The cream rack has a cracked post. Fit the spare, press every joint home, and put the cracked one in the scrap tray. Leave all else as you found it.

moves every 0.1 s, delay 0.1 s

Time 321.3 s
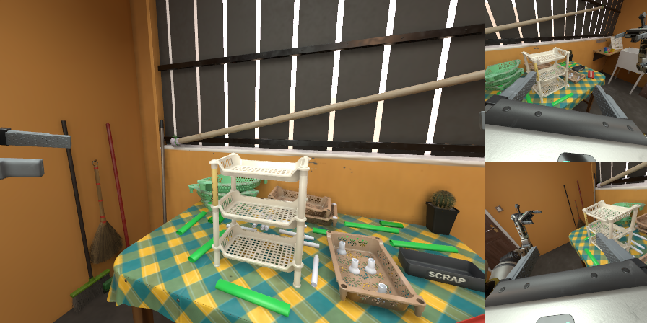C511 R557503298421518558560509579110e624555238 L434515325588512546544518412110e386578279 E519511

hold
E490507
E465525
E435546
E415561
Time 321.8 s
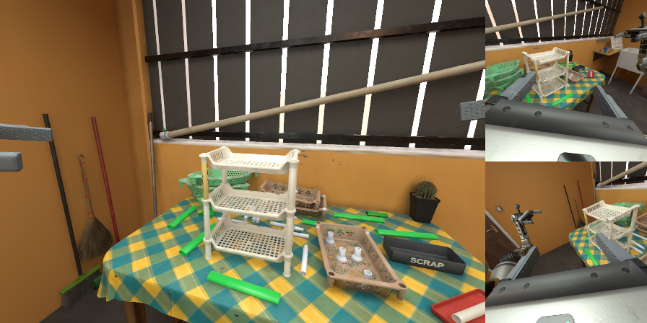C514 R552502302417518552554509584110e624554247 L427514319584512552550518415110e383577270 E515514

E417560
E441543
hold
hold
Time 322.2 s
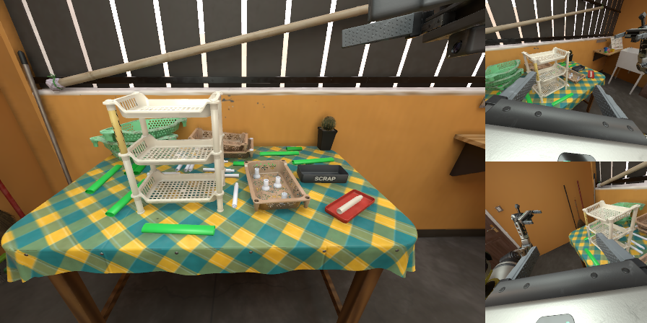C527 R527497313404518523525509596110e612549283 L403510291564512576574518435110e376572230 E497527

hold
hold
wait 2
R502515515505502492460
R506530530510504483460
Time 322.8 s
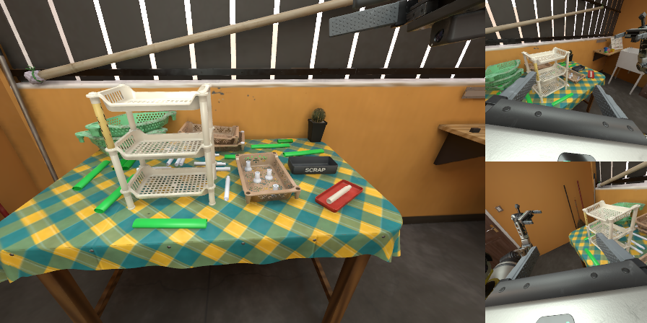C528 R525497314404518521523509597110e611549286 L402509288562512578576518437110e376572227 E495528

R511541537513504476460
R516546538515504472466
R519549537515503470500
R522549535513502470500
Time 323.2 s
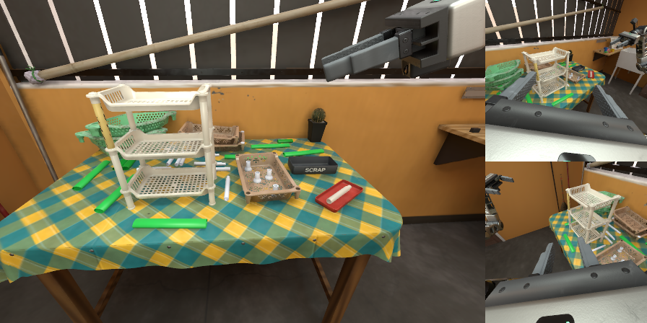C528 R529513329415543532527483595036e610548287 L402509288562512578576518437110e376572227 E495528

R523548533512500469500
R524548532511499468500
R525548532509498468500
R527549532507497468500
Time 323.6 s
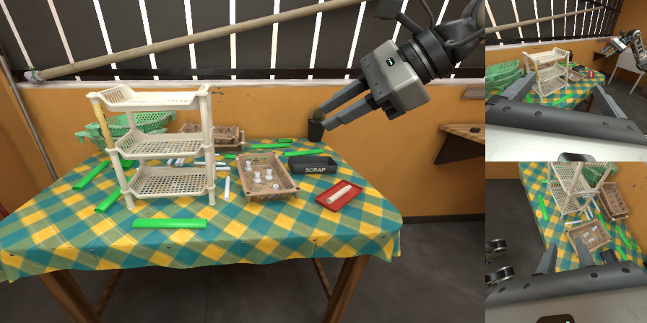C528 R539534343441569542513456589036e610548287 L402509288562512578576518437110e376572227 E495528

R528549531506496467500
R528548531504495467500
R528548531502494468500
R529548531500493468500
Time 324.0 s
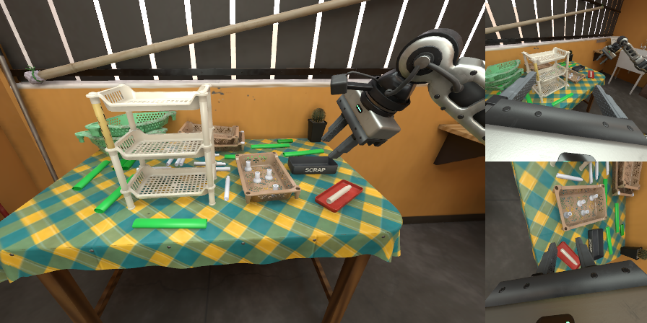C528 R551555357477585546484449585036e607548290 L402509288562512578576518437110e376572227 E495528

R530548530498493467500
R529547529496493468500
R529545528494492468500
R528542526493493469500
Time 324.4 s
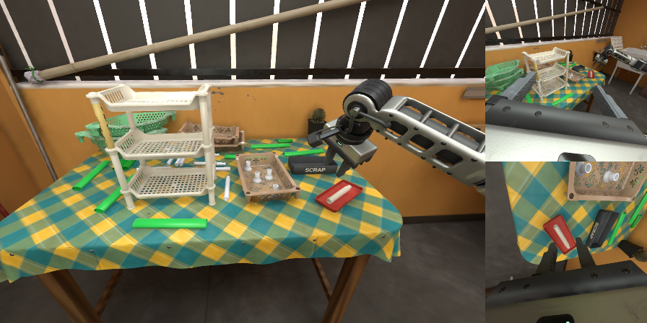C528 R564576370514589543454468583036e601550295 L402509288562512578576518437110e376572227 E495528

R523534520493494474500
R516524513494496481500
R509512507497498490500
hold
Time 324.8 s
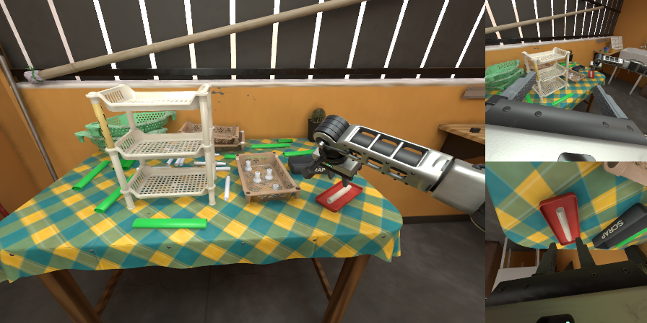C528 R574591378544582536439498580036e592552300 L402509288562512578576518437110e376572227 E495528

hold
R499500500500500500500
hold
R500502500
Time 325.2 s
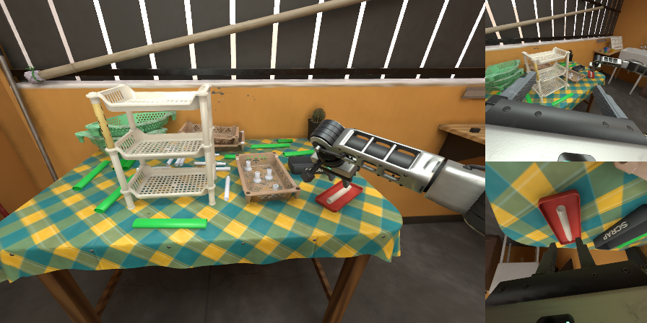C528 R575592379547581536439500579036e592552301 L402509288562512578576518437110e376572227 E495528

R503509503
R507516507
R508520510
R509520510
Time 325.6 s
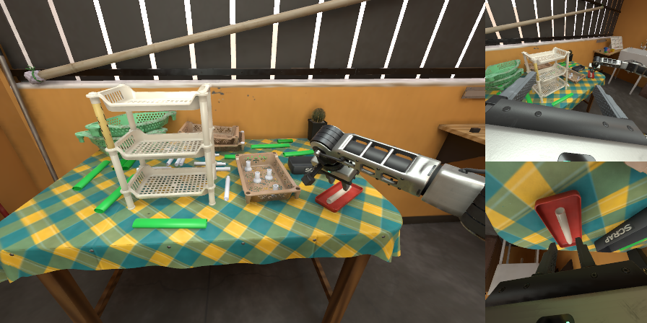C528 R577596381547581536439500579036e591553301 L402509288562512578576518437110e376572227 E495528

R509519508
R509516507
R507514506
R506512505
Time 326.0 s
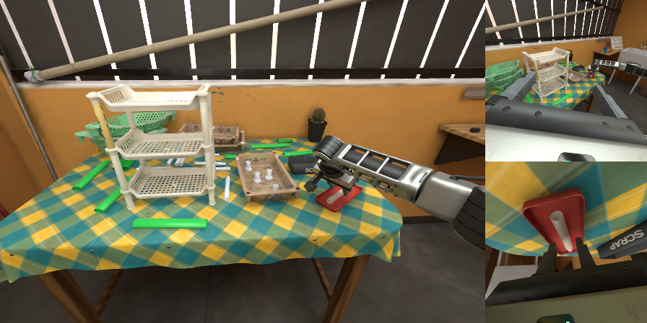C528 R580604384547581536439500579036e589556301 L402509288562512578576518437110e376572227 E495528

R504507503
hold
hold
R500499500500500500464
hold
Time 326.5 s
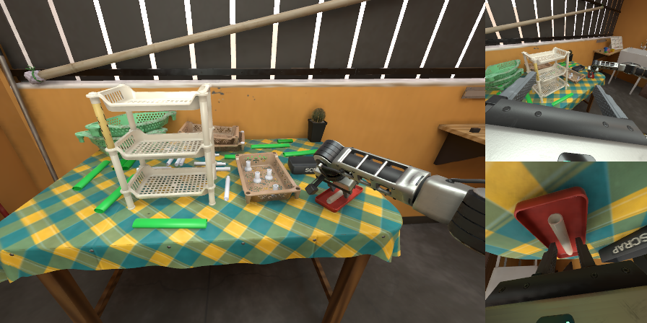C528 R582606385547581536439500579036e589557302 L402509288562512578576518437110e376572227 E495528

hold
hold
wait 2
R500494500 L510514506499499500500
R500486500 L521528513498499500500
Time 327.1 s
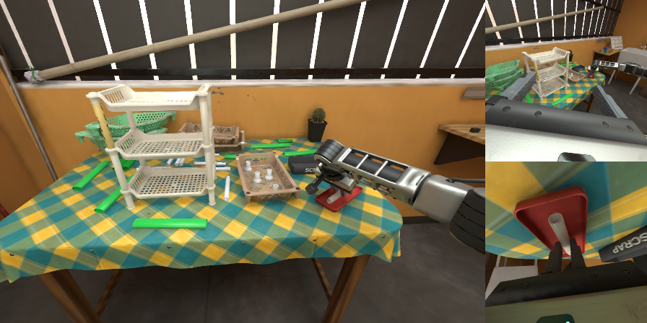C528 R582606385547581536439500579016e589557302 L402509288562512578576518437110e376572227 E495528

R500475500 L530536521497499500500
R499467500501500501500 L534538527496499501500
R494459498505500505500 L537537532496500501500
R486455495510499510500 L538533535496501500500
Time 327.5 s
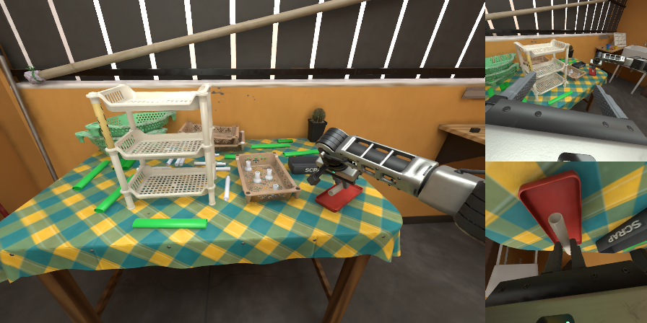C528 R582596385546581536439499579016e590553302 L413523297560516578577515438110e381581227 E495528

R474456488515499515500 L539528537496503500500
R462459481519499520500 L540524539496503500500
R455463477518499522500 L538518538496502500500
R454466477516498522500 L536513535496501500500e480454511
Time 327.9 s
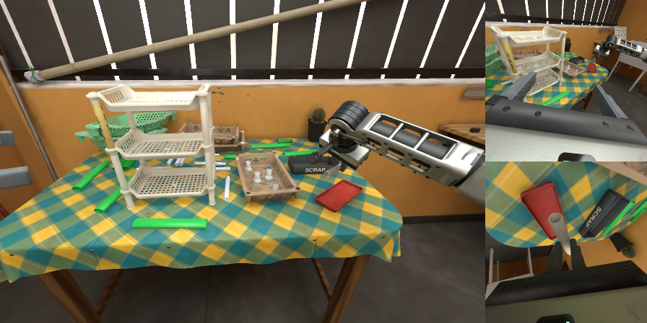C528 R571578380529579554441470575016e600549296 L430536313563521575575512434110e380580228 E495528

R456470479514498520500 L528509530495499501500e480448511
R459473481512498519500 L520506523495496501500e490465518
R458474481511497519500 L517503520495495501500e502492532
R456471480511497520500 L521501522494493501500e511507547
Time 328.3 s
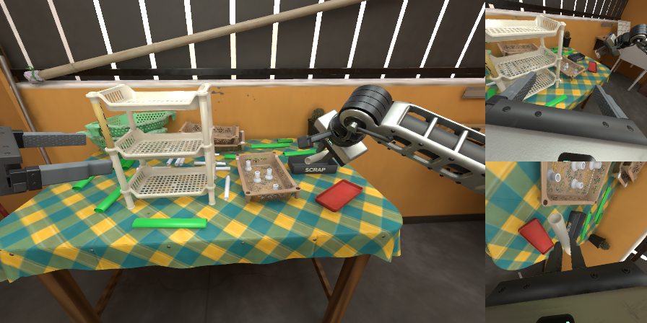C528 R552564371504570571453439564016e605549292 L443540325562527574575508434110e373562234 E495528

R454469480511497521500e497507502 L525500524492490502500e516504557
R454469480511496522500 L530499526490486503500
R454469480510495521500 L534498529488482504500
R453466480509494521500 L541497529487480504500
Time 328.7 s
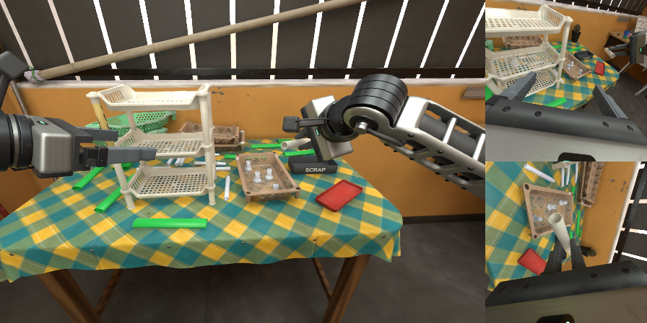C528 R533551362481555581473418550016e603552293 L454541335550537578583503445110e381564258 E495528

R451464479509494522500 L547498526487480504500
R450463477508494521500 L544501518490484503500
R451463477506494519500 L536505511494490502500
R458467480505495514500 L520506506497495501500
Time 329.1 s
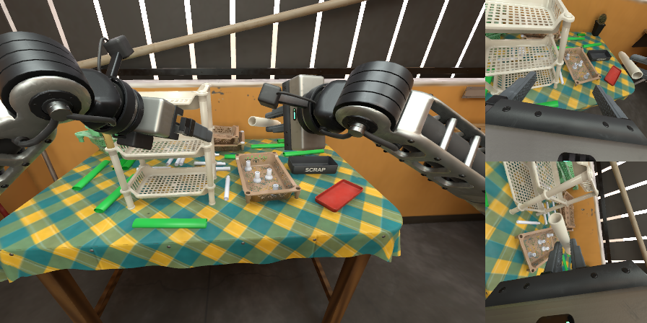C528 R512536353460535585497407537016e595553298 L473540346527553580595500468110e403556287 E495528

R469475485503496509500
R483485491 L501501500
R494495497
L500500500
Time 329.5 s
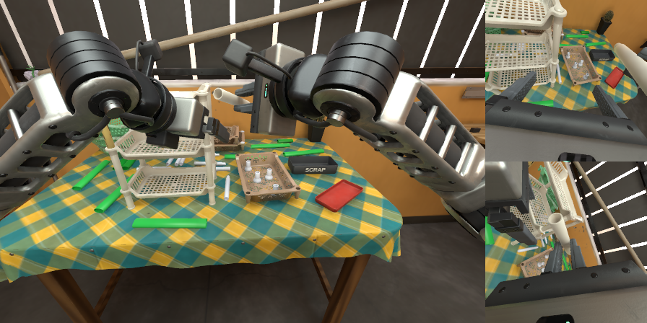C528 R499524346451525583509406533016e586551304 L478542347523556580596500473110e409554291 E495528

hold
R500500500
hold
B497500503
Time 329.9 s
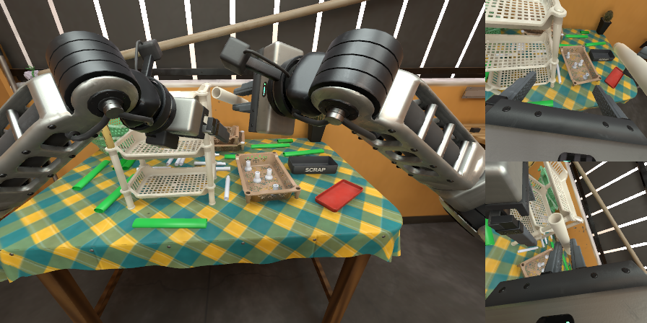C528 R498524346451525583509406533016e585551304 L478542347523556580596500472110e409554291 E495528

B487500515
B473499533
L499499498500500500500 B460498549
R499499498 L499499498 B454498556
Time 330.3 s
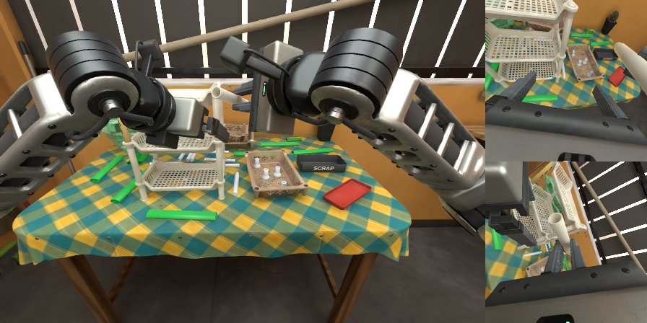C529 R498524346451525583509406533016e587551304 L478542347523556580596500472110e410554295 E495528

L499499499 B456498553
B465499542
B480499524
L501501502 B499500511
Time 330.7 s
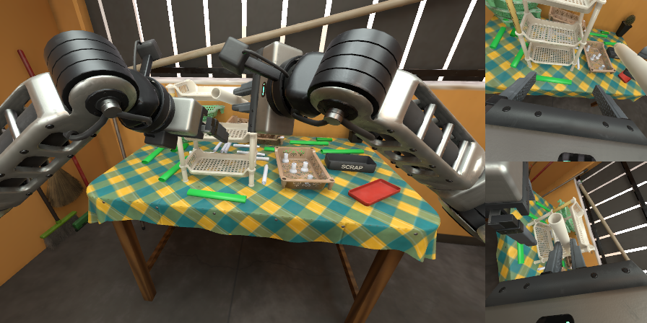C528 R498524346451525584509406533016e586551305 L478541347523556580596500472110e410554294 E495528

R502501502500500501500 L502502503 B518500514
R500501503 B535501528
L499501501 B546501540
B548502543
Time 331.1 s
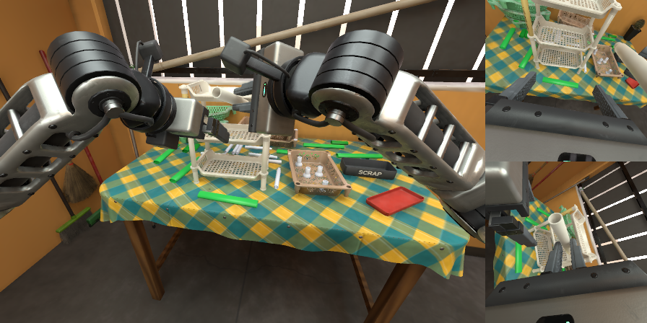C528 R498524346451524584510406533016e587551300 L478542348523556580596500472110e410554290 E495528

L499500500 B541502537
B528501525
B511500511
R502499498 L502499499
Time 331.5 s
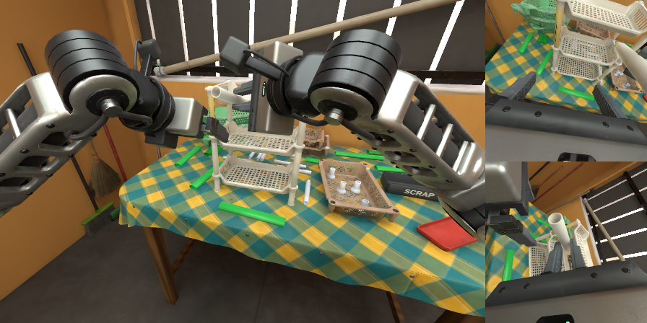C529 R498524346451524584510406533016e586551303 L478542347523556580596500472110e409554290 E495528

hold
hold
hold
hold
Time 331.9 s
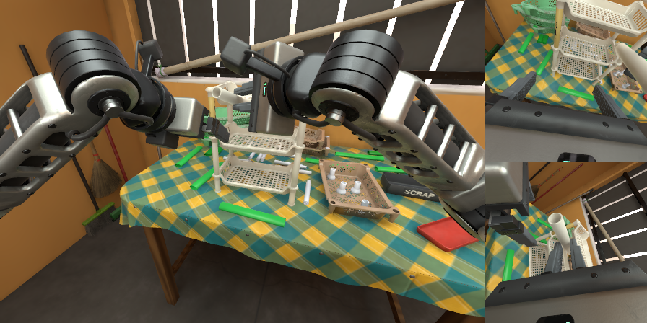C528 R498524346451524584510406533016e585551304 L478542347523556580596500472110e409554291 E495528

R500502502 L500500503500500500460
R502514514 L498500521502500499460
R505527528 L496500542505500499460
R508537537 L494501557507500498470
R509541541 L494499562508500497500
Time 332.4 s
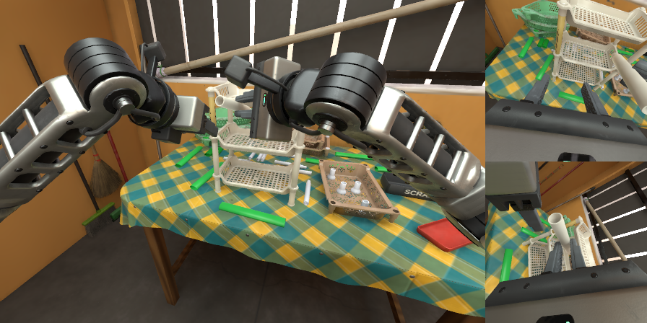C528 R499530352451524584510406533016e587555303 L477542356523553581596500472062e410555292 E495528

R509543543 L497500556508500498500
R508541543 L500503545507500498500
R504533538 L501502525
R498523531
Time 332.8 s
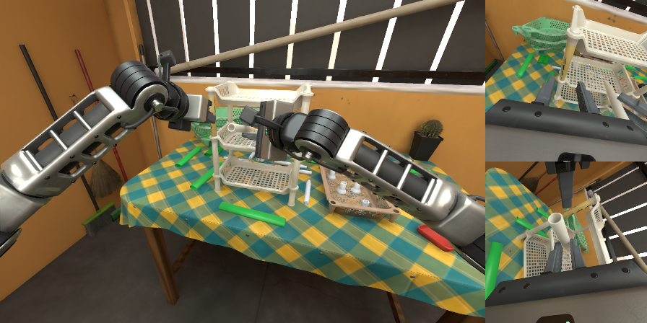C528 R503548371451524584510406533016e590565299 L476542380525544586596500472042e415556294 E495528

R497511518 L500499500501500500500
R498503506 L500500500501500500500
L500500500
hold
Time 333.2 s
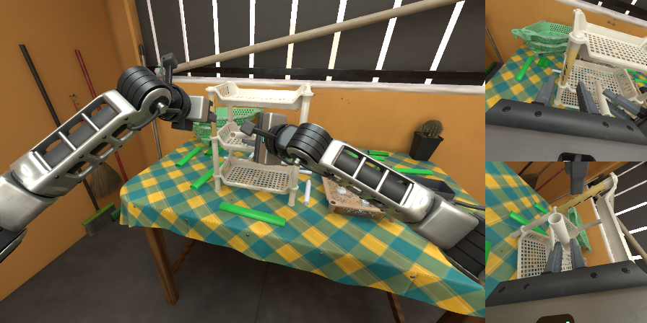C528 R502554379451524584510406533016e588567299 L476543382525542587596500472042e415557294 E495528

hold
hold
hold
R500499500
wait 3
R496504508 L503505509
R492507516 L505510517
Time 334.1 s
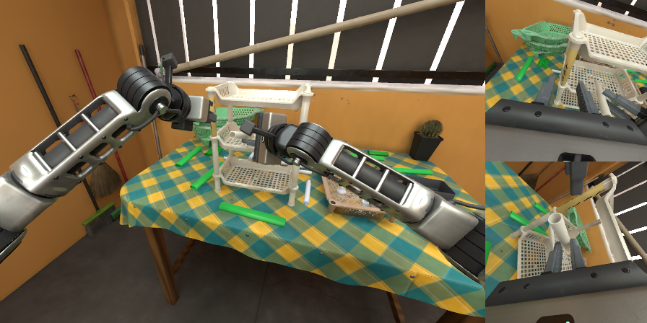C528 R502554379451524584510406533016e587567299 L476543382525542587596500472042e415557294 E495528

R490510521 L506513521
R491510520 L506512521
R492510517 L506510520
R493509512 L505508516
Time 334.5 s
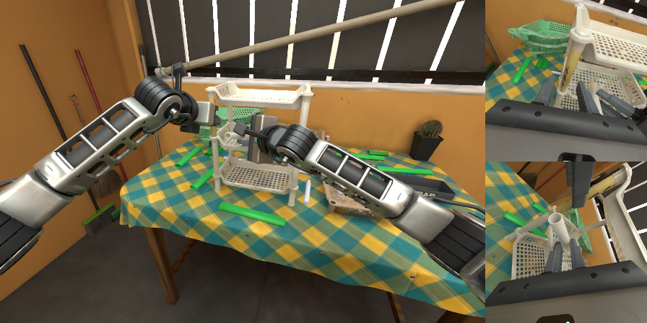C528 R499558387451524584510406533016e582567302 L478547390525542587596500472042e420557296 E495528

R496506506 L503504509
hold
hold
hold
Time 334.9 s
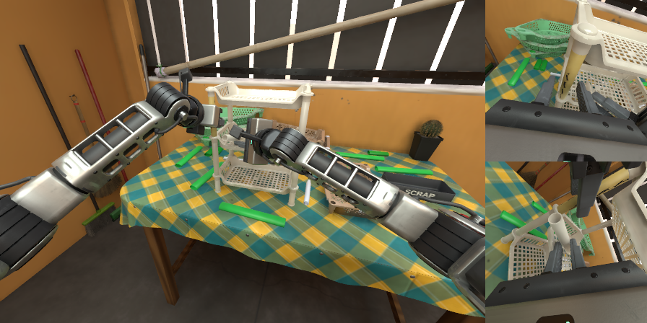C528 R497560390451524584510406533016e579568303 L480549395525542587596500472042e424557297 E495528

hold
hold
hold
R501500501
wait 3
L500500500500500500460
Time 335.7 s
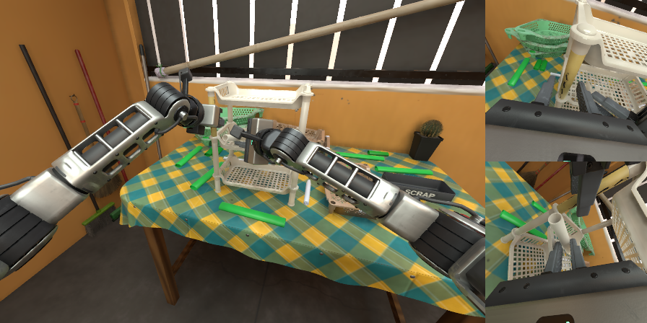C528 R497560391451524584510406533016e579568303 L480549395525542587596500472042e424557297 E495528

L500500500500500500460
L500500500500500500478
hold
R500504500
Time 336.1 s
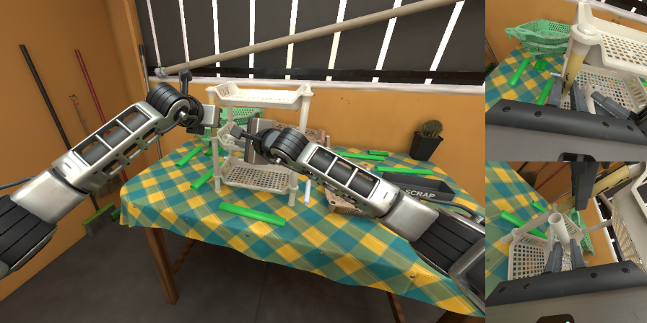C528 R497560391451524584510406533016e579568303 L480549395525542587596500472016e424557297 E495528

R500510500
R500513500
R500518500499500499500
R500521501
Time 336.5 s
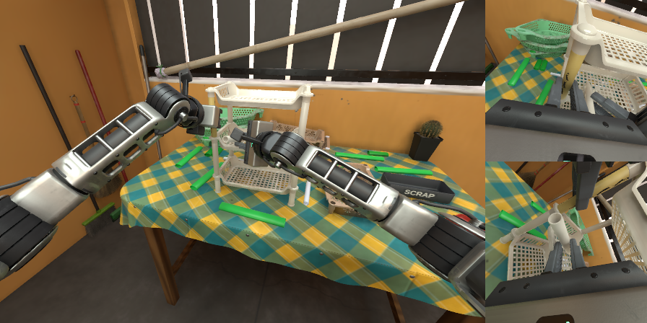C528 R497561391450522584511405530016e579569302 L480550395525542587596500473016e424557297 E495528

R500521501
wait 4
L501499502
hold
hold
L501494502
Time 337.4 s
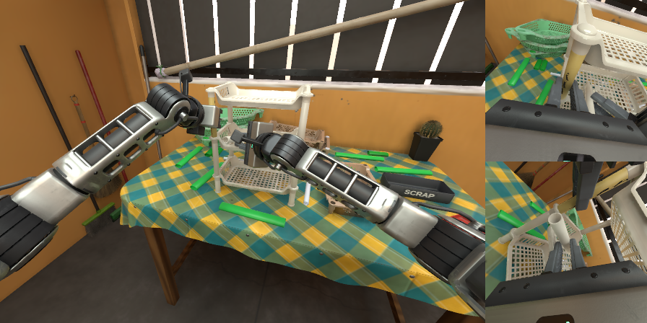C528 R497561391450520584511405529016e579570302 L480550395525542587596500473016e424557297 E495528

L501488502
L501484501
L500486501
L499492502
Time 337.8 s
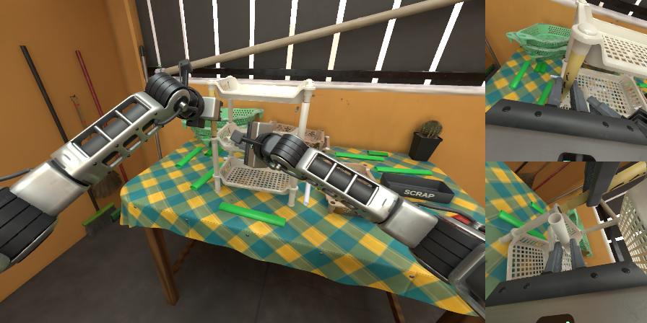C528 R497561391450520584511405529016e579570302 L480544395525542587596501473016e425554298 E495528

R500520502 L499491502
R500515502 L500495502
R500509502
R500502501
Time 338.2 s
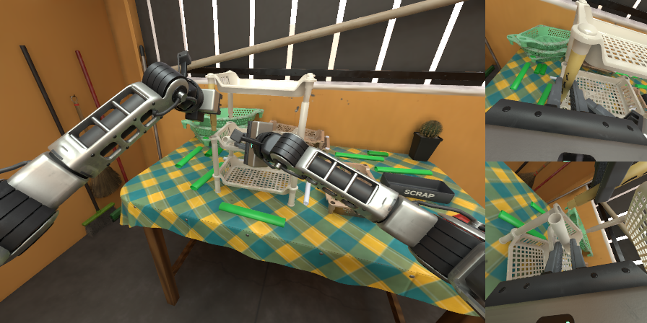C528 R497561391450521584510405530016e579570302 L480541395525542587596500472016e425552299 E495528

R500496501
R500494501 L500500500500500499500
hold
hold
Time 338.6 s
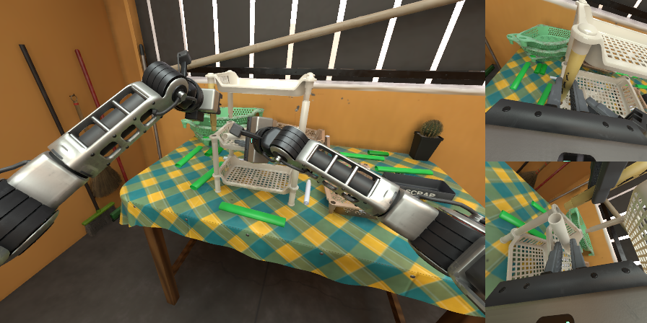C528 R497559391451524584509406533016e579568303 L480541395525542587596500472016e425552298 E495528

hold
hold
hold
L499501499
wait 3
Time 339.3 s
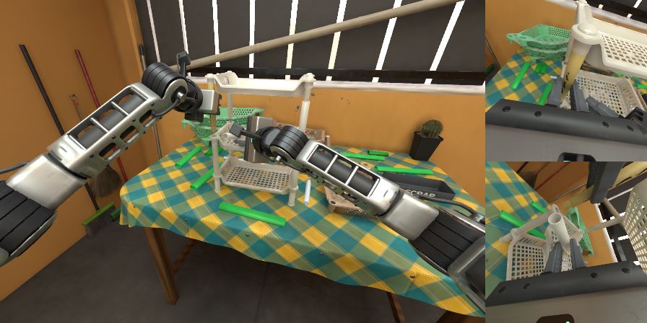C528 R497559391451524584509406533016e579567303 L480542394525542587596500472016e425552298 E495528

R503498494 L500494500
R507496488 L500487500
R513493480 L500479499
R515490475499500501500 L500476500
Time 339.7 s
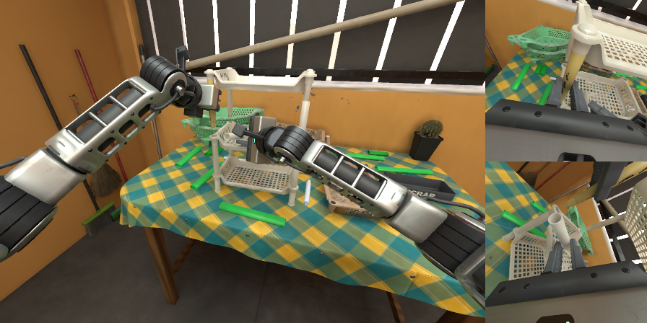C528 R499558387451524584509406533016e581568302 L480538394525542587596500472016e425550298 E495528

R511486479493502506500 L501471500
R503483488486504512500 L501469500
R494479499482507516500e486487511 L500467500
R487477508481509518500 L499466500
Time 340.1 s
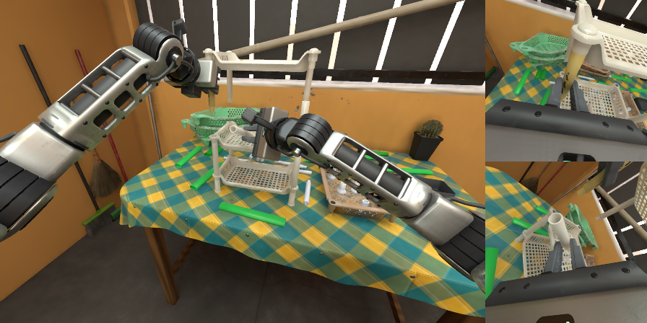C528 R502552380451530582522413544016e586567300 L480526395525543587596500472016e428543299 E495528

R482477512480509518500 L500463500
R480479513480510518500 L497462501
R478482513481511518500 L490464505501500499500
R478485513481512517500 L482467510
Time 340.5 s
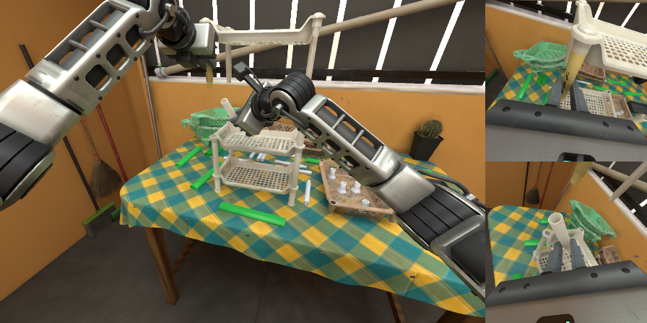C528 R495542385453541578550439561016e573560307 L479510395525543587596500472016e432531299 E495528

R478489512481512517500 L480471512502500499500
R478492509481513517500 L483475510
R479497508481514516500 L490485506
R480501507482514515500
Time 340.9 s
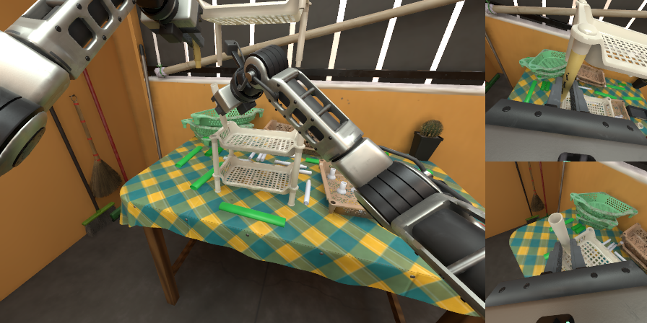C528 R485538390455551573573474563016e556552310 L471498399526541587596500472016e437520297 E495528

R485505505485512512500
R491508502489510509500
R497505501494506505500
R499502500498502502500
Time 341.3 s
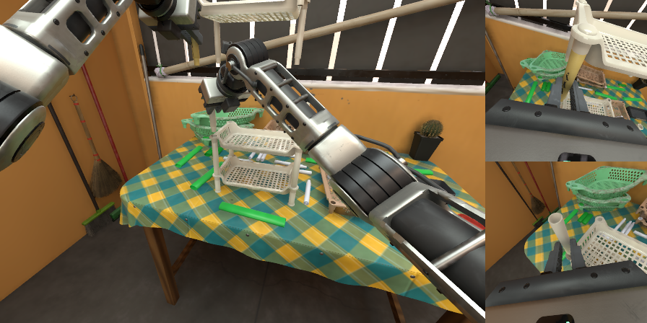C528 R479540391458559569585499552016e546547310 L471498400525541588596500472016e438519297 E495528

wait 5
L500499500
hold
hold
hold
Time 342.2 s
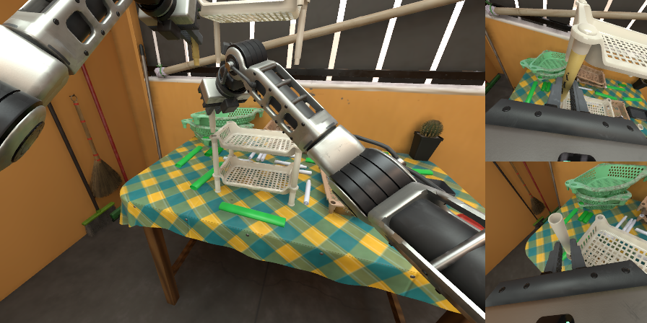C528 R479541392458559569586500552016e545547310 L471498400526541588596500472016e438519297 E495528

R501505500
R502509500
R502511500
R500511499
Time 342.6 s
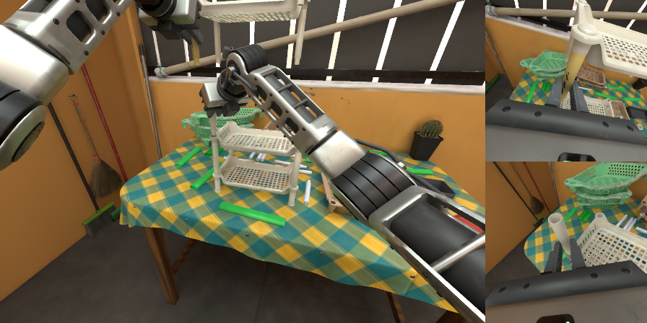C528 R480543392458559569586500552016e546548310 L471498400526541588596500472016e438519297 E495528

R500512499
R500512500
R500513500
R500513500
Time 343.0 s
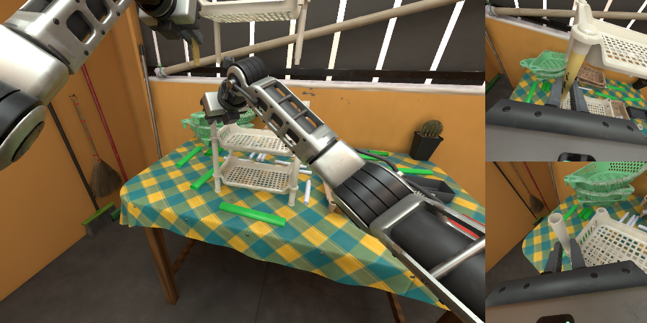C528 R480548391458558570586500552016e547552310 L471498400526541588596500472016e438519297 E495528

L500500501
R501513501
hold
hold
R501508502
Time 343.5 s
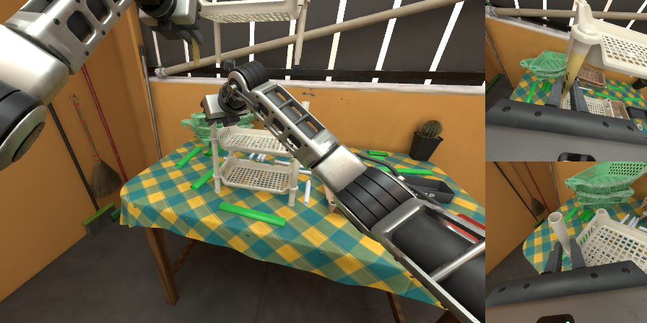C528 R480548391457556571586500552016e548554310 L471498400526541588596500472016e438519297 E495528

R501503502
R500499501497500499500
R500496500
R500495500
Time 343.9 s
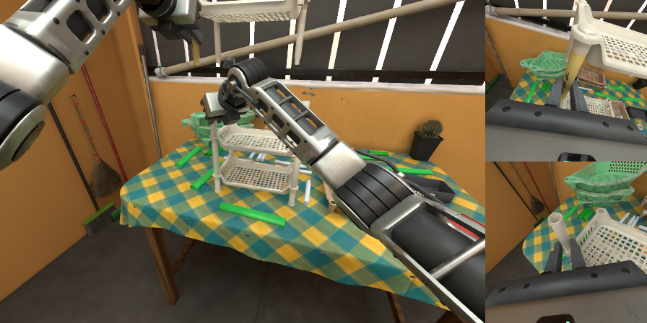C528 R480547391458558570586500552016e548552310 L471498400526541588596500472016e438519297 E495528

hold
hold
hold
R500502500
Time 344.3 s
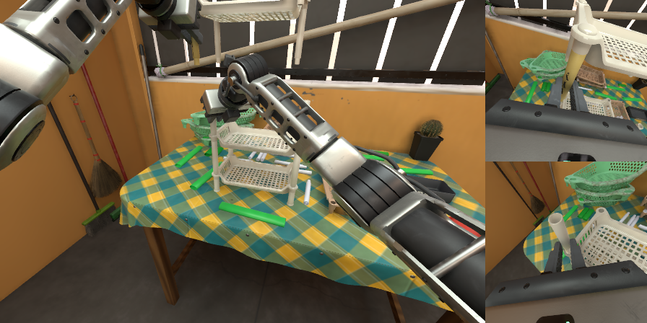C528 R480546391458559569586501552016e547551310 L471498400526541588596500472016e438518297 E495528

R500505500
R500505500
hold
hold
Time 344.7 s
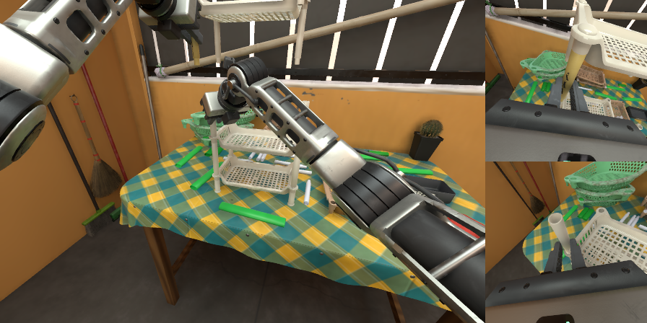C528 R480548391458559569585500552016e547552310 L471498400526541588596500472016e438519297 E495528

R501502500500500500522
hold
hold
R499499500
R501497497 L497505498
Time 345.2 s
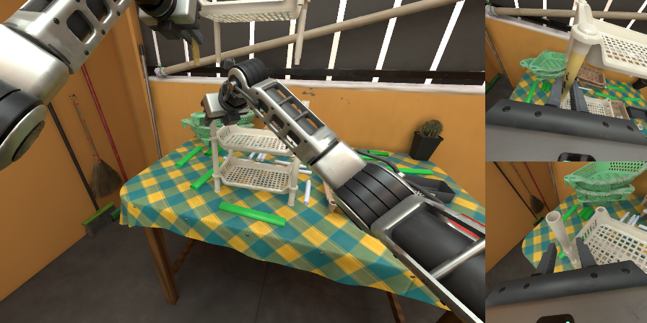C528 R480548391458559569586500552038e548552310 L471498400525541588596500472016e438519297 E495528

R504493492 L491517494500499499500
R508488486 L484526492
R512482479 L477528493500499500500
R518476471e516501501 L474527494500498500500
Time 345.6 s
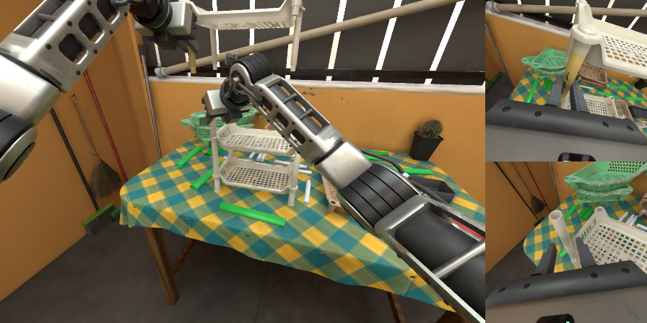C528 R482545388458558569585500552038e550553310 L467504398525541588596499473016e430526298 E495528

R522471462e518502500 L475527494500498499500
R525469455497502504500 L482528492
R525469452493505511500 L493530488
R523470453490504517500 L508528486
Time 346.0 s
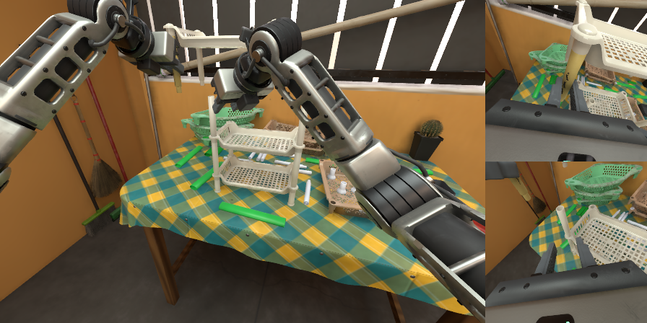C528 R491533373457558569586503551038e558553310 L457516395523541589597499476016e418538296 E495528

R520471456488500523500 L521523485499501500500
R516473462487495525500 L529517485499502500500
R511476469486490525500 L532514485500502500500
R507478476484488524500 L532513487
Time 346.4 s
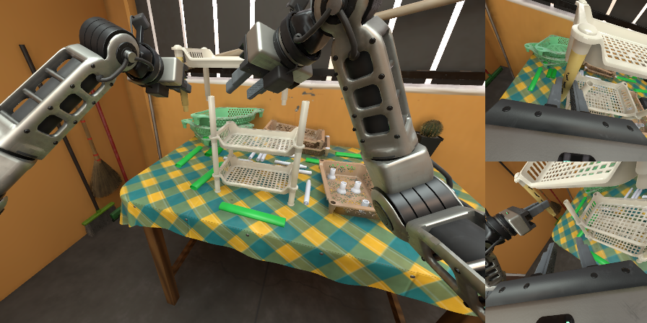C528 R499521354440553561580536547038e564556309 L464526388524541588597499474016e414546295 E495528

R504480481482488522500e503503499 L530513489
R502482488479493519500 L521509493e509507503
R501484496476499517500 L510504497500501499500e506506502
R498487503476506513500
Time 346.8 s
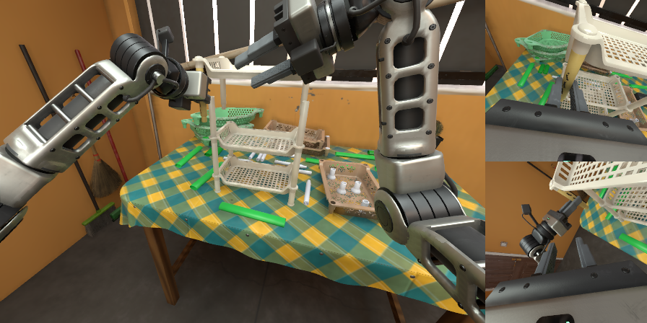C528 R502512346417542538556571543038e564557309 L476532384524541588596500473016e418550296 E495528

R498490509476513509500 L499500500
R498493512478519507500
R497496514480522505500
R497497515481523505500
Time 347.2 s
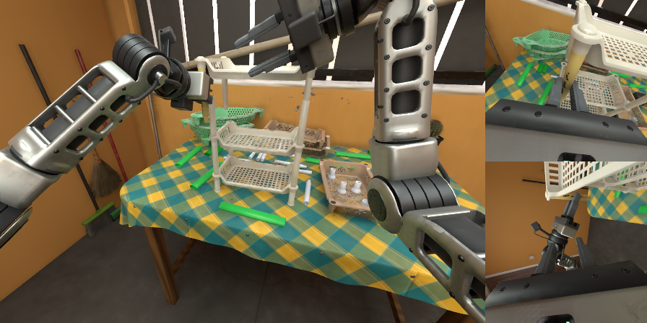C528 R501508349417541537547588505038e561553310 L477531383525541588596499473016e419550296 E495528

R497498516482524505500
R497499517483525505500
R496499518484525505500e495484501
R496500518485526505500e496482501
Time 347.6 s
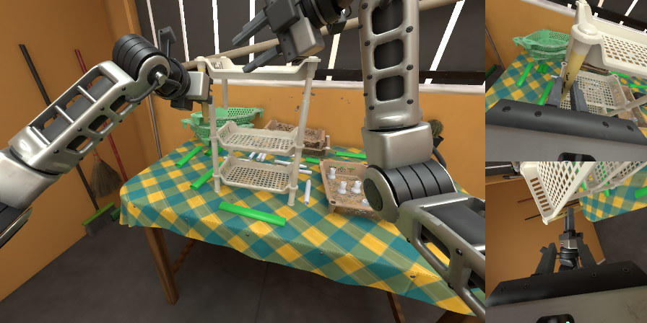C528 R500507356430548552535587466038e558548311 L477531383525541588596499473016e419550296 E495528

R496501519485526506500e496481500
R494502520486525508500e494482500
R493504522486525511500e492487499
R492506521488522511500e493488499
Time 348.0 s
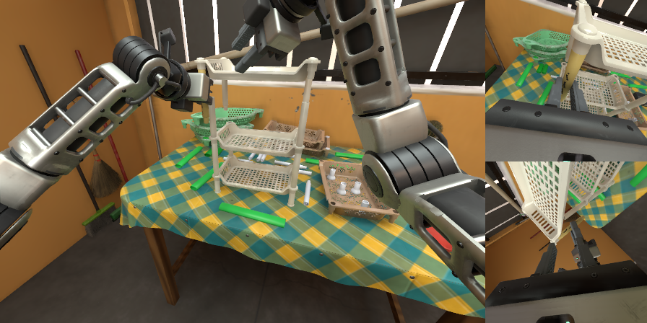C528 R497508364447556564509579439038e556541311 L477532383525541588596499473016e418551296 E495528

R493507518490516511500e494491500
R494504511494510508500
R497503505497505504500
hold
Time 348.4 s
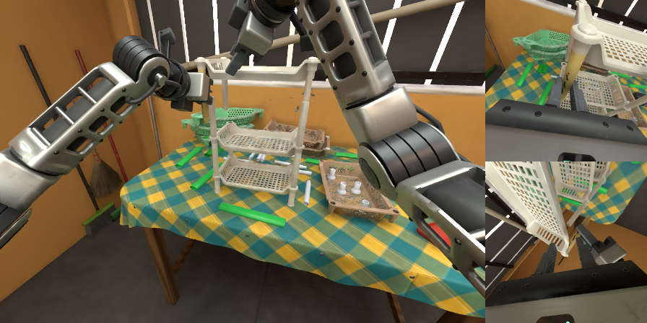C528 R494510372456559568481568429038e553537310 L477532383525541588596499473016e418550296 E495528

hold
hold
R496505506501499500500
R492510512
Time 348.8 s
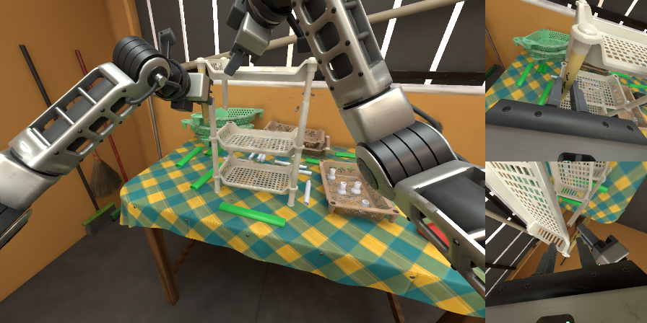C528 R494510372456559568479567429038e552537310 L477532383525541588596499473016e418550296 E495528

R490513514500499500500
R491512513
R492511512
R493509511
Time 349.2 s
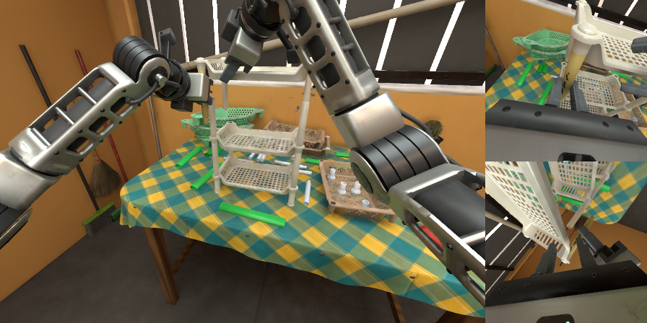C528 R491515377455558568480567429038e550538310 L477532383525541588596499473016e418550296 E495528

R496505507
hold
hold
hold
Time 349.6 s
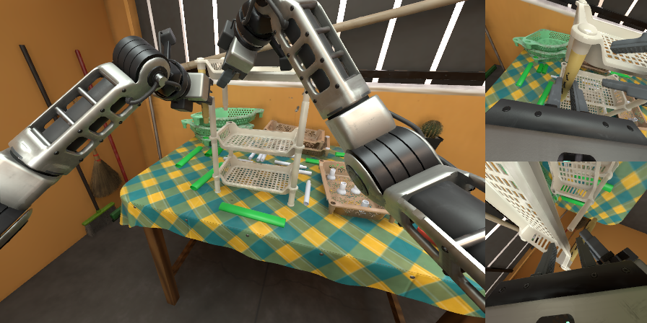C528 R489517380455558568480567429038e549539310 L477532383525541588596499473016e418550296 E495528

hold
R500500500500500500462
hold
hold
hold
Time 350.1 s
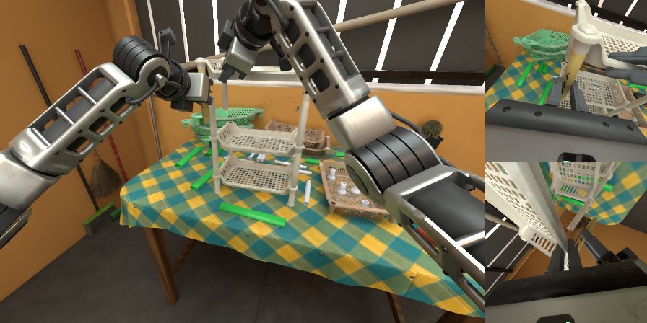C528 R489517380455558568480567429009e549539310 L477532383525541588596499473016e418550296 E495528

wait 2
R500497499 L500501500
R500494499 L500503500
R499492500 L500505500
R500490500 L499508500
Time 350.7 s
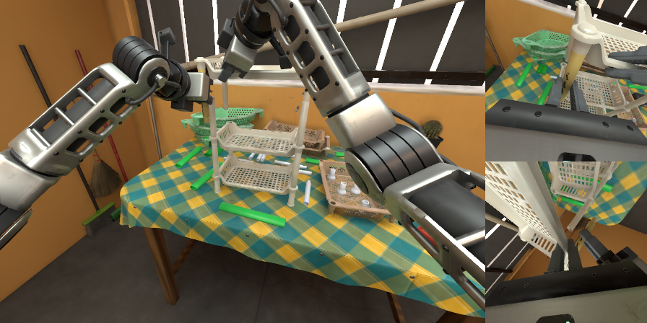C528 R489517380456559567481567428009e549538310 L477532383526540588596498473016e418551296 E495528

R500488500 L500510500
R501489499 L500509500
hold
hold
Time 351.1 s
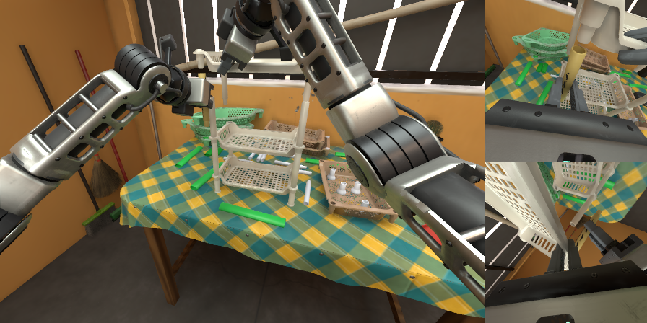C528 R489513380455558568480567429009e548535310 L477534383525541588596499473016e418552296 E495528

hold
hold
L492512495498504502500
R500502502 L483522490495510504500
R501510507 L472518484493516505500
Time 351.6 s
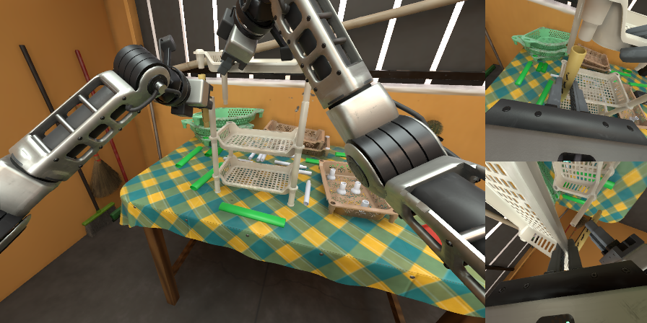C528 R489513380455558568480567429009e548535310 L476536383527542587596500471016e416553295 E495528

R504520514 L466507481492520505500
R506525518 L467499482493522504500
R505526519 L472495486495522502500
R505524517500500500500 L474494488496520501500
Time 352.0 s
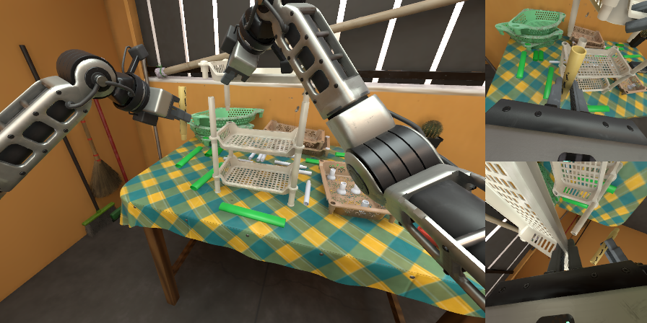C528 R490520385455558568480567429009e549539310 L463541376545553572584502446016e404554288 E495528

R504521514 L475496490497516501500
R502513507500500500500 L484497494499509501500
R501504502
R501500500500500500500
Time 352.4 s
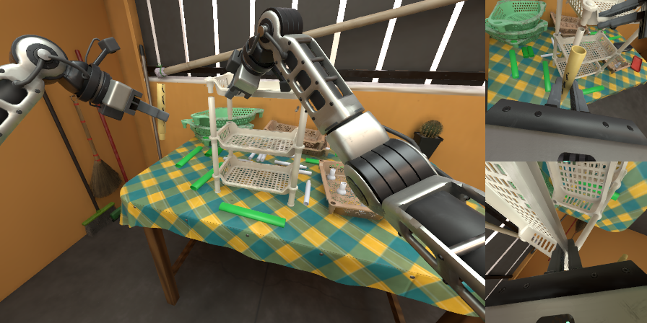C528 R492529391455558567480567428009e550543310 L453539371559556558570500428016e400552286 E495528

hold
hold
hold
L500501500
hold
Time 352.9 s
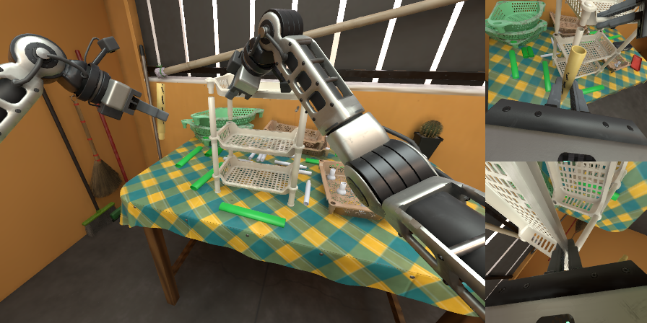C528 R492529391454558567479566428009e550544311 L453539371559556558570501428016e400551286 E495528

hold
hold
R499502499
R499505499
R500508500500499500500
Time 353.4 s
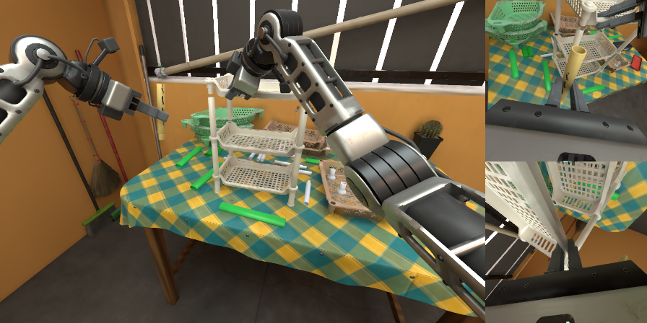C528 R491530391454558567480566428009e550544311 L453539371559556558570501428016e400552286 E495528

R500508500
R500508500
R500509500
R500509500
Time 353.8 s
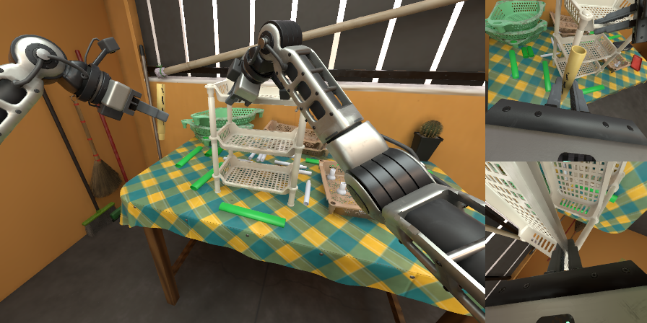C528 R491533391454558567480566428009e551547311 L453539371559556558570501428016e400552286 E495528

R500507500
R500505500500500500500
R500503500
hold
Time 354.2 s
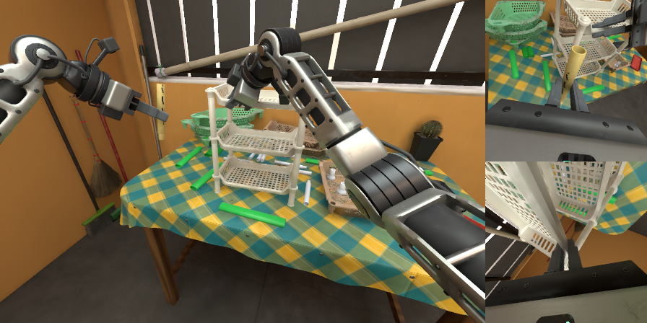C528 R491535391454558567480567428009e552549311 L453539371559556558570501428016e400552286 E495528

hold
R500503501499500501525
hold
hold
hold
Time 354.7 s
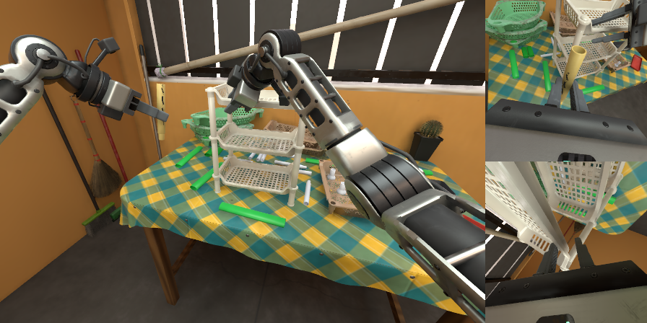C528 R491536391454559566479566428034e552549310 L453539371559556558570500428016e400552286 E495528

R502498497
R505494493
R509488488
R513482482
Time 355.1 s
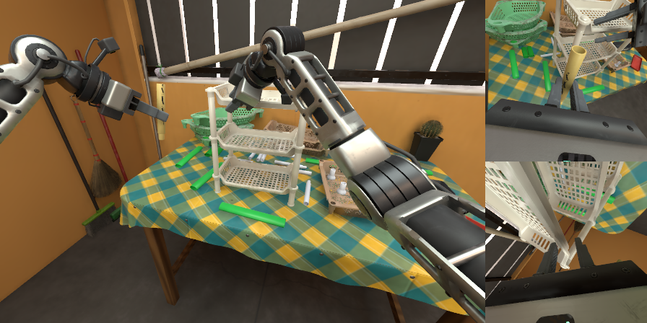C528 R493534389453558567479566428034e553549310 L453539371559556558570501428016e400552286 E495528

R513481479503498495500
R511484481509494487500
R506488483513491481500
R504492485514490477500
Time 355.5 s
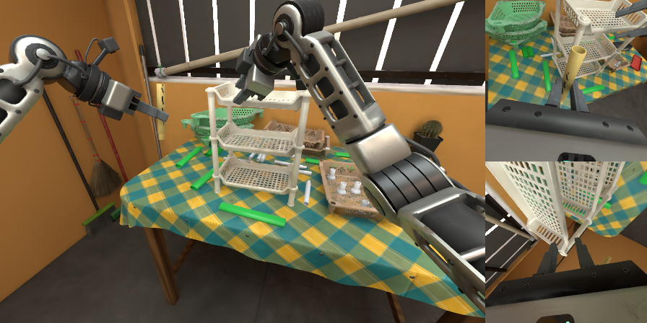C528 R498527381457558569492574433034e558548311 L453539371559556558570501428016e400552286 E495528

R502493486515490475500
R501494486515490474500e505493500
R501494487514490474500
R501495488513490473500
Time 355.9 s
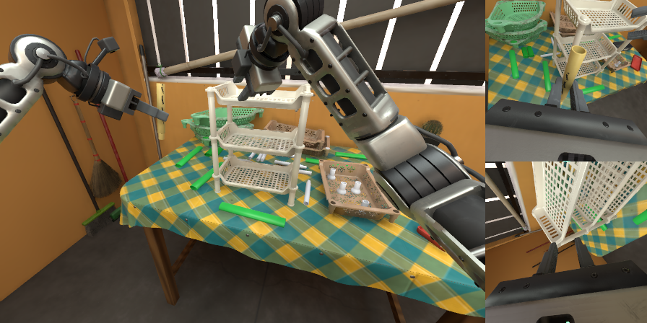C528 R499524375467556576530583453034e562545311 L453539371559556558570501428016e400551286 E495528

R502494489512490473500
R502495490510489473500
R501495492508488473500
R501495493506487473500
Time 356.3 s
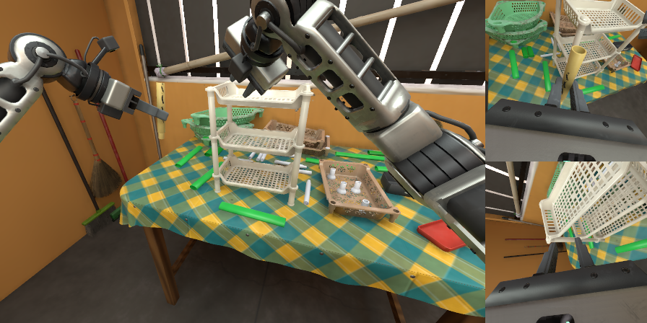C528 R499521370477554581568569474034e564539310 L453538371559556558570501428016e400551286 E495528

R502494494505486473500
R503494494505486473500
R503494494505485473500
R502493494504485472500
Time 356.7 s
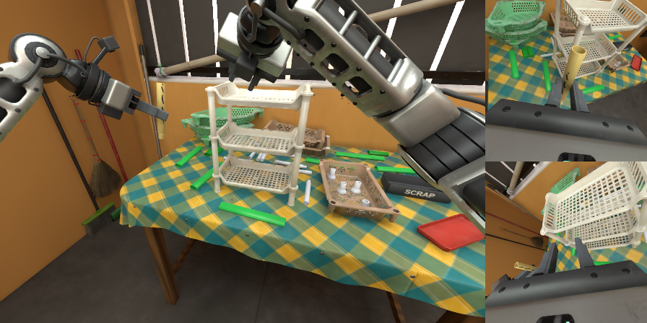C528 R500519367482555581593537495034e566532309 L453539371559556558570501428016e400551286 E495528

R502493493504487475500
R502493492503490480500
R502495494502494486500
R501497497
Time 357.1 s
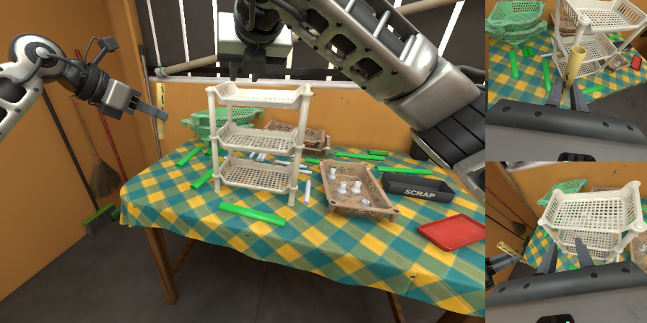C528 R501516364487556582599503513034e567526308 L453539371559556558570501428016e400551286 E495528

hold
hold
hold
B509500508
B524500520
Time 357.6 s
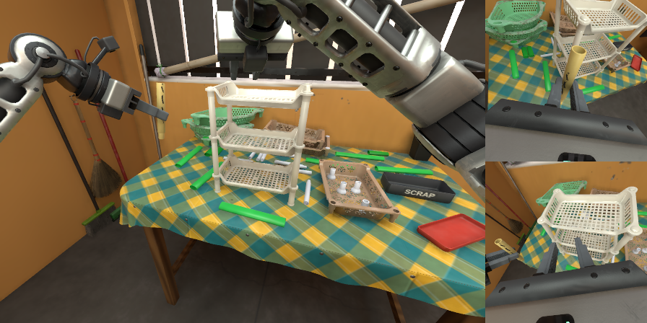C528 R501515364488556582599500514034e567525307 L453538371559556558570501428016e400551286 E495528

R498502502 L499502502499500500500 B538501530
L499503502 B542501533
B536501528
B520501516
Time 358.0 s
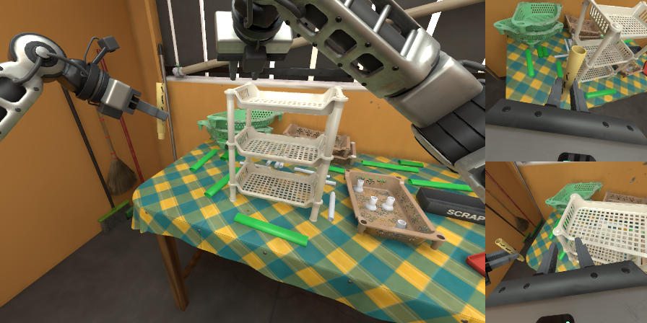C529 R501516364488556582599500514034e568524304 L453539371559556558570500428016e401551285 E495528

R501499499
hold
R501499499
hold
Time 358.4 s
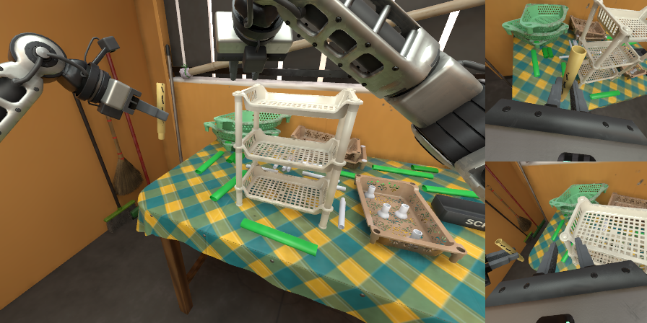C528 R501515364488556582599500514034e566525308 L453539371559556558570500428016e400551286 E495528

R500500500 L500500500
hold
hold
R500501503500500500466
R498505519
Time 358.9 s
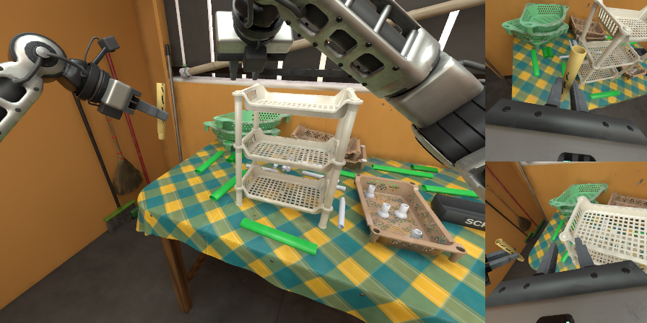C528 R501515364488556582599500514034e567525308 L453539371559556558570500428016e400551286 E495528

R496510536
R496512541
R497510536
R498512521501499500500
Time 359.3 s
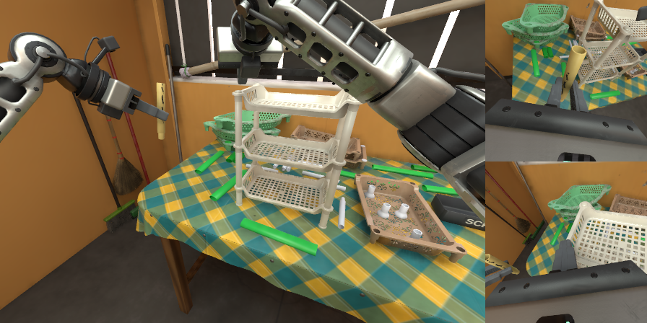C528 R500519378488557582599500514000e563526308 L453539371559556558570500428016e400551286 E495528

R499517508
R500521503
R500521503
R500522503
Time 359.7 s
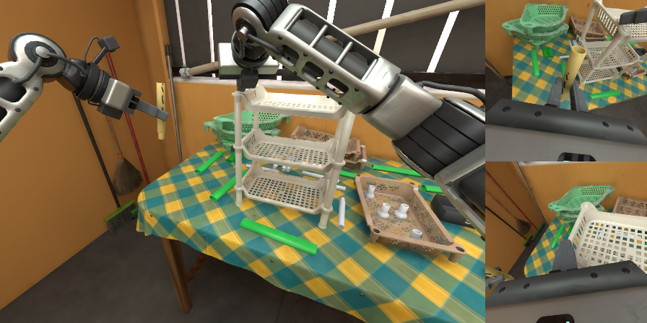C528 R499524382487554583599501515000e563530310 L453538371559556558570500428016e400551286 E495528

hold
hold
hold
R501518503
R501512502
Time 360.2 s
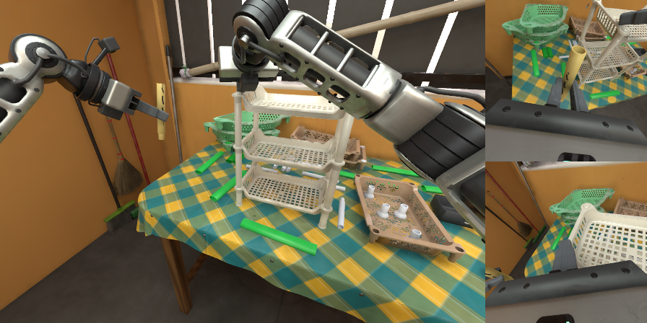C528 R499524382487552585599501515000e564531310 L453538371559556558570500428016e400551287 E495528

R500502501
R500491502
R505484514
R512481529
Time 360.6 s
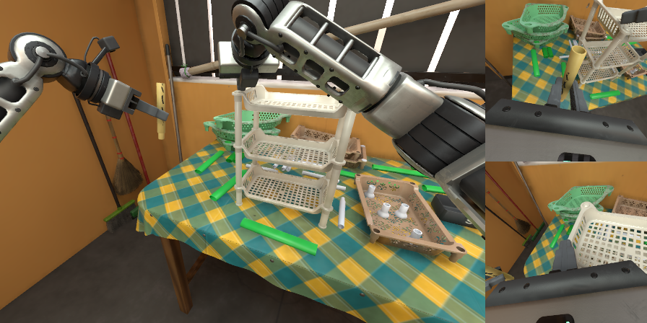C528 R500522382488556582599500515000e562528309 L453539371559556558570500428016e400551286 E495528

R517489542
R518496546
R515504539
R510509528
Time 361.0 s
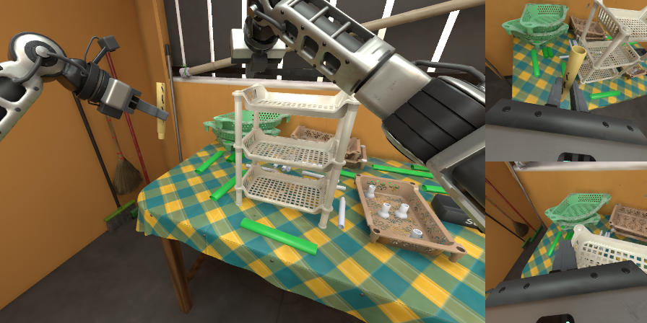C528 R506518398488557581599500515000e556523308 L453538371559556558570500428016e400551286 E495528

R505514515
R502518505
R501521502
R501522503
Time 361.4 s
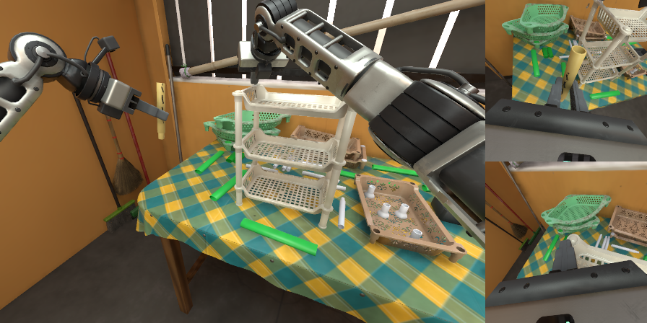C528 R509523405488556582599500515000e554525309 L453539371559556558570500428016e400551286 E495528

R502522504
hold
R502522504
hold
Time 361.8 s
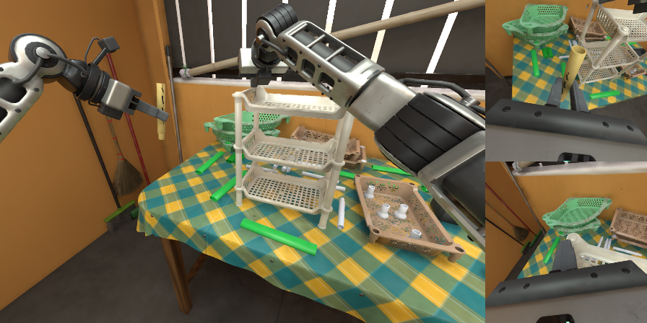C528 R509524406486552584599501515000e557528310 L453538371559556558570500428016e400551287 E495528

R502521504
R502516503
R501508501
R503495498
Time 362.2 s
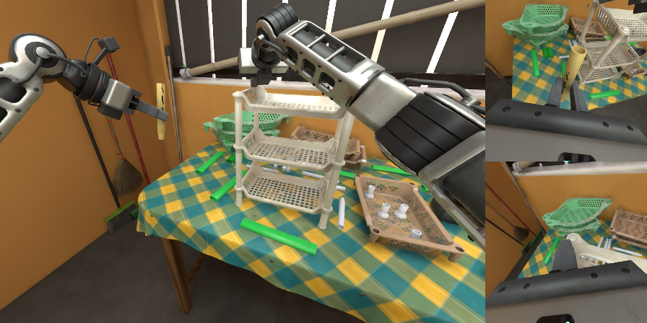C528 R509524406487552584599501515000e557528310 L453538371559556558570500428016e400551286 E495528

R509482493
R528478485500500501500
R548485479501500502500
R560495478500500502500
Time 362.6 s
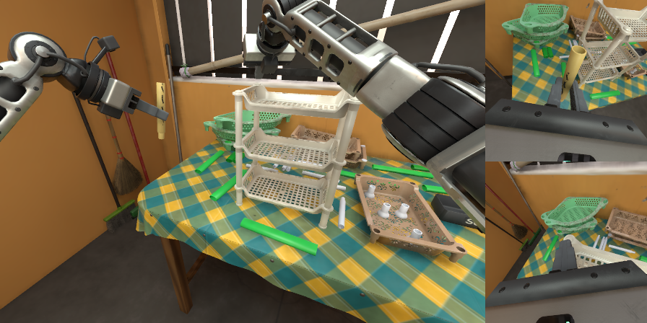C528 R514518402487555583599501515000e561524308 L453538371559556558570500428016e401551286 E495528

R560497478500500502500
R559497478
R560498478499500499500
R561498478498500498500
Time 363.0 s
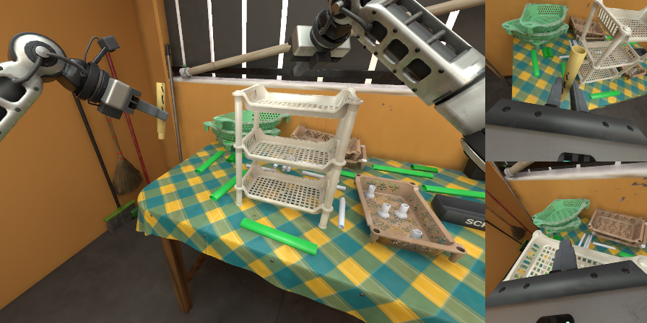C528 R539516392486554583599503515000e585530303 L453538371559556558570500428016e400551286 E495528

R559501479498500498500
R547510483499500498500
R533518488
R516521495
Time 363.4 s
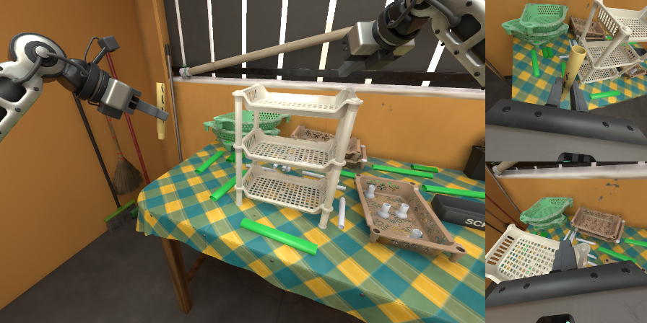C528 R563517384488555582599500515000e601534294 L453538371559556558570500428016e400551286 E495528

R505520500
R500521502
R500521503
R502522504
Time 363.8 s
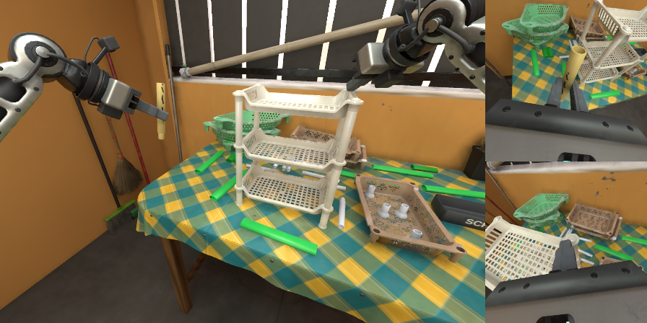C528 R567524383487554583599500515000e607539291 L453539371559556558570500428016e400551286 E495528

hold
hold
R501522504
hold
R501518503
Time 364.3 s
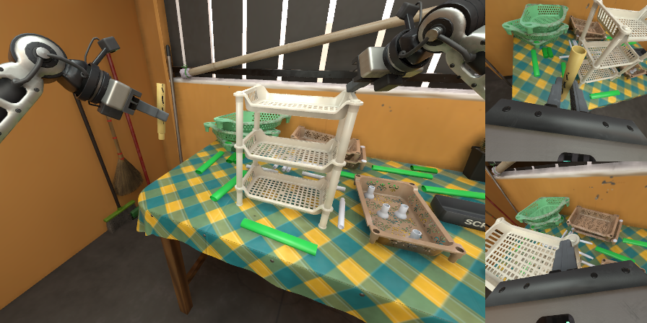C528 R567524383487551585599500515000e608540290 L453539371559556558570500428016e400551287 E495528

R501512502
R500503501
R499493497
R494485484
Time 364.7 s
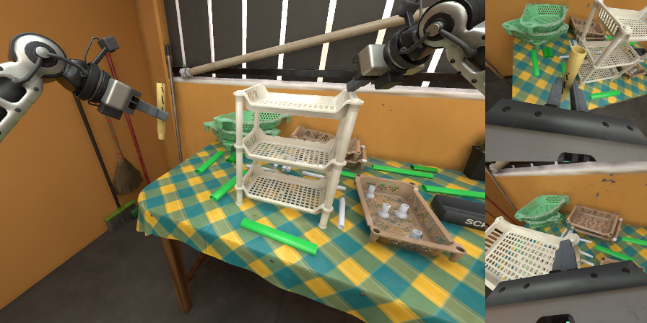C528 R567523382487554583599500515000e607539290 L453539371559556558570500428016e400551286 E495528

R489480468
R485487458
R484496455
R486504462
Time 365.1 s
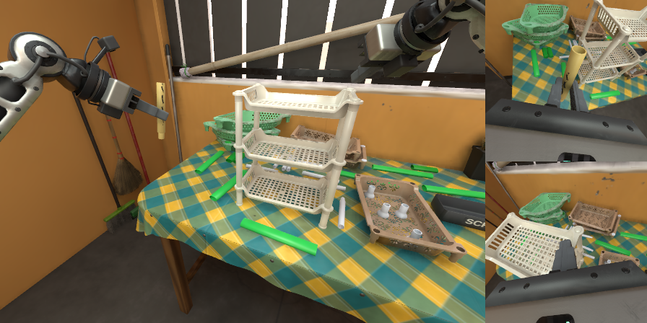C528 R563517371488555582599500515000e608536289 L453538371559556558570500428016e400551286 E495528

R489511473
R494517487
R498519497
R499521502
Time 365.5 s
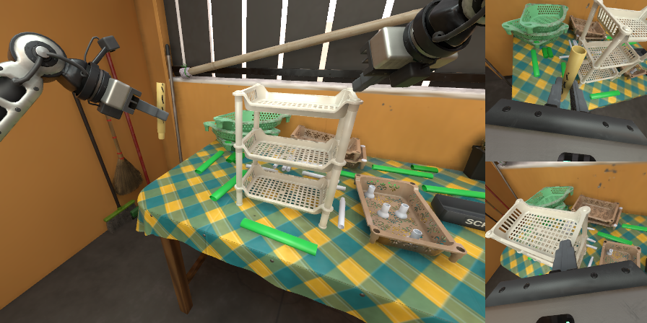C528 R558521358488555582599500514000e612537285 L453539371559556558570500428016e400551286 E495528

R499521503
R499522503
hold
hold
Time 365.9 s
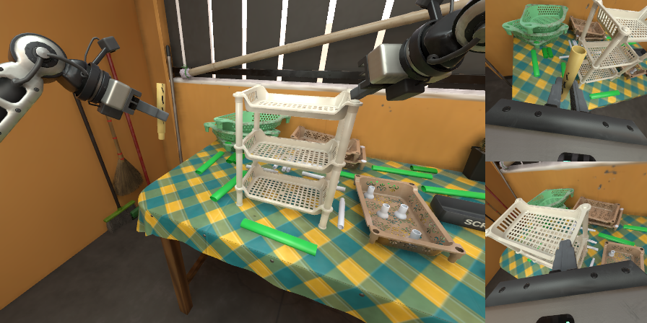C528 R558524359487551585599500514000e614540283 L453538371559556558570500428016e400551287 E495528

hold
R500516503 L499502503493495495500
R500508502 L498503504485489490500
R500494498494497499500 L498504504480486486500
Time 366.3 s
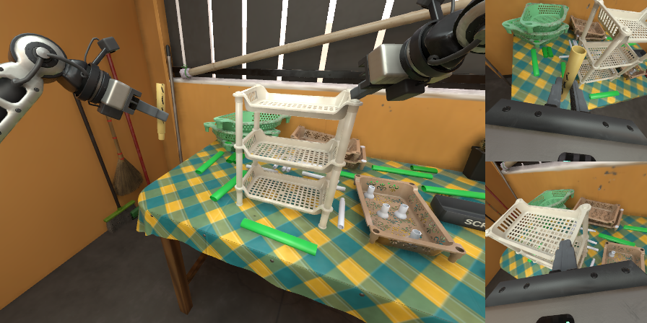C528 R558524359487551585599500514000e614540283 L453539372559557557572496430016e400551287 E495528

R500479491495492499500 L499503503478486484500
R501467479497482499500 L498502502477486483500
R503467468498473499500 L498501501477486482500
R506471467499472500500 L499502502476487482500
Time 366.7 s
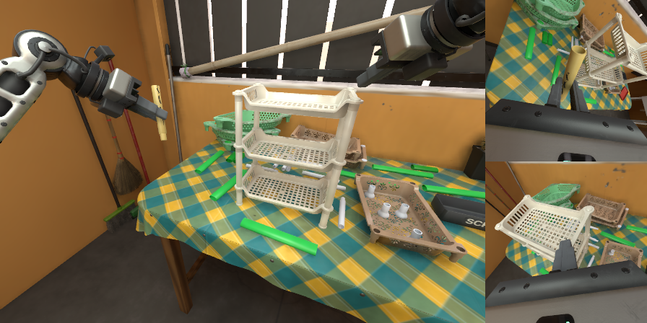C528 R558516354477557579596500528000e613536283 L452540372561560551579459454016e403549288 E495528

R506476471500477500500 L498502502475487483500
R503486483500487500500 L498502501475487484500
R501495494 L498502501475486485500
L498502501474485487500
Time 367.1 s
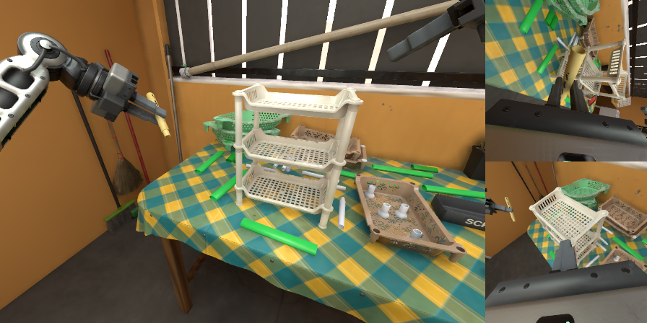C528 R560506342453557568582500557000e616535279 L451541373568561541570429490016e406547290 E495528

R500501500500500500500 L499502501474484489500
L498502501475482492500
R500500500 L498502501475481494500
L497503501475479495500
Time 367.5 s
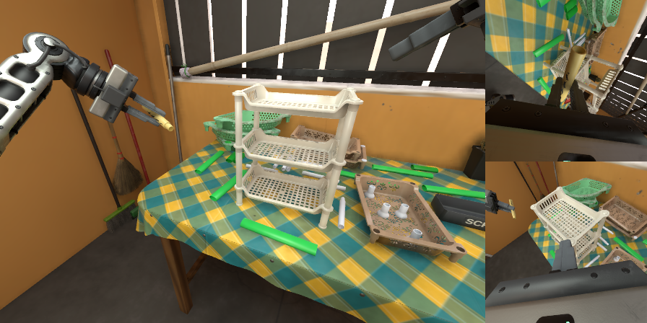C528 R560506342453557567582500557000e616535279 L450541373569563534554423534016e409543292 E495528

L497503501476478497500
L497503501478476498500
L497503500479475499500
L496503500479474500500
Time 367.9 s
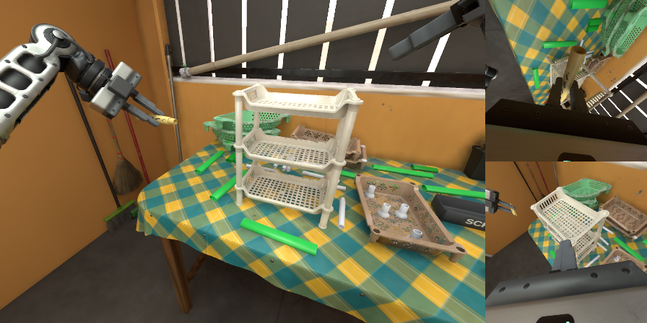C528 R560506342453557567582500557000e616535279 L449542374562571532531440573016e411538293 E495528

L497502501480474500500
L497503501482473501500
L496503500483473501500
L496503500483472501500
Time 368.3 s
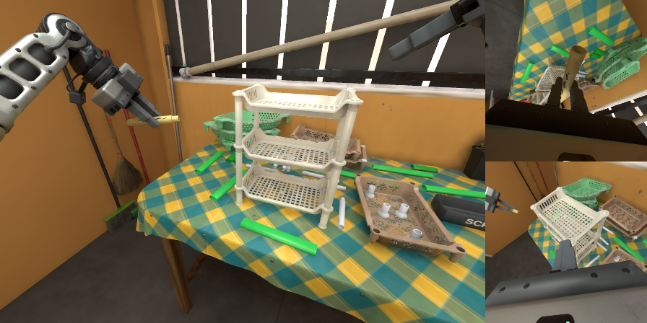C528 R560506342453557567582500557000e616535279 L448544374549581532498465594016e414534294 E495528

L496503500484471500500
L497503500485471500500
L496502500485472499500
L497502501488476498500
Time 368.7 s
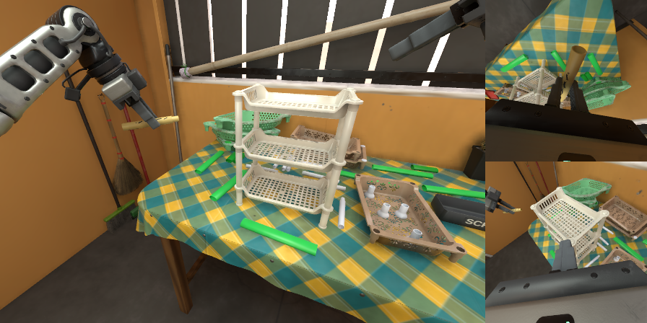C528 R560506342453557567582500557000e616535279 L446545374536589529458487590016e417530295 E495528

L497502501492482498500
L498502500495490499500
hold
hold
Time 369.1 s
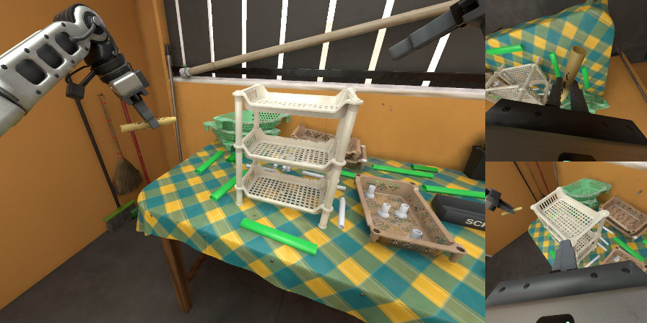C528 R560506342453557567582500557000e616535279 L445546374531592526435500576016e421528296 E495528

hold
B499500499
B495500494
B488500484
B479501471
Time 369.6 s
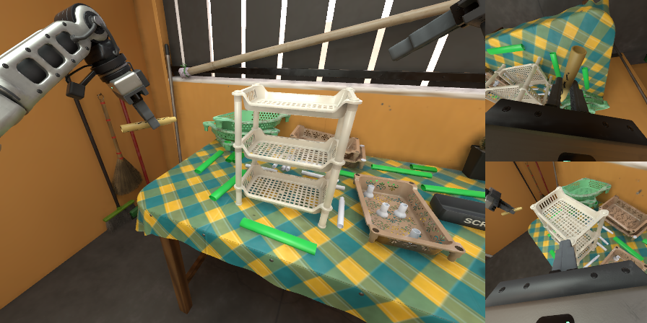C529 R560506342453557567582500557000e616535278 L445546374531592526435500576016e421528296 E495528

L501498500 B471501459
R501499498 L502499500 B463502449
R502500499 L502499500 B457502440
B452503433
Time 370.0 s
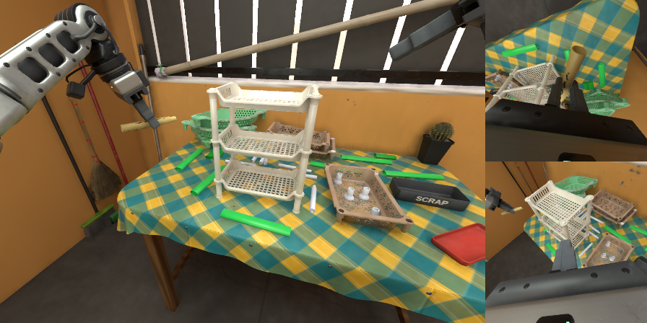C529 R560506342453557567582500557000e616535278 L445546374531592526435500576016e422527296 E495528

B448503428
R500500499 L501500500 B445504424
B444504422
B445504422
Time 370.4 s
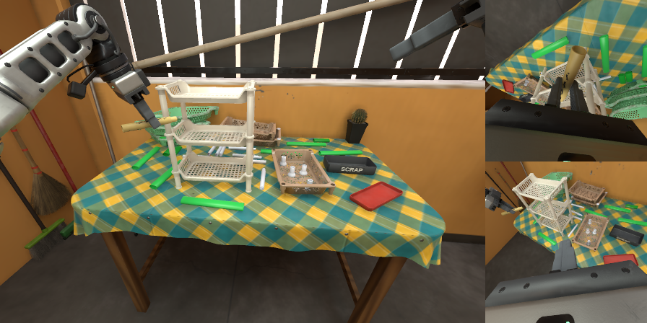C528 R561506342453557567582500557000e616535278 L445546374530592526435500576016e422527296 E495528

B447504425
B450504429
L499500500 B454503435
L499500500 B459502443
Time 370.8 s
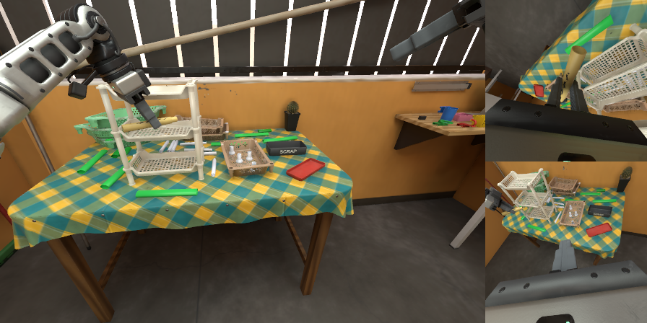C528 R561506342453557567582500557000e616535278 L445546374530592526435500576016e422527296 E495528

R499500501 B465501452
B473501463
L498501500 B482501474
R499501502 B491500486
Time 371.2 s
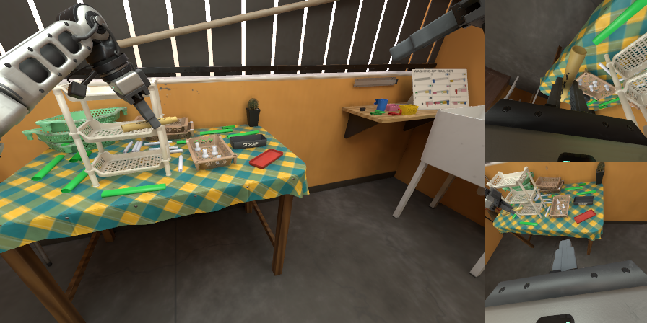C528 R561506342453557567582500557000e616535279 L445545374530592526435500576016e422527296 E495528

R498501502 L498501500 B500500495
B509500497
L499501501 B518500494
B527499490
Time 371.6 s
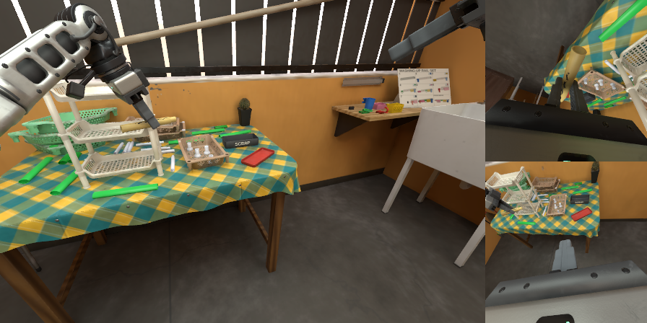C528 R560506342453557567582500557000e616535279 L445545374530592526435500576016e421528296 E495528

B536499487
B544499484
B550499481
B556499478
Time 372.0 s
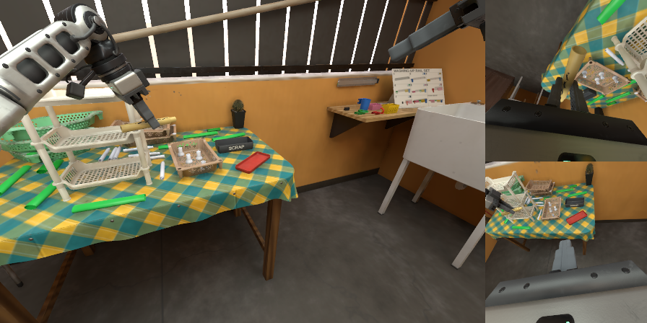C528 R560506342453557567582500557000e616535279 L445546374531592526435500576016e421528296 E495528

R501500500 L501500501 B562499476
B566499475
B569498475
B570498474
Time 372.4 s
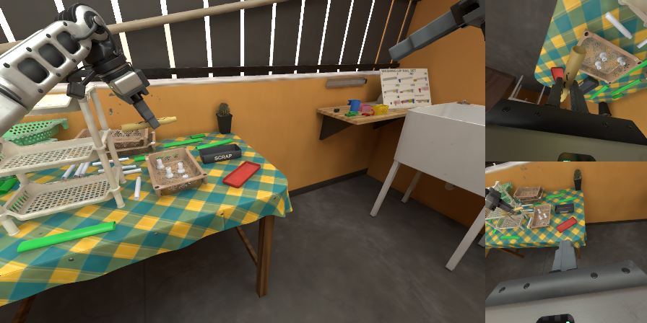C528 R560506342453557567582500557000e616535279 L445546374531592526435500576016e422527296 E495528

B570498474
B568499474
B565499475
B562499477
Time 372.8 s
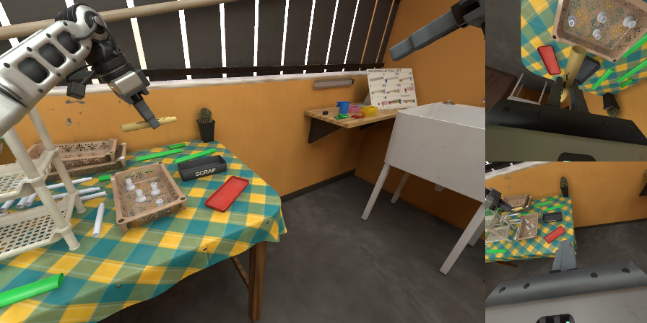C528 R560506342453557567582500557000e616535279 L445546374530592526435500576016e422527296 E495528

B557498479
B551499481
B543499483
R499499499 L499499499 B536500487
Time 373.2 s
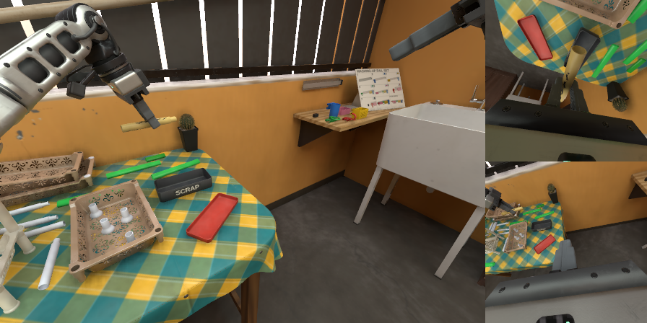C529 R560506342453557567582500557000e616535278 L445546374530592526435500576016e422527296 E495528

B527500490
B518500493
B509500496
hold
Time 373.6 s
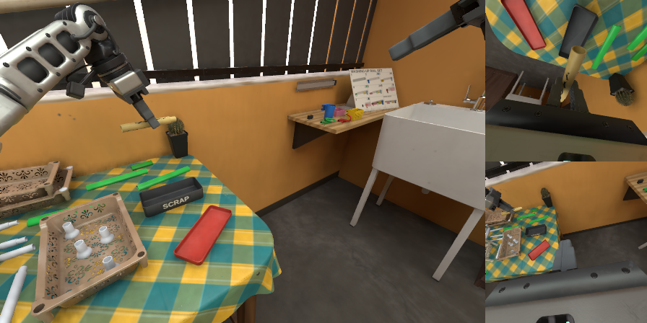C529 R560506342453557567582500557000e616535278 L445546374531592526435500576016e422527296 E495528

hold
R500500500
hold
hold
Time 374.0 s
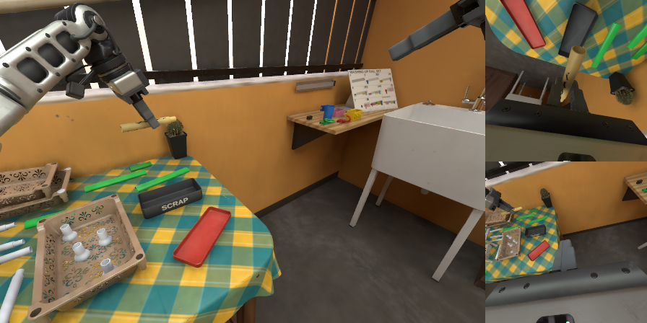C528 R560506342453557567582500557000e616535279 L445546374531592526435500576016e422527296 E495528

hold
L501519501500501500500
L503540503500502500500
L503555504500504500500
L504558504500505500500
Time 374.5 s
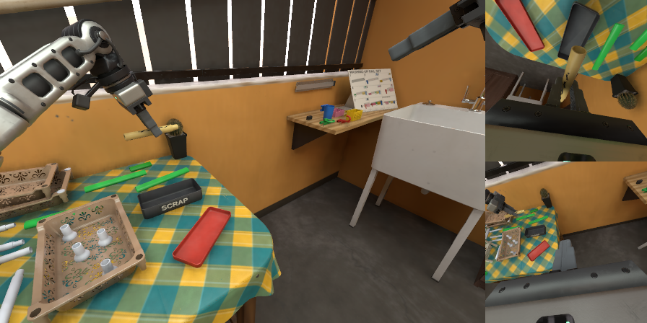C528 R560506342453557567582500557000e616535279 L445554375531592525436500577016e419533296 E495528

L504561504500505499500
L504560504500505499500
L503552502500505500500
L502540501501504500500
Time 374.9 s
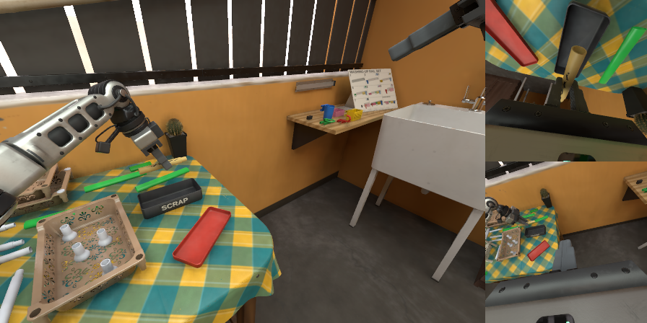C528 R560506342453557567582500557000e616535279 L447579377533591523442501582016e416548295 E495528

L501522501
hold
hold
hold
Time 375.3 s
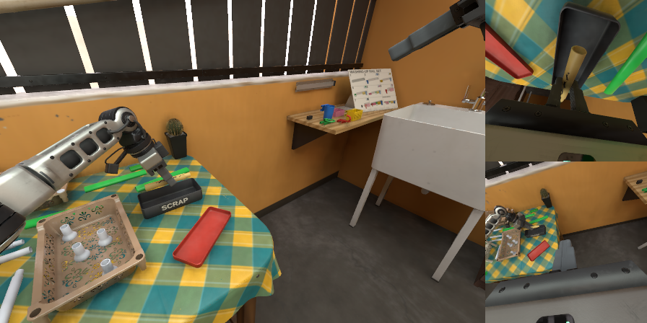C528 R560506342453557567582500557000e616535279 L448590377534591523445500584016e416553295 E495528

hold
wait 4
L498510501
L497521503
L498527502
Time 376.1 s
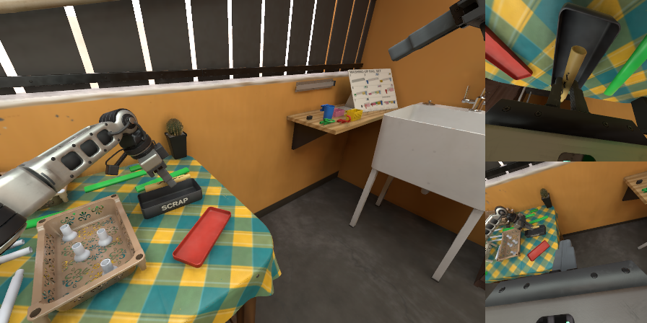C528 R560506342453557567582500557000e616535279 L447593377534591522445500584016e416554295 E495528

L499525501
L500524500
L500521500
L500513500
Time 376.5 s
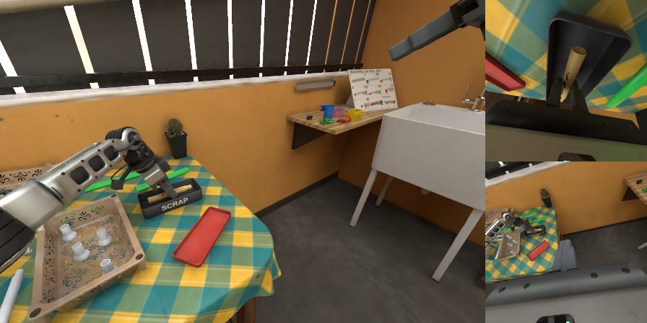C528 R560506342453557567582500557000e616535279 L447604378534591522445500584016e417558294 E495528

hold
hold
R500500500500500500540 L500499500499500500516
hold
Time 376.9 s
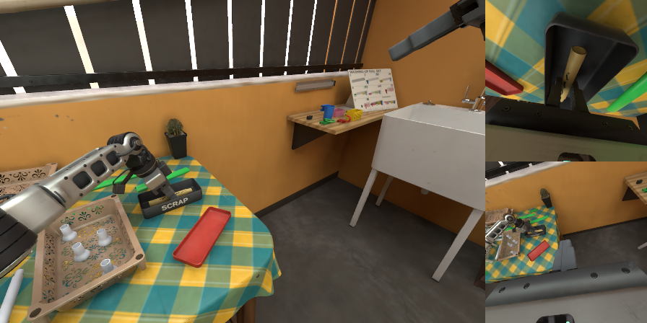C528 R560506342453557567582500557000e616535279 L447606378534591522445500584019e417560294 E495528

hold
L500500500
L500499500
L500493500
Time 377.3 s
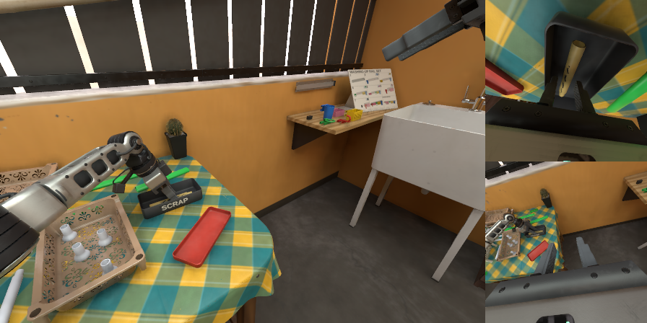C528 R560506342453557567582500557040e616535279 L447606378534591522445501584032e418559294 E495528

L500485500
L500474500
L501465498499500500500
L505457487492501497500
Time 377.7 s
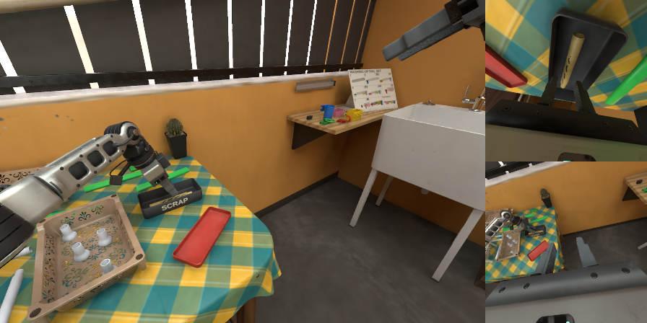C528 R560506342453557567582500557040e616535279 L447597378534591522445501584032e417556295 E495528

L508453475486502495500
L506451474494501498500
L502452480505499502500
L497456485509499503500
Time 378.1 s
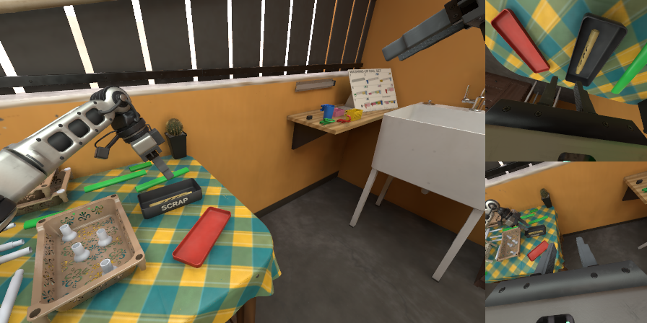C528 R560506342453557567582500557040e616535279 L449577369537592513446510584032e415548295 E495528

L496460490507499502500
L497474495504499502500
L499489498502500501500
hold
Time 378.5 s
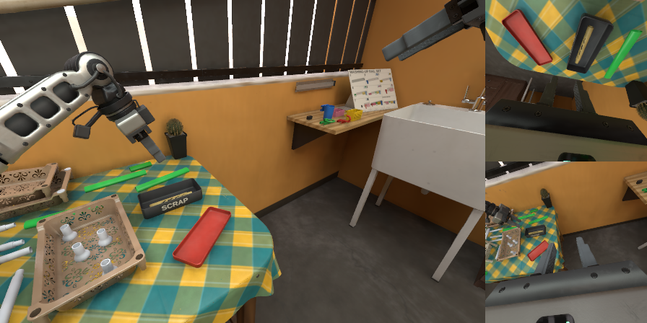C528 R560506342453557567582500557040e616535279 L448563365533592522445500583032e408544292 E495528

hold
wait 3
L500501500
hold
hold
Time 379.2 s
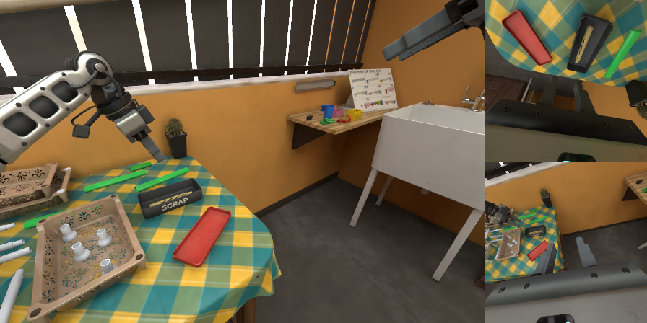C528 R560506342453557567582500557040e616535279 L448563365534591522445500584032e408544291 E495528

hold
hold
hold
hold
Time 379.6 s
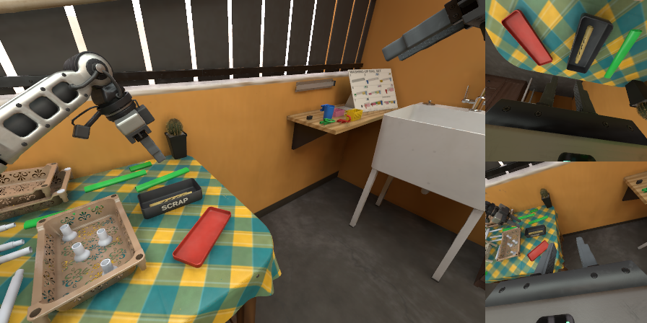C528 R560506342453557567582500557040e616535279 L448563365534591523445500584032e408544291 E495528

hold
hold
hold
hold
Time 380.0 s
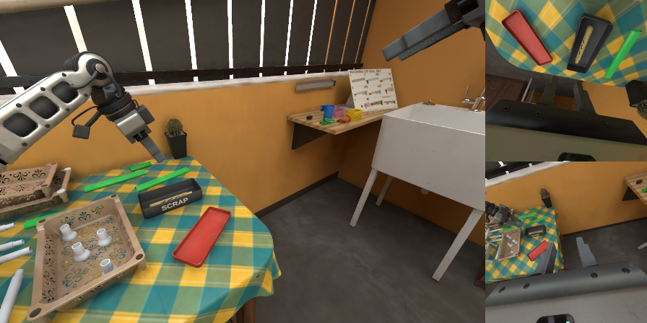C528 R560506342453557567582500557040e616535279 L448563365534591523445500584032e408544291 E495528

done
